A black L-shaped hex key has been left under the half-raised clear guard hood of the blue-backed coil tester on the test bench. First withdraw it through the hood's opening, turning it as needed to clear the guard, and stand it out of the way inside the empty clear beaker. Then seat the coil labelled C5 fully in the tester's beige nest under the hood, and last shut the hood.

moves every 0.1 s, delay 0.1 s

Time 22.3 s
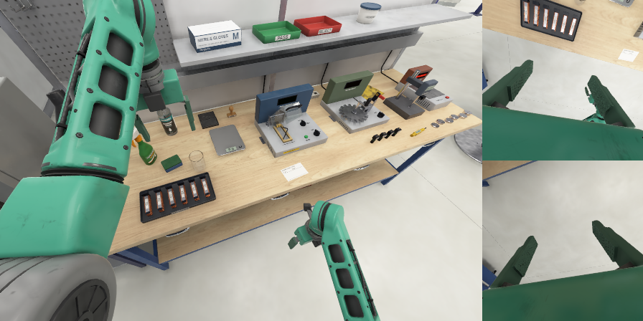C553 R559690297500600500593500536104e572634203 L452586337500600500593500536104e457546245 E480553

hold
B502499497
B505498490
B511496479
B517494468
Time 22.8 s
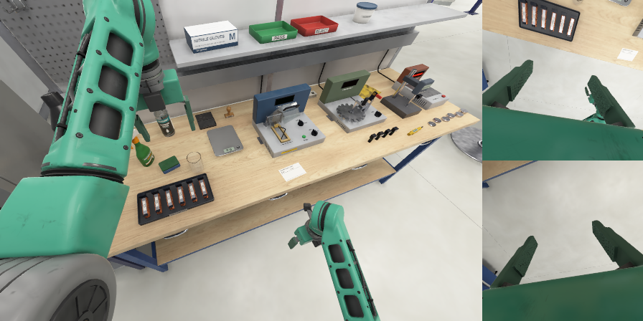C553 R559690297500600500593500536104e572634203 L452586337500600500593500536104e457546244 E480553

B522491458
B526489450
B530487442
B533485435
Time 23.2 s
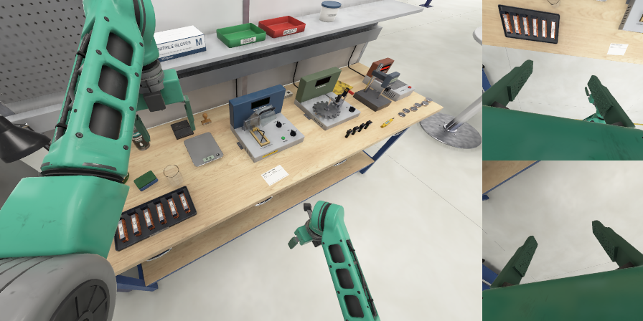C553 R559690297500600500593500536104e572634203 L452586337500600500593500536104e456546242 E480553

B536484430
B538483426
B539482423
B540482421
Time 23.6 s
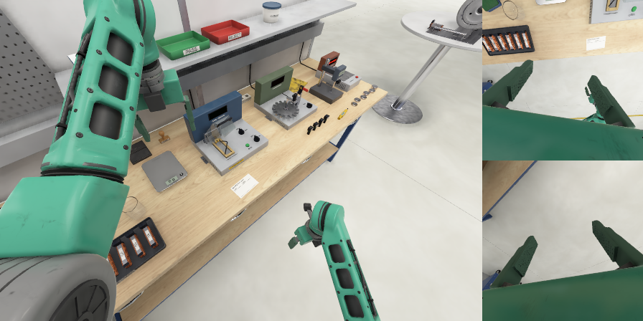C553 R559690297500600500593500536104e572634203 L452586337500600500593500536104e457546245 E480553

B541482420
B539482424
B538482425
B536484429
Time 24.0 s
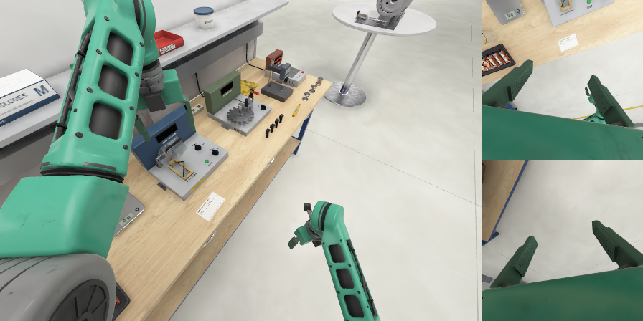C553 R558690297500600500593500536104e572634203 L452586337500600500593500536104e456546241 E480553

B533486436
B530487442
B526489450
B521491459
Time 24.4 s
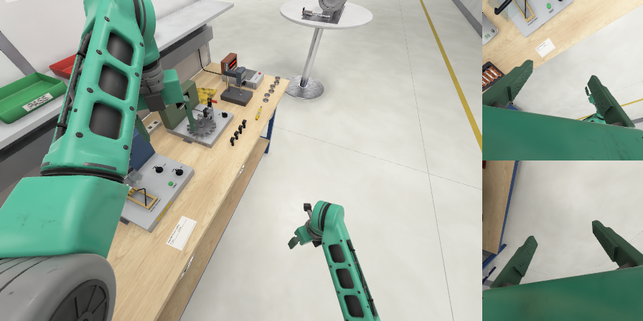C553 R559690297500600500593500536104e572634203 L452586337500600500593500536104e456546242 E480553

B516494469
B509498479
B503500489
hold
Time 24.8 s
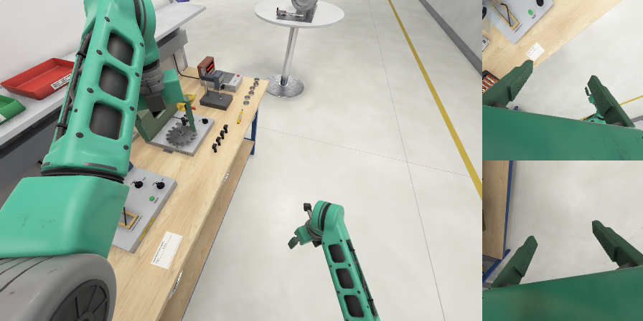C553 R559690297500600500593500536104e572634203 L452586337500600500593500536104e457546245 E480553

hold
hold
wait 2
E502500
E517500
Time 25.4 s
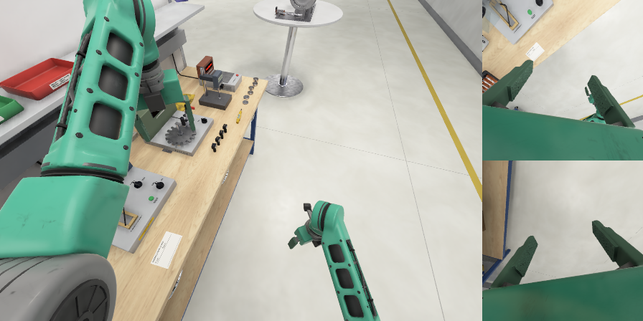C553 R559690297500600500593500536104e572634203 L452586337500600500593500536104e457546245 E480553

E544500
E578500
E609500
E632500
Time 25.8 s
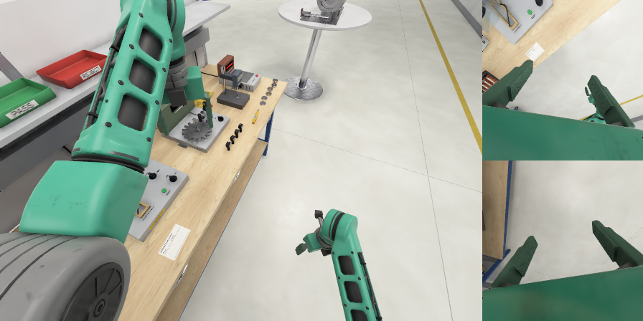C553 R568690287500600500598500521104e567634192 L469586343500600500598500521104e460546251 E489553

E646500
E650500
E642500
E622500
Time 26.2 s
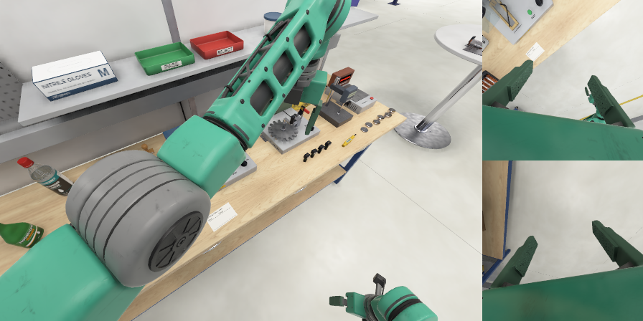C553 R587690238500600500592500462104e533634161 L537586341500600500592500462104e478546270 E523553

E593500
E558500
hold
hold
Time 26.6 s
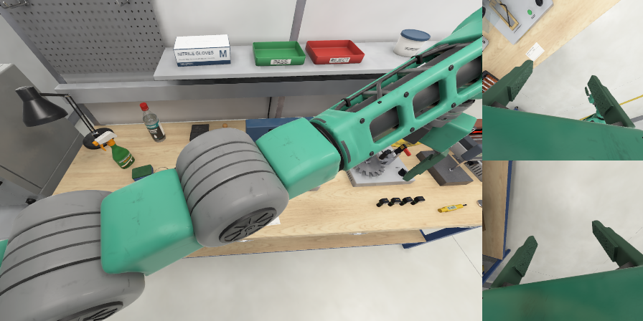C553 R581690199500600500566500425104e498634153 L580586313500600500566500425104e497546276 E549553

hold
hold
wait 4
L499502502501499501500
L497504504501498502500
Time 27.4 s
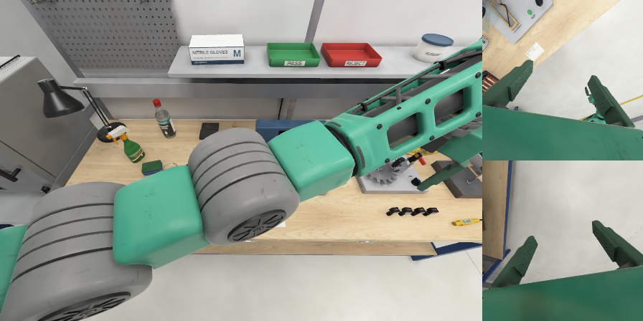C553 R579690196500600500563500423104e495634153 L584586310500600500563500423104e498546276 E551553

L495507505502496503500e500505500
L493510507503495504500e500510500
L491513509504494505500
L488514512505492506500
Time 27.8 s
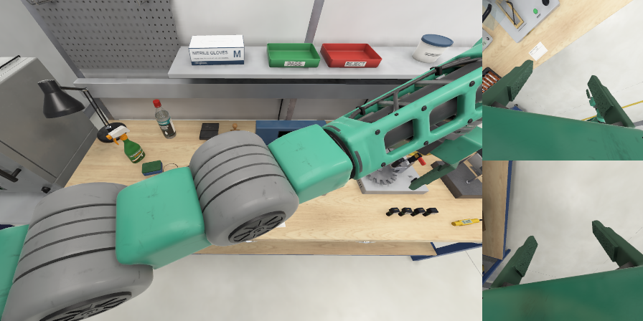C553 R579691196500600500563500423104e495634153 L582589312496600503567505426104e498547276 E551553

L486516514506491507500
L484519515507490508500e500511500
L482519516508489508500e502513501
L481519518510488508500e502513502
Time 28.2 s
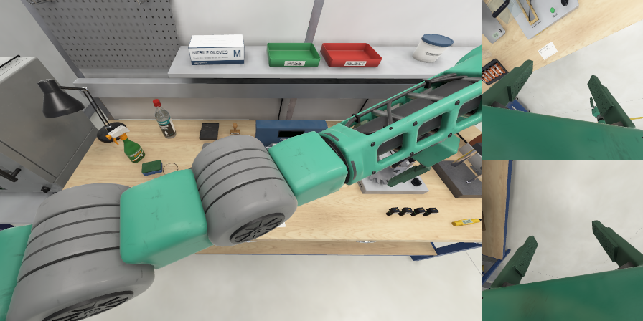C553 R579690196500600500563500423104e495634153 L576596317485598510575517436104e499550276 E551553

L479519519511487509500e501513500
L477520521513487510500e500514499
L476519523515490510500e502514500
Re500502500 L476518527517494512500e501519499
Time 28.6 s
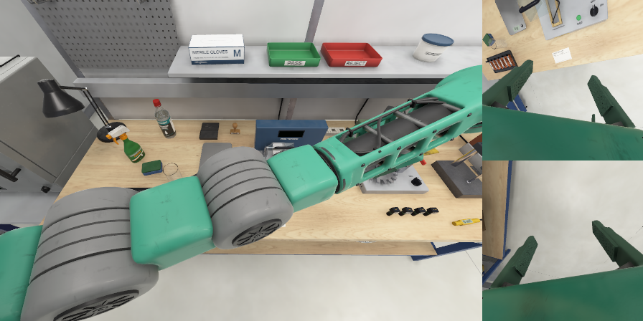C553 R579690196500600500563500423104e495634153 L567604326470593521582536455104e499555277 E551553

L477514532519500513500e500523497
L480507537520509516500e501529497
L485500539520517520500e499534494
L490493538519522524500e498536492
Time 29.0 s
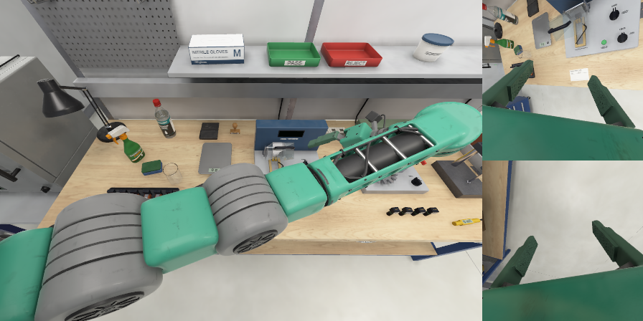C553 R579690196500600500563500423104e495634153 L557609339454577543573561468104e499565276 E551553

L495484534518524528500
L498477529518524532500
L500471521518522535500
L503467512518519539500
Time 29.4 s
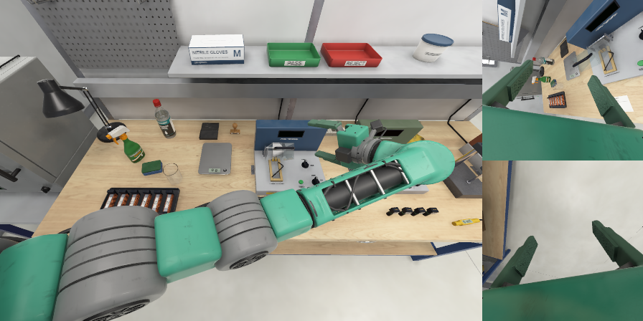C553 R579690196500600500563500423104e495634153 L554605352449548571539587469104e497580273 E551553

L506463503519516542500
L509460495520513544500
L512459487520510547500
L517459483520507550500
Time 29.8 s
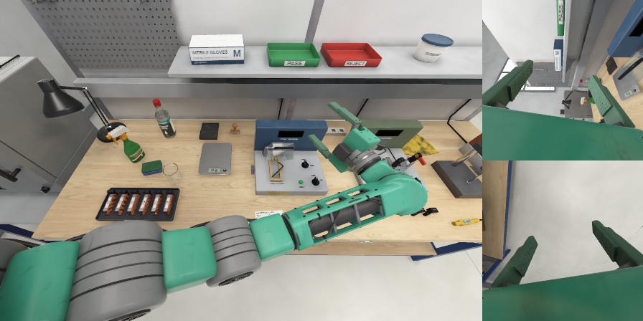C553 R579690196500600500563500423104e495634153 L556589355459494591471596494104e492596268 E551553

L522463482520504551500
L525469482519501550500
L526476482518498548500e477527497
L527483480518496547500e475526497
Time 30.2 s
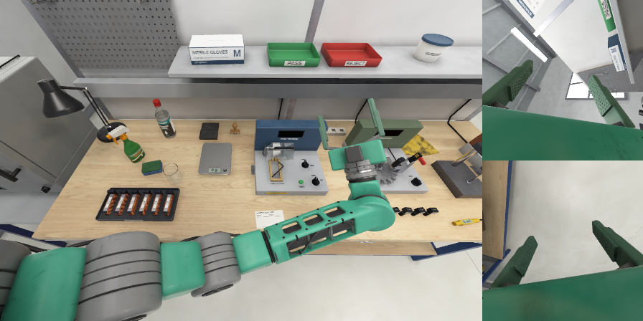C553 R579690196500600500563500423104e495634153 L564574348487449585416551517104e483610265 E551553

L527490477520494547500e474526496
L527497473522493547500e472525496
L526505472523492546500e472523495
L524513472524491545500e471521494
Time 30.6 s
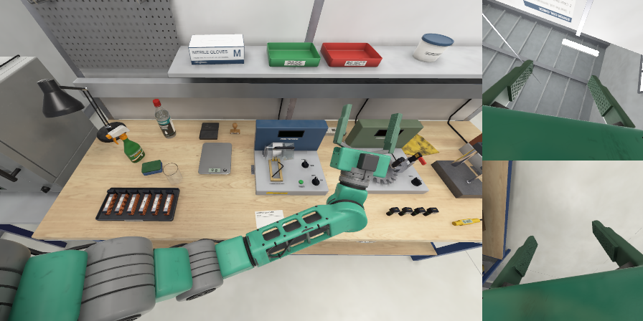C553 R579690196500600500563500423104e495634153 L576569339523431569403482514104e473621263 E551553

L521521476524490543500e472520495
L517528482523491542500e472518495
L513536490521493540500e473515496
L508541498518494538500e474513497
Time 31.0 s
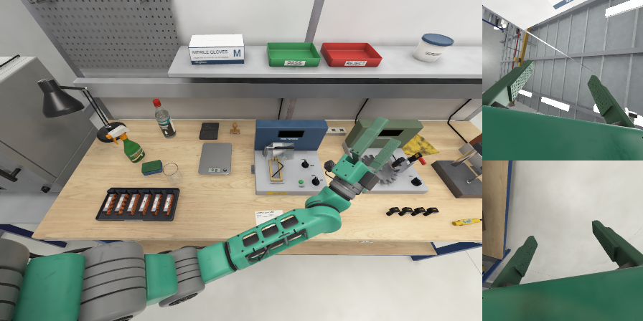C553 R579690196500600500563500423104e495634153 L585577329557437553432428487104e461629261 E551553

L502546504515495536500e476511497
L497549507513496534500e477510497
L492551508512497533500e478509497
L487552509511498532500e479508496
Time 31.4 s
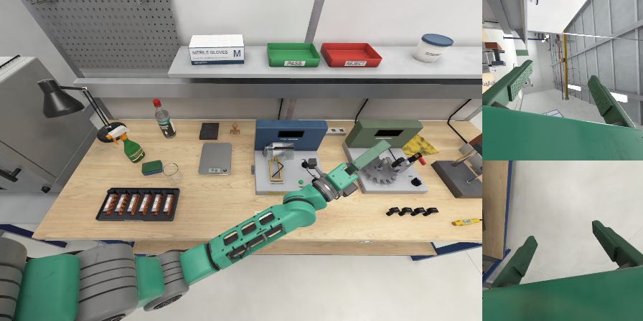C553 R579690196500600500563500423104e495634153 L586593329578459547473410466104e451634259 E551553

L482552508511498532500e479508495
L474560514511496536500e477508493
L468557514509497534500e479506493
L470547508508500529500e483504494
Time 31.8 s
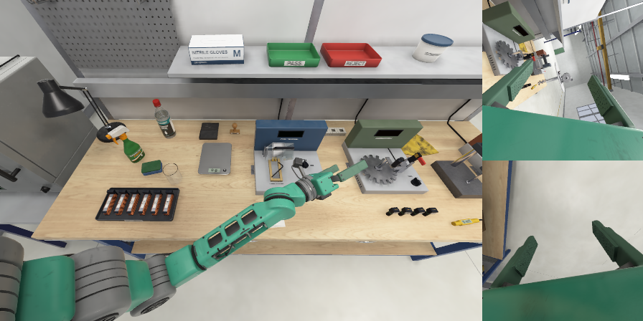C553 R580690196500600500563500423104e495634153 L580615333588491546516414452104e442637257 E551553

L467546507507500528500e483504493
L463543507506500527500e484504493
L461540506506501526500e486503493
L461537505505501525500e487502493
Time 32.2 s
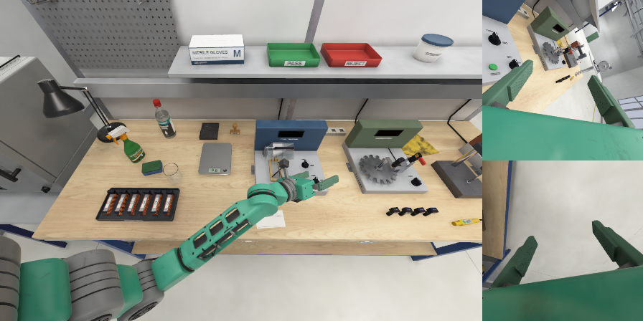C553 R579690196500600500563500423104e495634153 L565637336584527548553437443104e435639254 E551553

L460534504504501523500e488502493
L461530504503501522500e489502493
L461527503503501521500e490501493
L462522502502501519500e491500494
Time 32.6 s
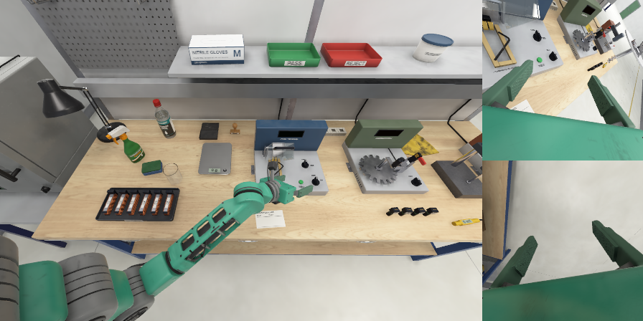C553 R579690196500600500563500423104e495634153 L548652338571550549569462438104e429640251 E551553

L464520500502501517500e491501494
L467517500501501516500e493501495
L469515500501501515500e494500496
L473511500501501512500e495500496
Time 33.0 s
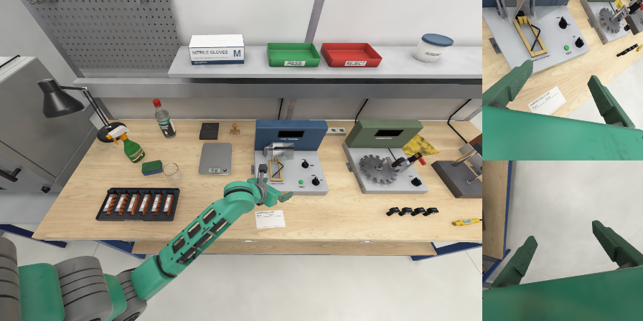C553 R579690196500600500563500423104e495634153 L532660338557566549575483436104e425640248 E551553

L475511500500501511500e495500496
L479508499500501509500e497500497
L484505500500500507500e497500498
L487505499500500506500e498500498
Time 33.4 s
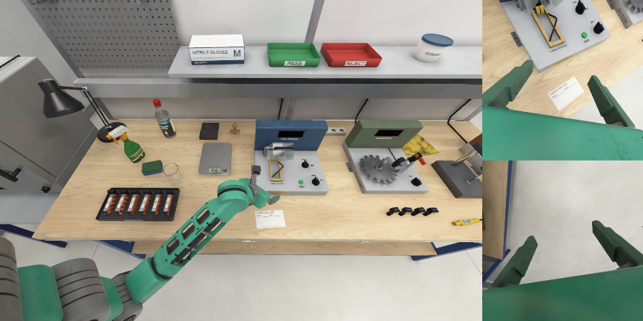C553 R579690196500600500563500423104e495634153 L522664338547574549576495435104e423640246 E551553

L491503500500500504500e499500499
L495501500500500502500e500500500
L498501500500500501500e500500500
L500500500e500500500
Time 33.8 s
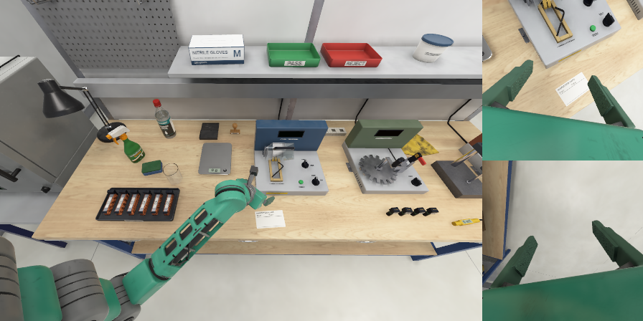C553 R579690196500600500563500423104e495634153 L517666338542576549576500435104e422640245 E551553

Le500500500
Le500500500
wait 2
L501501502500500500460
L505507513500500500460
L510514526500500500460
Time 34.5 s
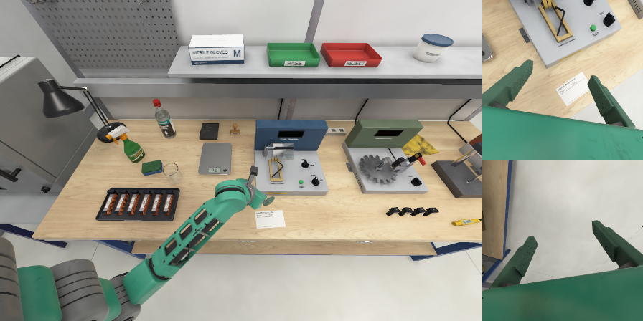C553 R579690196500600500563500423104e495634153 L517666338542577549576500435104e423640246 E551553

L513517533
L513517532
L511516529500500500460
L510514525500500500460
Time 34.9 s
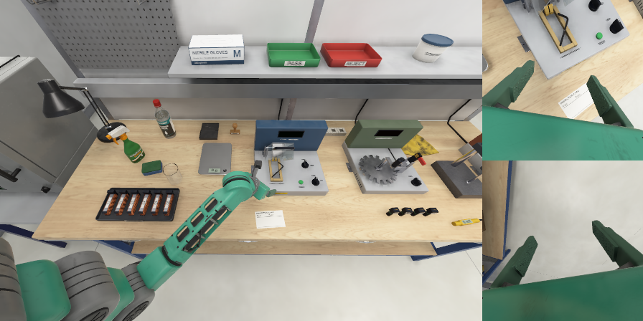C553 R579690196500600500563500423104e495634153 L522672348542577548576500435100e430639253 E551553

L507509519500500500460
L504505511501500500462
hold
L501501501
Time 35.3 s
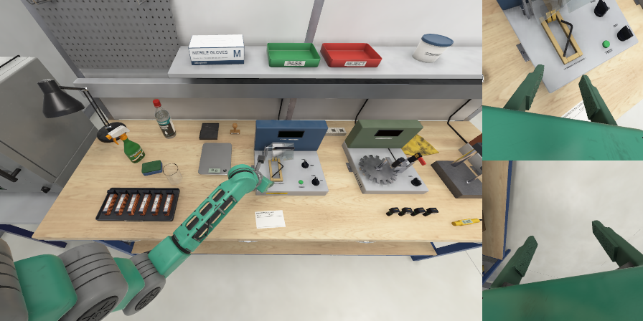C553 R579690196500600500563500423104e495634153 L525677358542577548576500435061e435638258 E551553

hold
L500500500
hold
hold
hold
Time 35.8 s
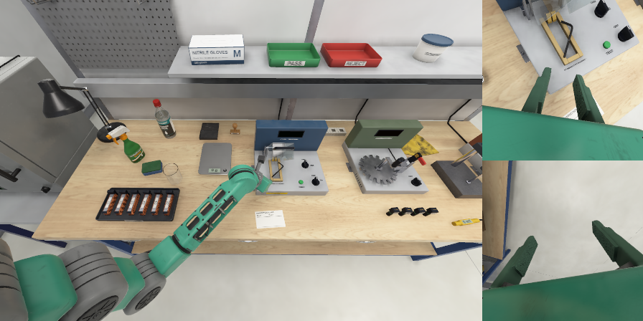C553 R579690196500600500563500423104e495634153 L525677359542576549576500435040e435638259 E551553

L507504508502501498474
L515509515504502496500
L518511518505502495500
L518510519506502494500
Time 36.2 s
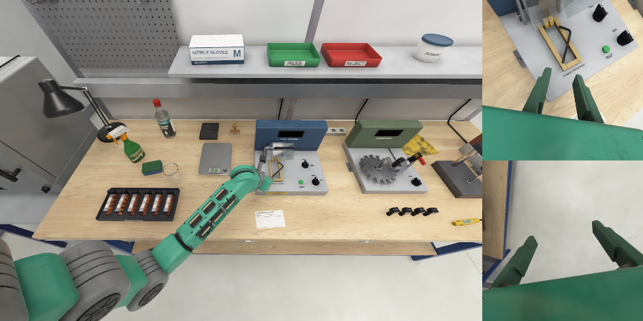C553 R579690196500600500563500423104e495634153 L528679362545574550575500433040e436638260 E551553

L517511519506501494500
L517510518506501494500
L518510518506502494500
L517511518506502495500
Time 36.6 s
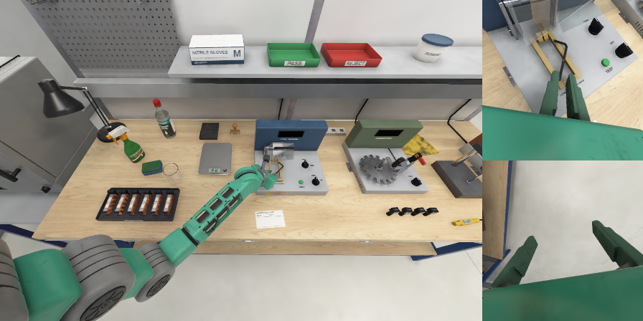C553 R579690196500600500563500423104e495634153 L537684370552565555573500432014e440636265 E551553

L514509516505501496500
L512508512504501496500
L508509508
L504509505
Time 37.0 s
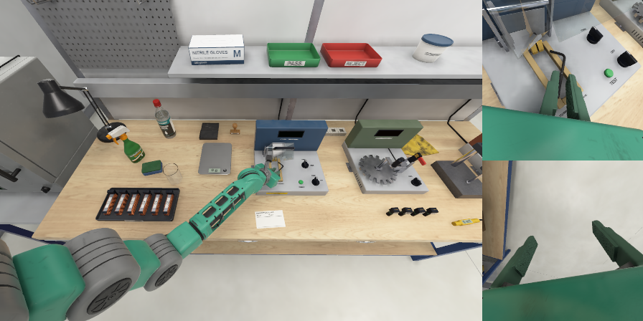C553 R579690196500600500563500423104e495634153 L542687376557559558572500430014e444633270 E551553

L503508503
L502508502
L502505501
hold
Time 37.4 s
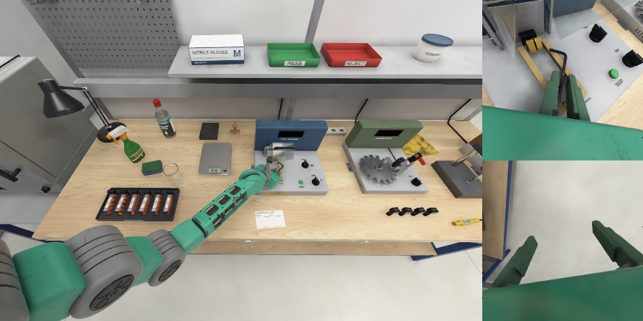C553 R579690196500600500563500423104e495634153 L544691378557558558571500430014e446632272 E551553

L500500500
L500500500500500500486
hold
L500500500
hold
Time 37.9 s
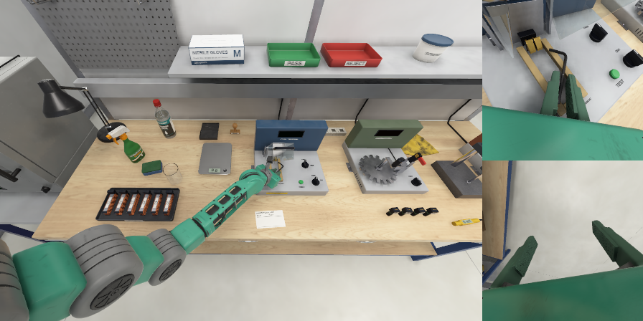C553 R579690196500600500563500423104e495634153 L544691378557558558571500430011e447632272 E551553

hold
hold
hold
hold
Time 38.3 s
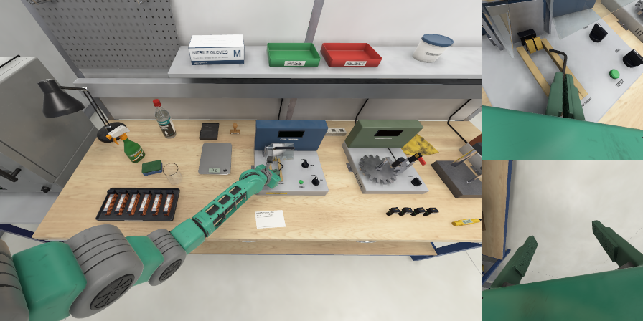C553 R579690196500600500563500423104e495634153 L544692378557558558571500430005e447632272 E551553

hold
hold
L497494497
L494487492
L492482481
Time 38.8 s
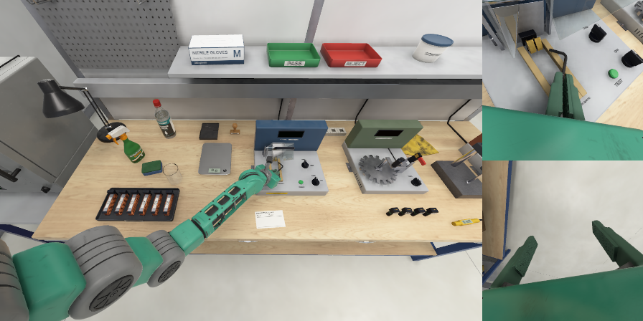C553 R579690196500600500563500423104e495634153 L543691377557558558571500430005e446632272 E551553

L491481471
L490480464
L490480462
L489479463
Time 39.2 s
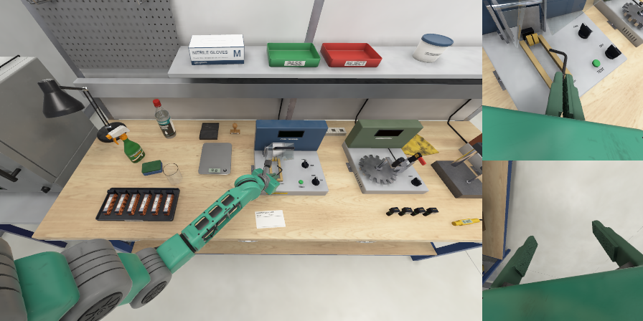C553 R579690196500600500563500423104e495634153 L539682364557558558572500430005e438637262 E551553

L486481466498499499500
L480484473496496499500
L475486480494494499500
L468489490491492498500
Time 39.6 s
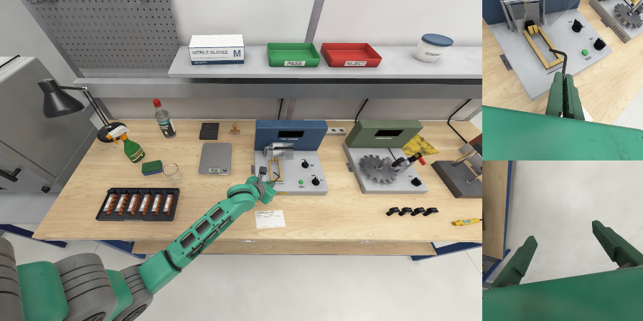C553 R579690196500600500563500423104e495634153 L532674351555559558574497433005e428640251 E551553

L462492498488490497500
L457495502487488497500
L454496505486487497500
L453496506485487497500
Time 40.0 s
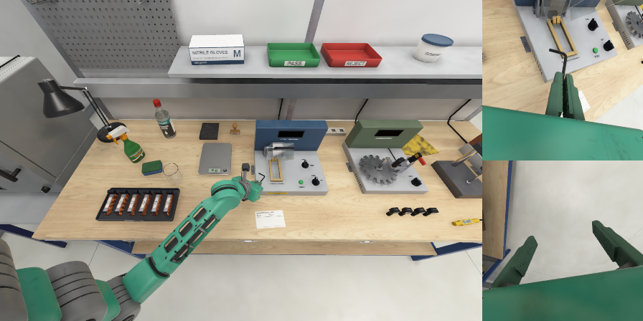C553 R579690196500600500563500423104e495634153 L516671349550567556583483446005e422640245 E551553

L454496506485487497500
L455496506486487497500
L455496505486487497500
L455495505486487497500
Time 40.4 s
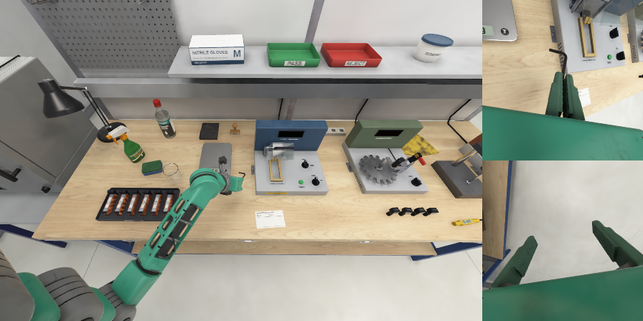C553 R579690196500600500563500423104e495634153 L499669351544574550589471465005e420640241 E551553

L453495506485486497500
L454496505485486497500
L455496505485487497500
L455496505485487497500
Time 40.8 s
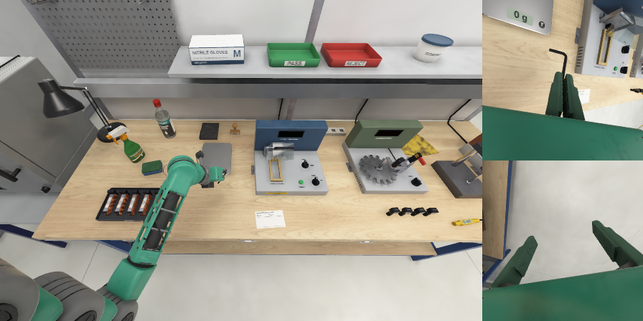C553 R579690196500600500563500423104e495634153 L479667353540582542592461489005e421640241 E551553

L454495505485487497500
L455495506485487497500
L456496508485487497500
L457497511485487497500
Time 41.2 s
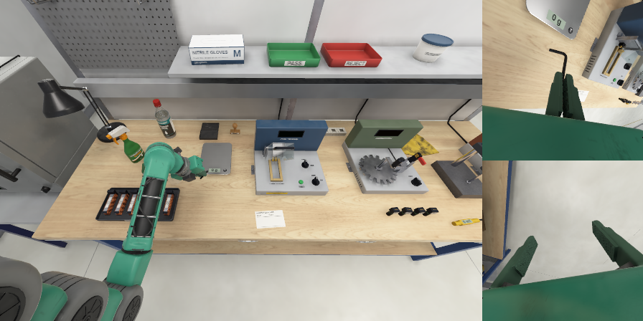C553 R579690196500600500563500423104e495634153 L459665355537588530588457518005e423640246 E551553

L458497512486487497500
L459497514486487497500
L460498515486487497500
L461498518485487498500
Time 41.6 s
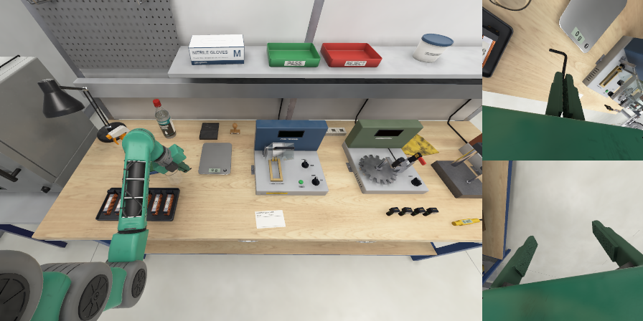C553 R579690196500600500563500423104e495634153 L443664359537591520581458540005e423639258 E551553

L462498519485487498500
L464498521486487497500
L464499523486487497500
L464500524486487497500
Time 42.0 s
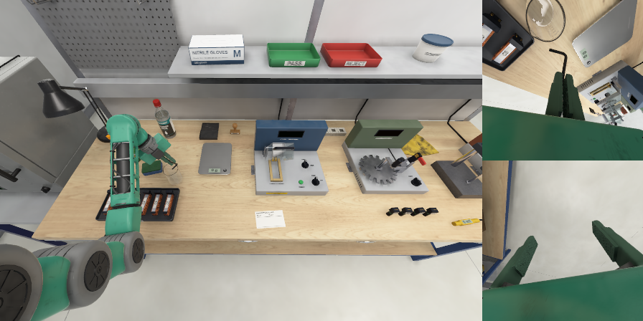C553 R579690196500600500563500423104e495634153 L425663368540592506568467565005e418635274 E551553

L465499524487487497500
L468499521488489498500
L473499518489490498500
L481499513493492498500
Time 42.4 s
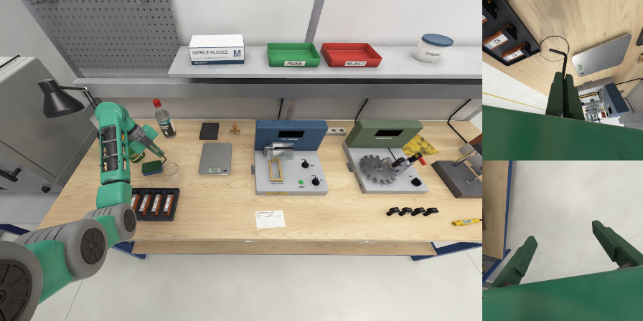C553 R579690196500600500563500423104e495634153 L411663377544590495554478581005e410626290 E551553

L489500508496496499500
L495501502
hold
L500500500
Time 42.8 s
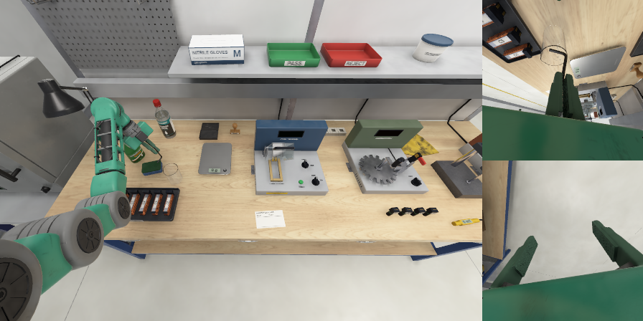C553 R579690196500600500563500423104e495634153 L406663380545589492549482585005e407621296 E551553

L501501500500499500500
hold
hold
L510502494
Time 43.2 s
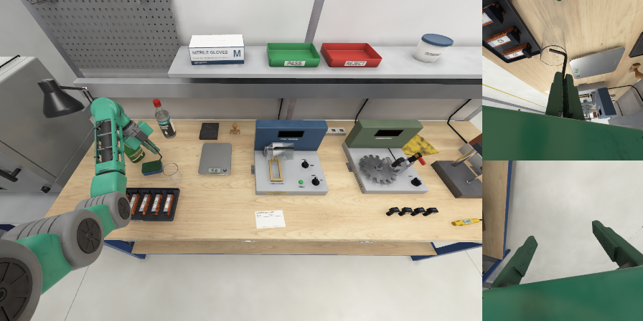C553 R579690196500600500563500423104e495634153 L407663380545589493549482586005e407621296 E551553

L521505488500501501500
L527508484
L524509486
L516514491
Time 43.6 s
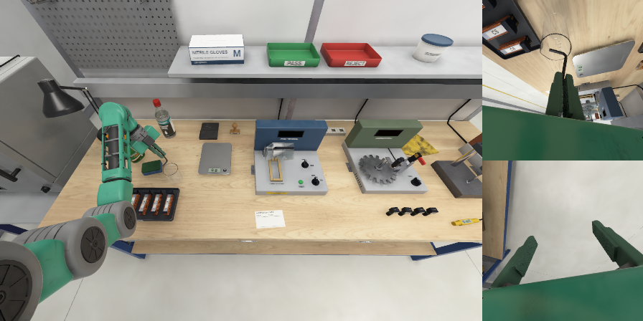C553 R580690196500600500563500423104e495634153 L415665375544589492549483585005e410625291 E551553

L509520495
L504524498
L501525499
L500527499
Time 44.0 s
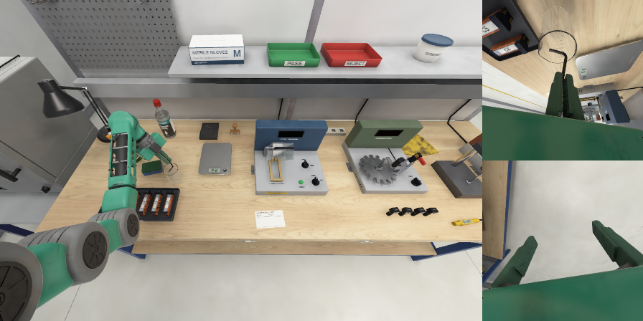C553 R579690196500600500563500423104e495634153 L418673373545589492550483585005e413628287 E551553

L500528500
L499528501
L499526501
L500523500
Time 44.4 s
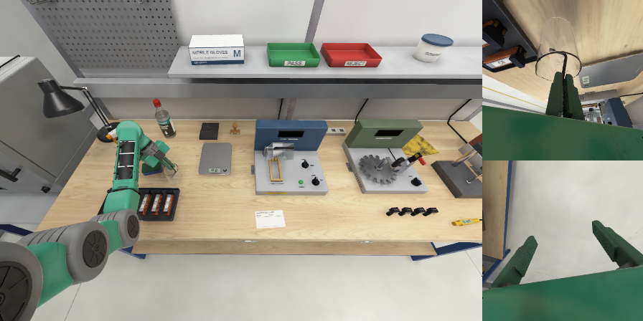C553 R579690196500600500563500423104e495634153 L418684373545589492550483585005e413629287 E551553

L500519500
L500515500
L500512500500500500510
L500507500500500500507
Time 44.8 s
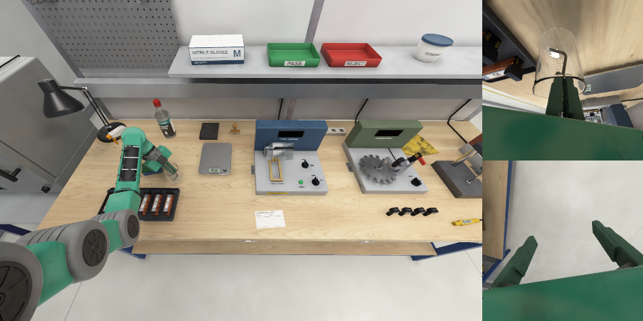C553 R579690196500600500563500423104e495634153 L418692373545589492550483585005e413628287 E551553

hold
hold
hold
hold
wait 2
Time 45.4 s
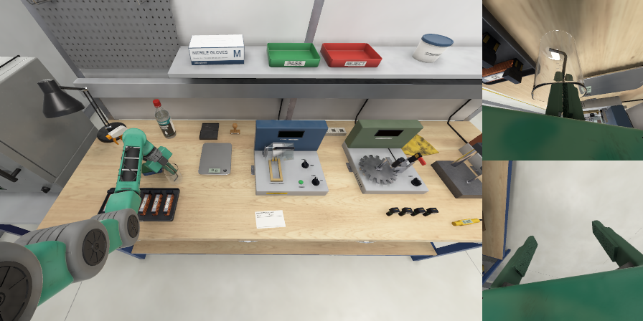C553 R579690196500600500563500423104e495634153 L418694373545589492550483585005e413628287 E551553

hold
hold
L500499500
hold
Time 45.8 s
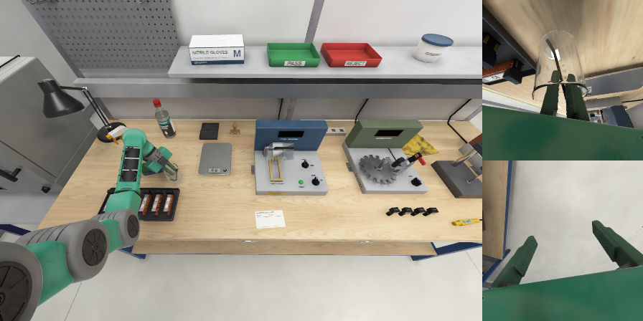C553 R579690196500600500563500423104e495634153 L418694373545589492550483585013e413628287 E551553

hold
hold
L500485500
L500470500
L500462501
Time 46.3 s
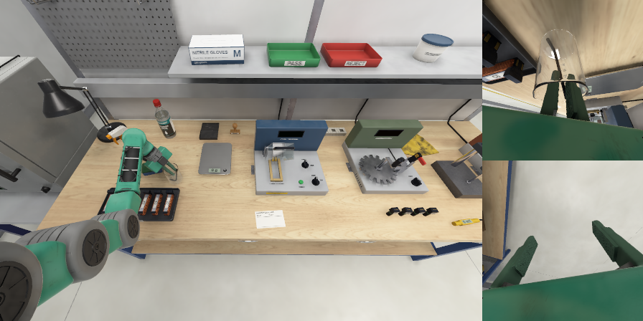C553 R579690196500600500563500423104e495634153 L418692373545589492549483585013e413629286 E551553

L500464500500500500503
L498470494502502502500
L495478488505505504509
L492488481507509506500
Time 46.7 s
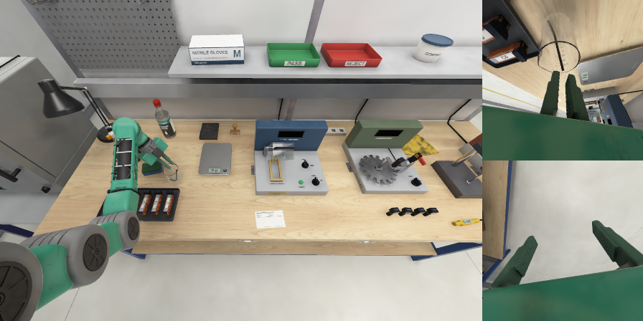C553 R579690196500600500563500423104e495634153 L418679373544590493550482585013e413629285 E551553

L490494477509511508515
L489497474511512509500
L489499473511513509507
L489499474511513509500
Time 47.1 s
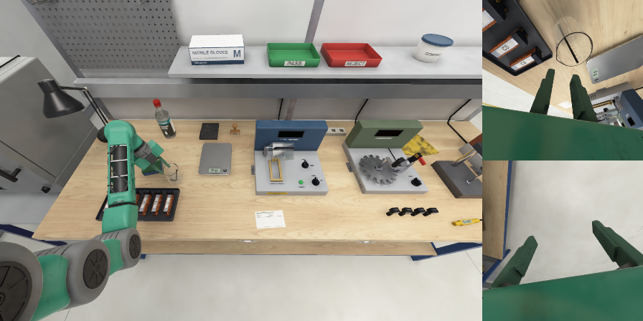C553 R579690196500600500563500423104e495634153 L414673363532595501564478573029e416635273 E551553

L488497475511512510508
L489499475511512510500
L490501476511512510506
L490504477511513509500
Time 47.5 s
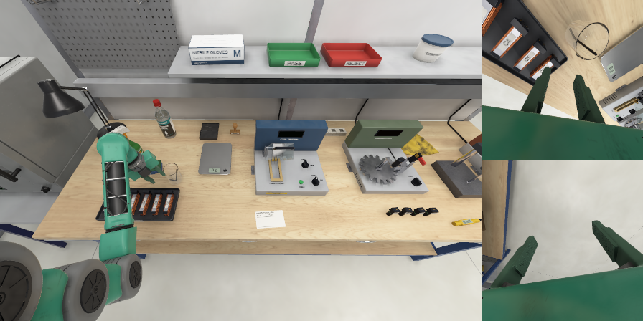C553 R579690196500600500563500423104e495634153 L410673352520597512579477557041e420639258 E551553

L490507478512513509500
L490510480512512510500
L491512480511512510500
L492514482511512509500
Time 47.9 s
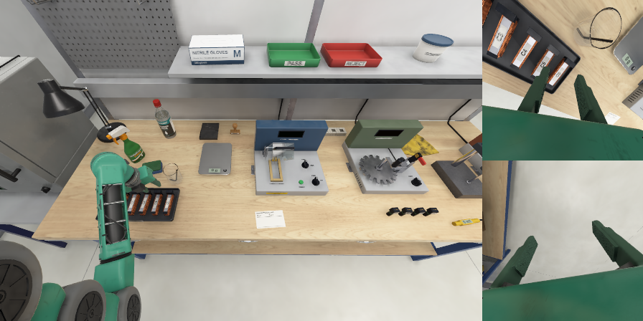C553 R579690196500600500563500423104e495634153 L405675343509596526591481537046e425640239 E551553

L492517483512512509500
L493520483512513510500
L493520484512512510500
L494518485511511509500
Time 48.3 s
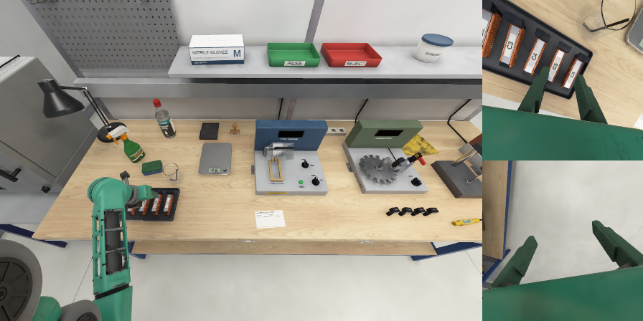C553 R579690196500600500563500423104e495634153 L403681336503592538597488521046e431636222 E551553

L495516487510510508500
L496511491507507505500
L498506495504504503500
hold
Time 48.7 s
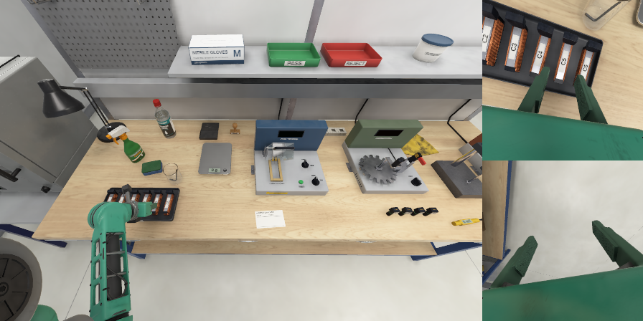C553 R579690196500600500563500423104e495634153 L400689330499586552600499503046e438631211 E551553

L500501499
L500501500
hold
hold
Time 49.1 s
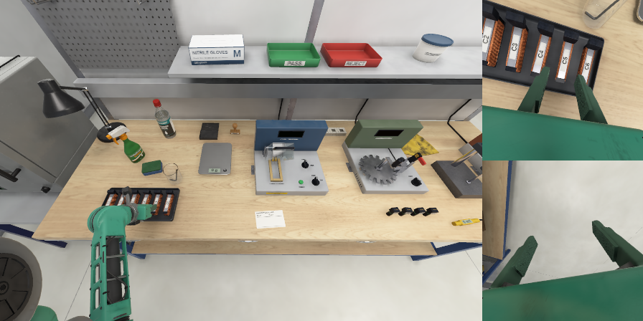C553 R579690196500600500563500423104e495634153 L400689329499585553600500502046e439630210 E551553

hold
L501504505508500500491
L502507511516501500500
L502509511519500500500
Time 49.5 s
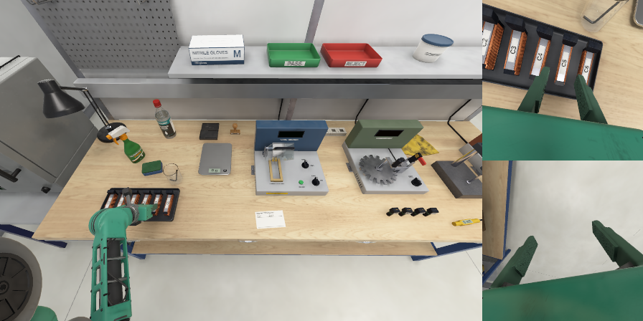C553 R579690196500600500563500423104e495634153 L400691331499581559600500502046e440629209 E551553

L501508513519500500500
L500508511517500500500
L500509510514500500500
L500511508509499500500
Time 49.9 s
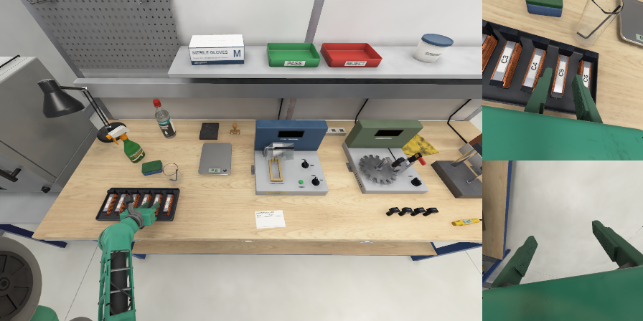C553 R579690196500600500563500423104e495634153 L401694336499564577600500501037e443627207 E551553

L499513506505499500500
L500514505
L500514504501500500500
L500509502
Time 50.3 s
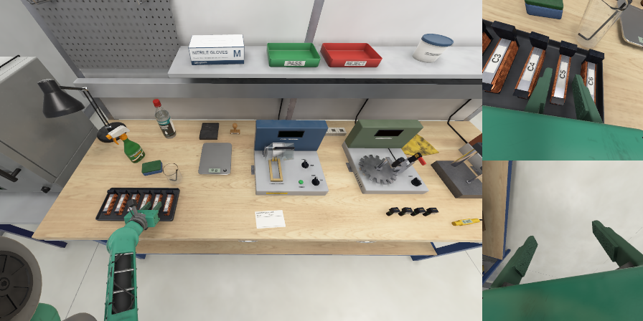C553 R579690196500600500563500423104e495634153 L401700339499559581600500502037e443628209 E551553

hold
L500500500
L500500500500500500463
hold
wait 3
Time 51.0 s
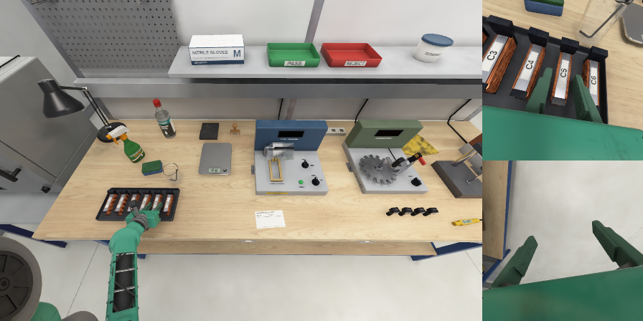C553 R579690196500600500563500423104e495634153 L401701339499558581600500502037e442629210 E551553

hold
hold
hold
hold
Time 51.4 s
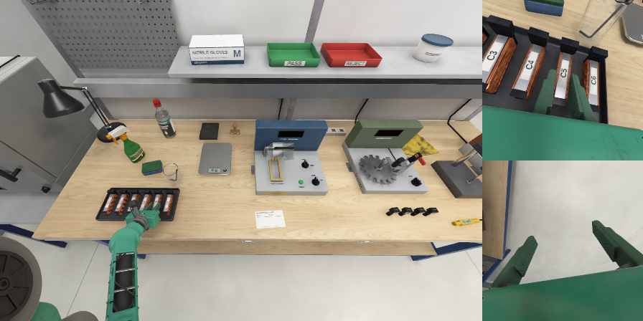C553 R579690196500600500563500423104e495634153 L401701339499559581600500502024e442629210 E551553

hold
hold
hold
L500484500
L500469500
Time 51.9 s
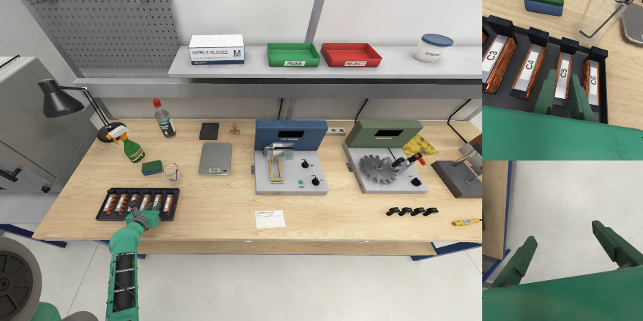C553 R579690196500600500563500423104e495634153 L401701339499559581600500502024e442629210 E551553

L499460502
L501460502
L508465502
L516471503
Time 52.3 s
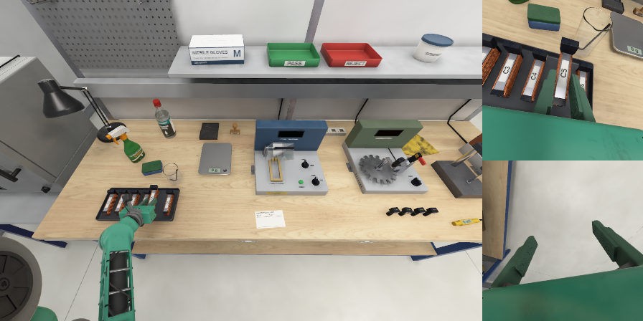C553 R579690196500600500563500423104e495634153 L401687339499559581600500502024e444627206 E551553

L529482504500500500500
L541489506499501500500
L549495507499501500500
L552497508
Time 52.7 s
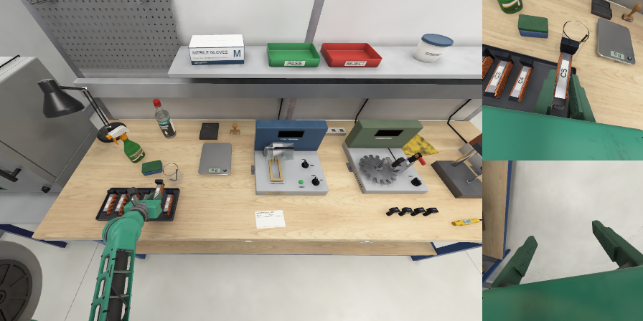C553 R579690196500600500563500423104e495634153 L409679340498560580600500502024e434625199 E551553

L554498508499500500500
L555498508
L555497508
L554498507499501499500
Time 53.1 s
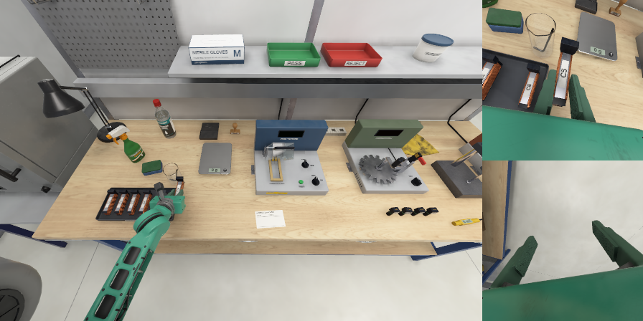C553 R579690196500600500563500423104e495634153 L434678344498561579600501502024e412627203 E551553

L553499507
L553498507499500499500
L554498507498500499500
L553498507
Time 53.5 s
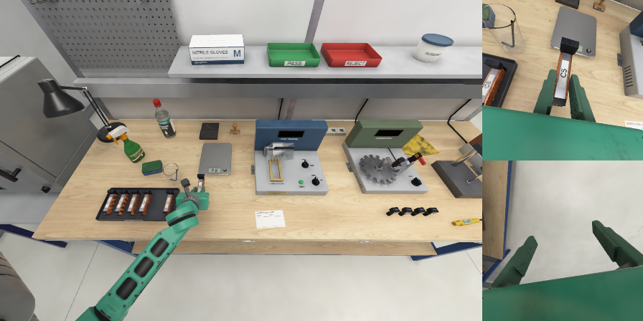C553 R579690196500600500563500423104e495634153 L457678347499562578600500501024e405633219 E551553

L553498508499501500500
L554498508499501500500
L554499507498500500500
L554498507
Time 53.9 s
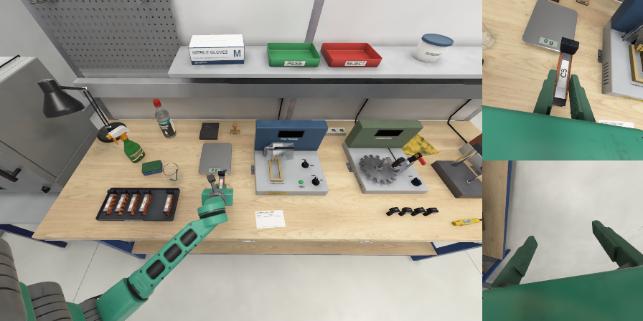C553 R579690196500600500563500423104e495634153 L479677351499564577600501501024e412639235 E551553

L554498507499501500500
L553498507499501499500
L553498507498501499500
L552498507
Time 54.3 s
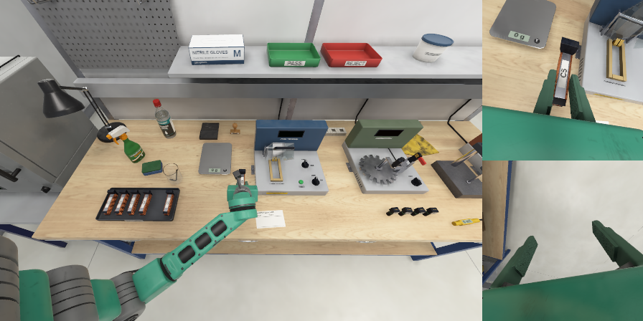C553 R579690196500600500563500423104e495634153 L502677354499566575600500501024e427640249 E551553

L549498507499500500500
L542498505499500500500
L529498503
L516499502
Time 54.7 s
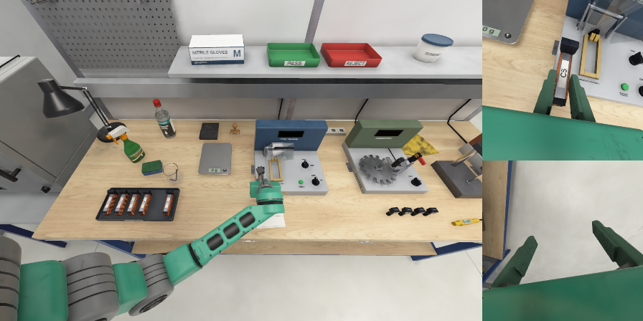C553 R579690196500600500563500423104e495634153 L522677357499567574600500501024e443636259 E551553

L506500501
hold
L501499500
hold
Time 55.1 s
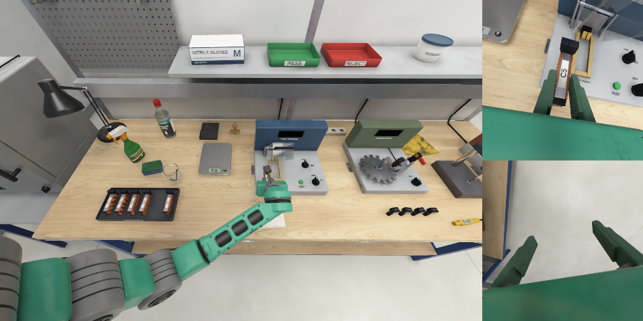C553 R579690196500600500563500423104e495634153 L526677357500568574600500501024e446635261 E551553

hold
hold
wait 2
L509502511
L519505521
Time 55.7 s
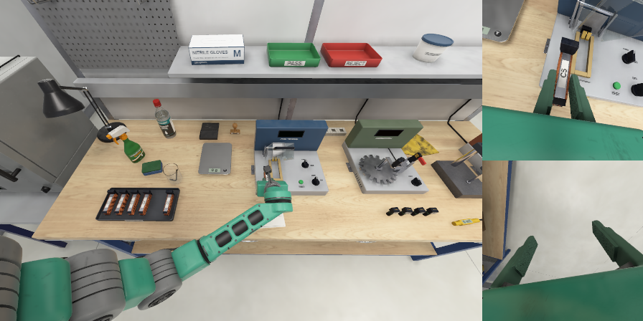C553 R579690196500600500563500423104e495634153 L526677357500568574600500500024e446635261 E551553

L525504527
L525504525
L522506523
L518506522
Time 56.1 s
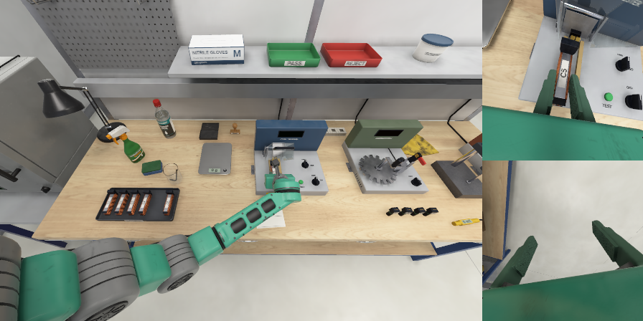C553 R579690196500600500563500423104e495634153 L536680368499568574600500501024e457629268 E551553

L511507518
L505507513
L501508509
L500508509
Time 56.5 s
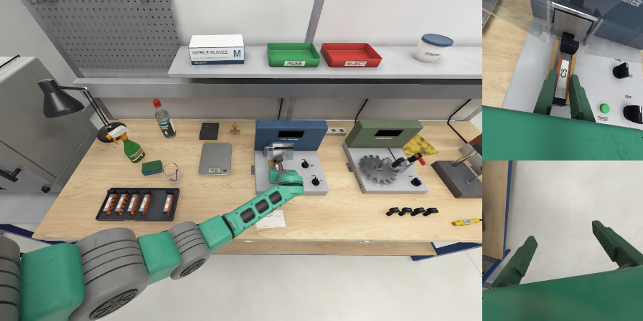C553 R579690196500600500563500423104e495634153 L540683375499568574600500501024e464623275 E551553

L500507510
L500506511
L500504509
L501501508
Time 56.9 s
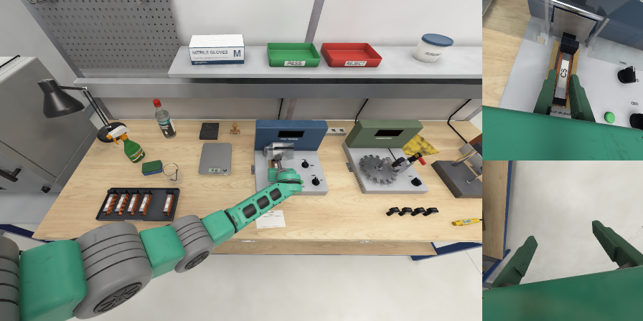C553 R579690196500600500563500423104e495634153 L540687379500568574600500501024e466620278 E551553

L501500508
L501500507501500500500
L500501505503500500500
L500502501505500500500
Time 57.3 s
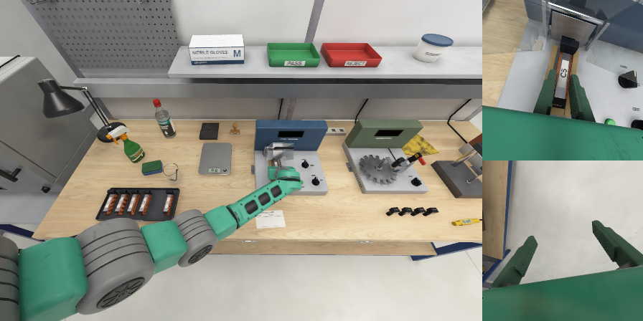C553 R579690196500600500563500423104e495634153 L540687382499567574600500500024e468617280 E551553

L500503499505500500500
L500503499505500500500
L500503500506500500500
L500503500506500500500
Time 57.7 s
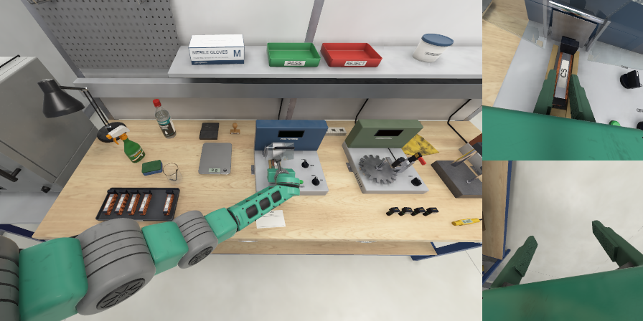C553 R579690196500600500563500423104e495634153 L540689382499562579600500501024e469617280 E551553

hold
hold
L500500500
hold
hold
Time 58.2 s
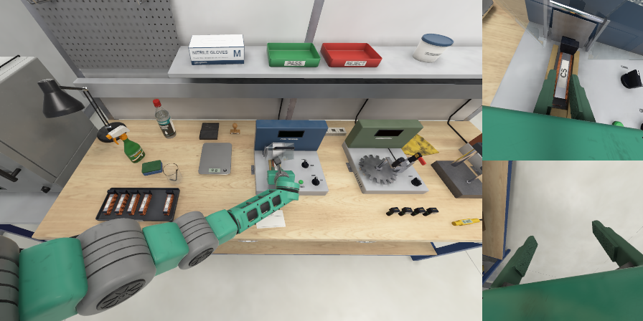C553 R579690196500600500563500423104e495634153 L540690382499558581600500501024e469617279 E551553

hold
hold
hold
hold
L500500501500500500513
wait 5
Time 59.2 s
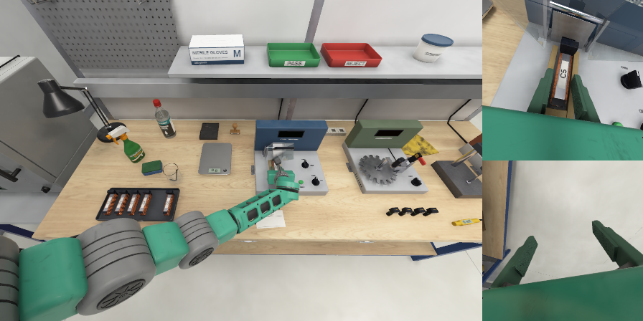C553 R579690196500600500563500423104e495634153 L540689382499558581600500501033e469617279 E551553

hold
hold
L500489491500500500508
L500477481500500500521
L499472473498500500500
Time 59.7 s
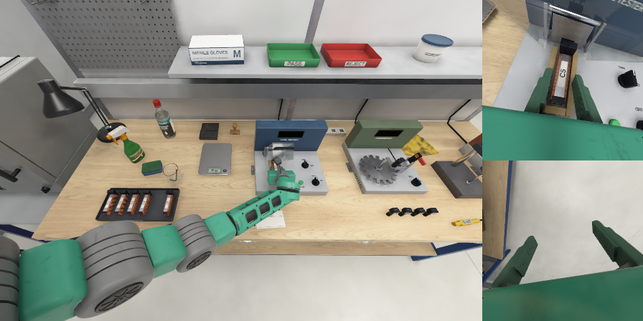C553 R579690196500600500563500423104e495634153 L540686380500558581600500501037e468619278 E551553

L499471470497500500538
L500468467496500500500
L500467463494500500540
L500465462493500500539
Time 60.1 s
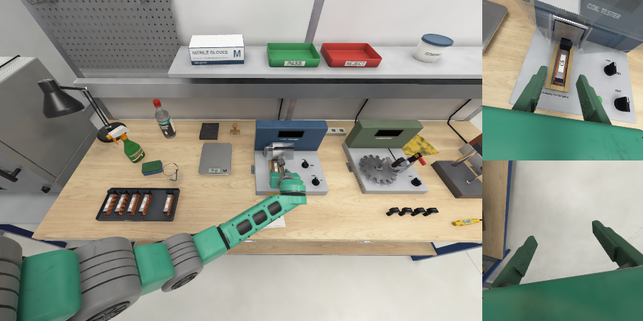C553 R579690196500600500563500423104e495634153 L540676369500561579600500500054e460627269 E551553

L500464464493500501538
L500462471492499501500
L500460479491499501500
L500454489490499500500
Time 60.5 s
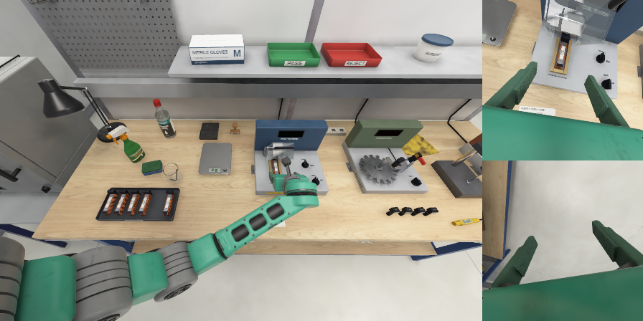C553 R579690196500600500563500423104e495634153 L540658353500570571600500500094e457630264 E551553

L500452498489500500500
L500453508489500500500
L500456516490499501500
L500465524492499501500
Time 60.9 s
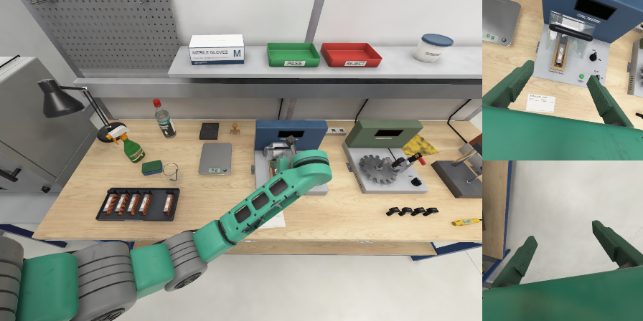C553 R579690196500600500563500423104e495634153 L540639353500580560600500500101e463625269 E551553

L500473527494500500500
L499483521
L500490512498500500500
L500496505
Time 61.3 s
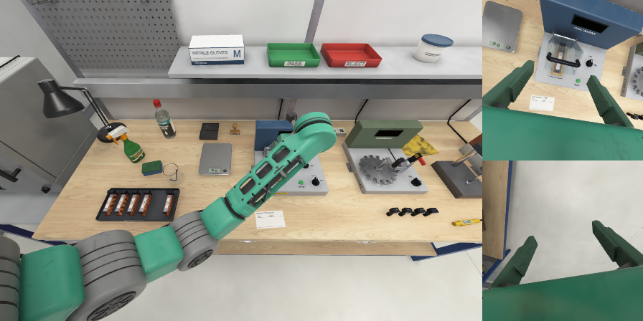C553 R579690196500600500563500423104e495634153 L540629362500584554600500500101e469616278 E551553

hold
hold
hold
L501500500
hold
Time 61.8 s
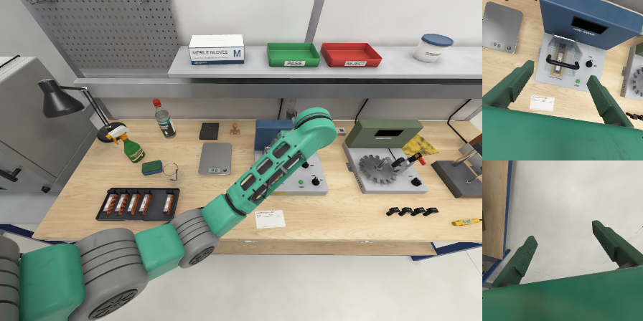C553 R579690196500600500563500423104e495634153 L540628363500585553600500500101e470614279 E551553

hold
hold
L500508505
L500516511
L500520514
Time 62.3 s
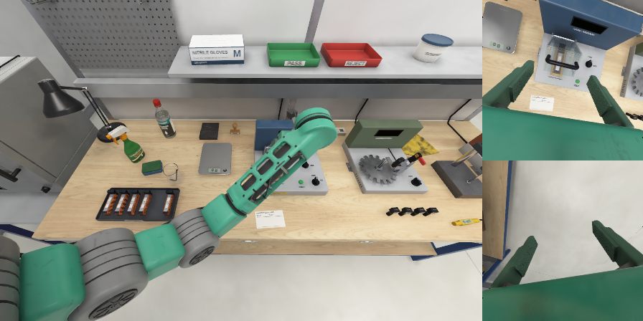C553 R579690196500600500563500423104e495634153 L540629364500584554600500500101e470614280 E551553

L500518513500500499500
L500519512
L500518512
L500511508
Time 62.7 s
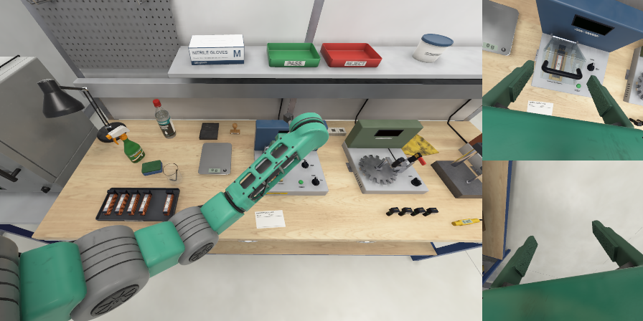C553 R579690196500600500563500423104e495634153 L540637369500585553600500501101e469615281 E551553

L500504503500500500500
hold
L501500500500500500475
hold
hold
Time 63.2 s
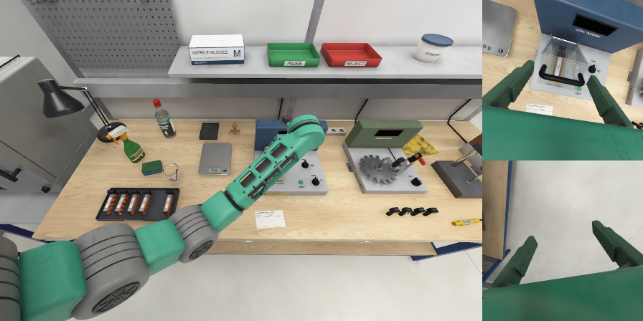C553 R579690196500600500563500423104e495634153 L540641372500585553600500501101e469614282 E551553

hold
hold
hold
hold
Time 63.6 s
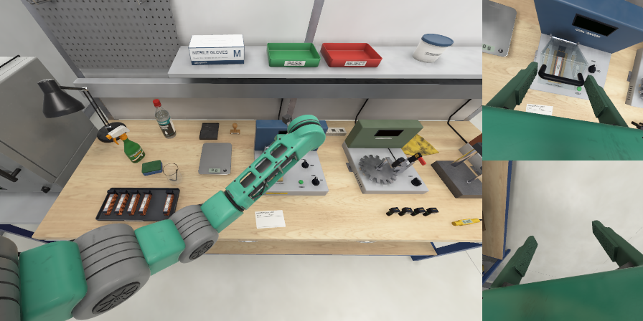C553 R579690196500600500563500423104e495634153 L540641372500585553600500501083e469614282 E551553

hold
hold
L500500500500500500494
hold
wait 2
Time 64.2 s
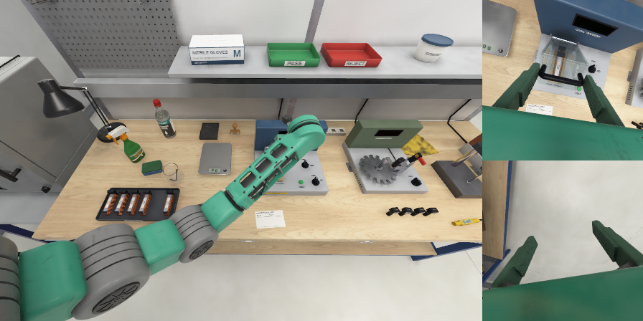C553 R579690196500600500563500423104e495634153 L540641372500585553600500501079e469614282 E551553

hold
hold
L500510490504500500500
L500520481509500500500
L500529475511500500500
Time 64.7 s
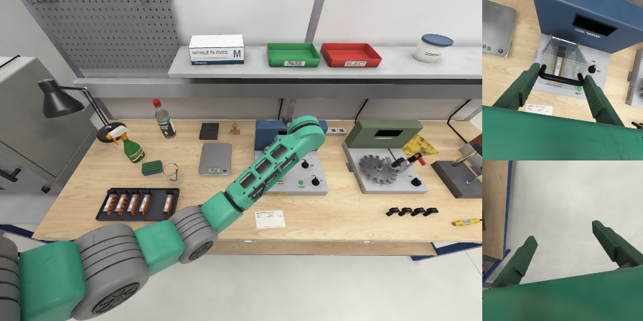C553 R579690196500600500563500423104e495634153 L540641371500584554600500501079e468616281 E551553

L500530478511500500500
L500530482511500499500
L500532483510500499500
L500533486510500499500
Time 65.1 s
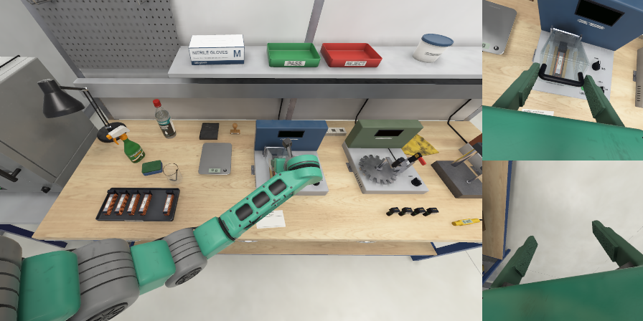C553 R579690196500600500563500423104e495634153 L540653362500573568600501500079e462625270 E551553

L500532489511499499500
L500534491511499498500
L500533494510499498500
L500532496509500498500
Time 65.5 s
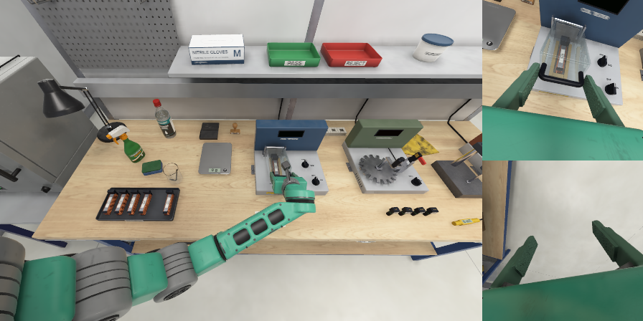C553 R579690196500600500563500423104e495634153 L540667357499561579600501500079e457630263 E551553

L500528498508500498500
L500522499506500498500
L500516500504500498500
L500513500502500498500
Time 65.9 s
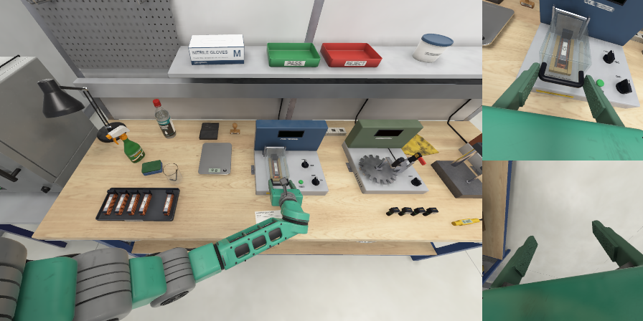C553 R579690196500600500563500423104e495634153 L540678356499551586600502500079e456631261 E551553

L500511500502500498500
L500507500
hold
L500503499
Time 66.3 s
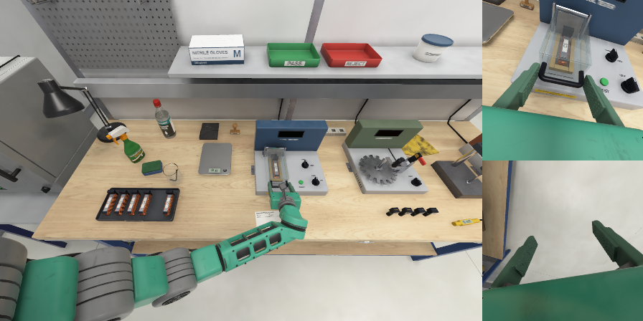C553 R579690196500600500563500423104e495634153 L540683356499546589600502500079e457631261 E551553

hold
hold
L500503499499500498513
hold
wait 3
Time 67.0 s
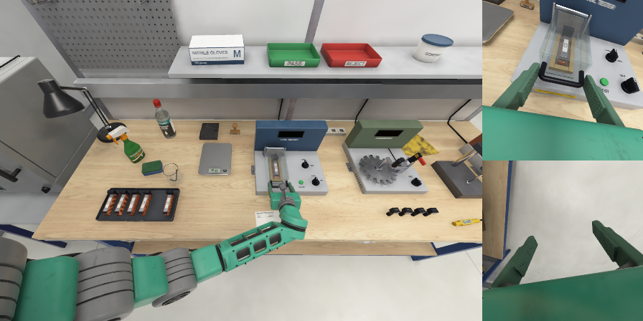C553 R579690196500600500563500423104e495634153 L540683356499546589600501501082e457631261 E551553

hold
hold
hold
L500495494500500500512
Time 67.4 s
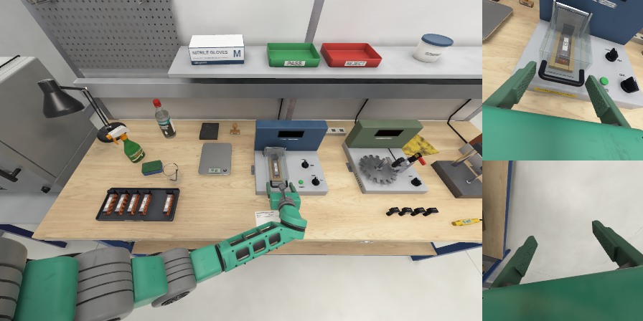C553 R579690196500600500563500423104e495634153 L540683356500547588600500500092e457631261 E551553

L499486484
L500479475
L500478472
L500477472
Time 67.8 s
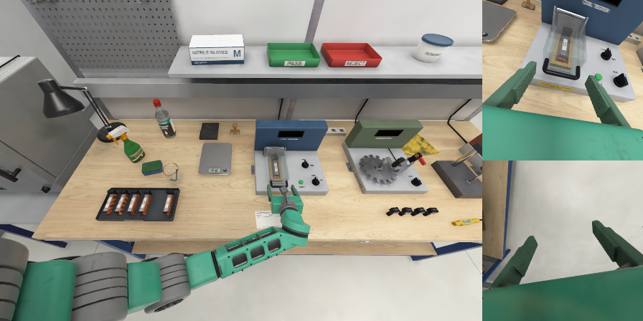C553 R579690196500600500563500423104e495634153 L540677348500547588600500500093e454633258 E551553

L500477472
L500482478
L500491490
hold
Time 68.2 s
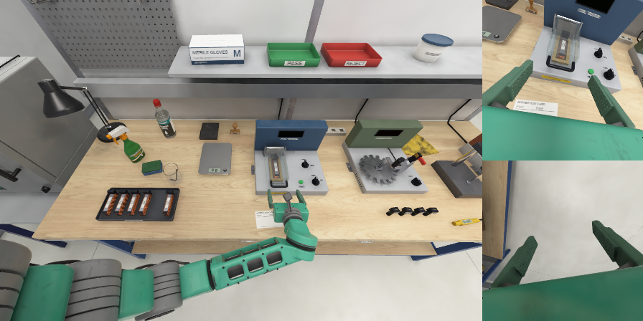C553 R579690196500600500563500423104e495634153 L540669338500547588600500500104e450635254 E551553

hold
L500500500
hold
hold
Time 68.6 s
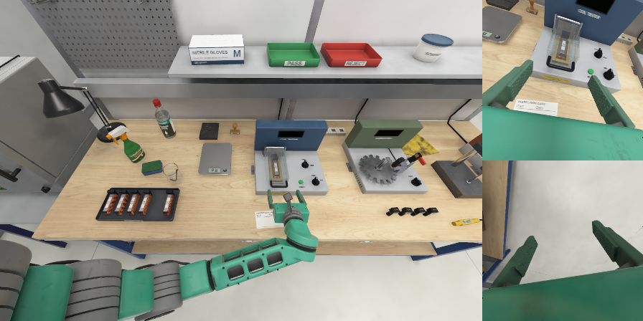C553 R579690196500600500563500423104e495634153 L540669338500547588600500500104e450635254 E551553

hold
hold
hold
hold
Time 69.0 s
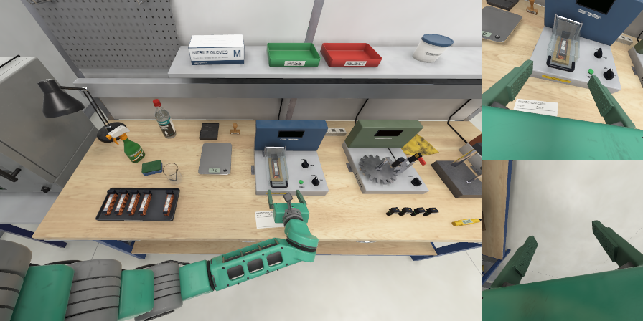C553 R579690196500600500563500423104e495634153 L540669338500547588600500500104e450635254 E551553

done
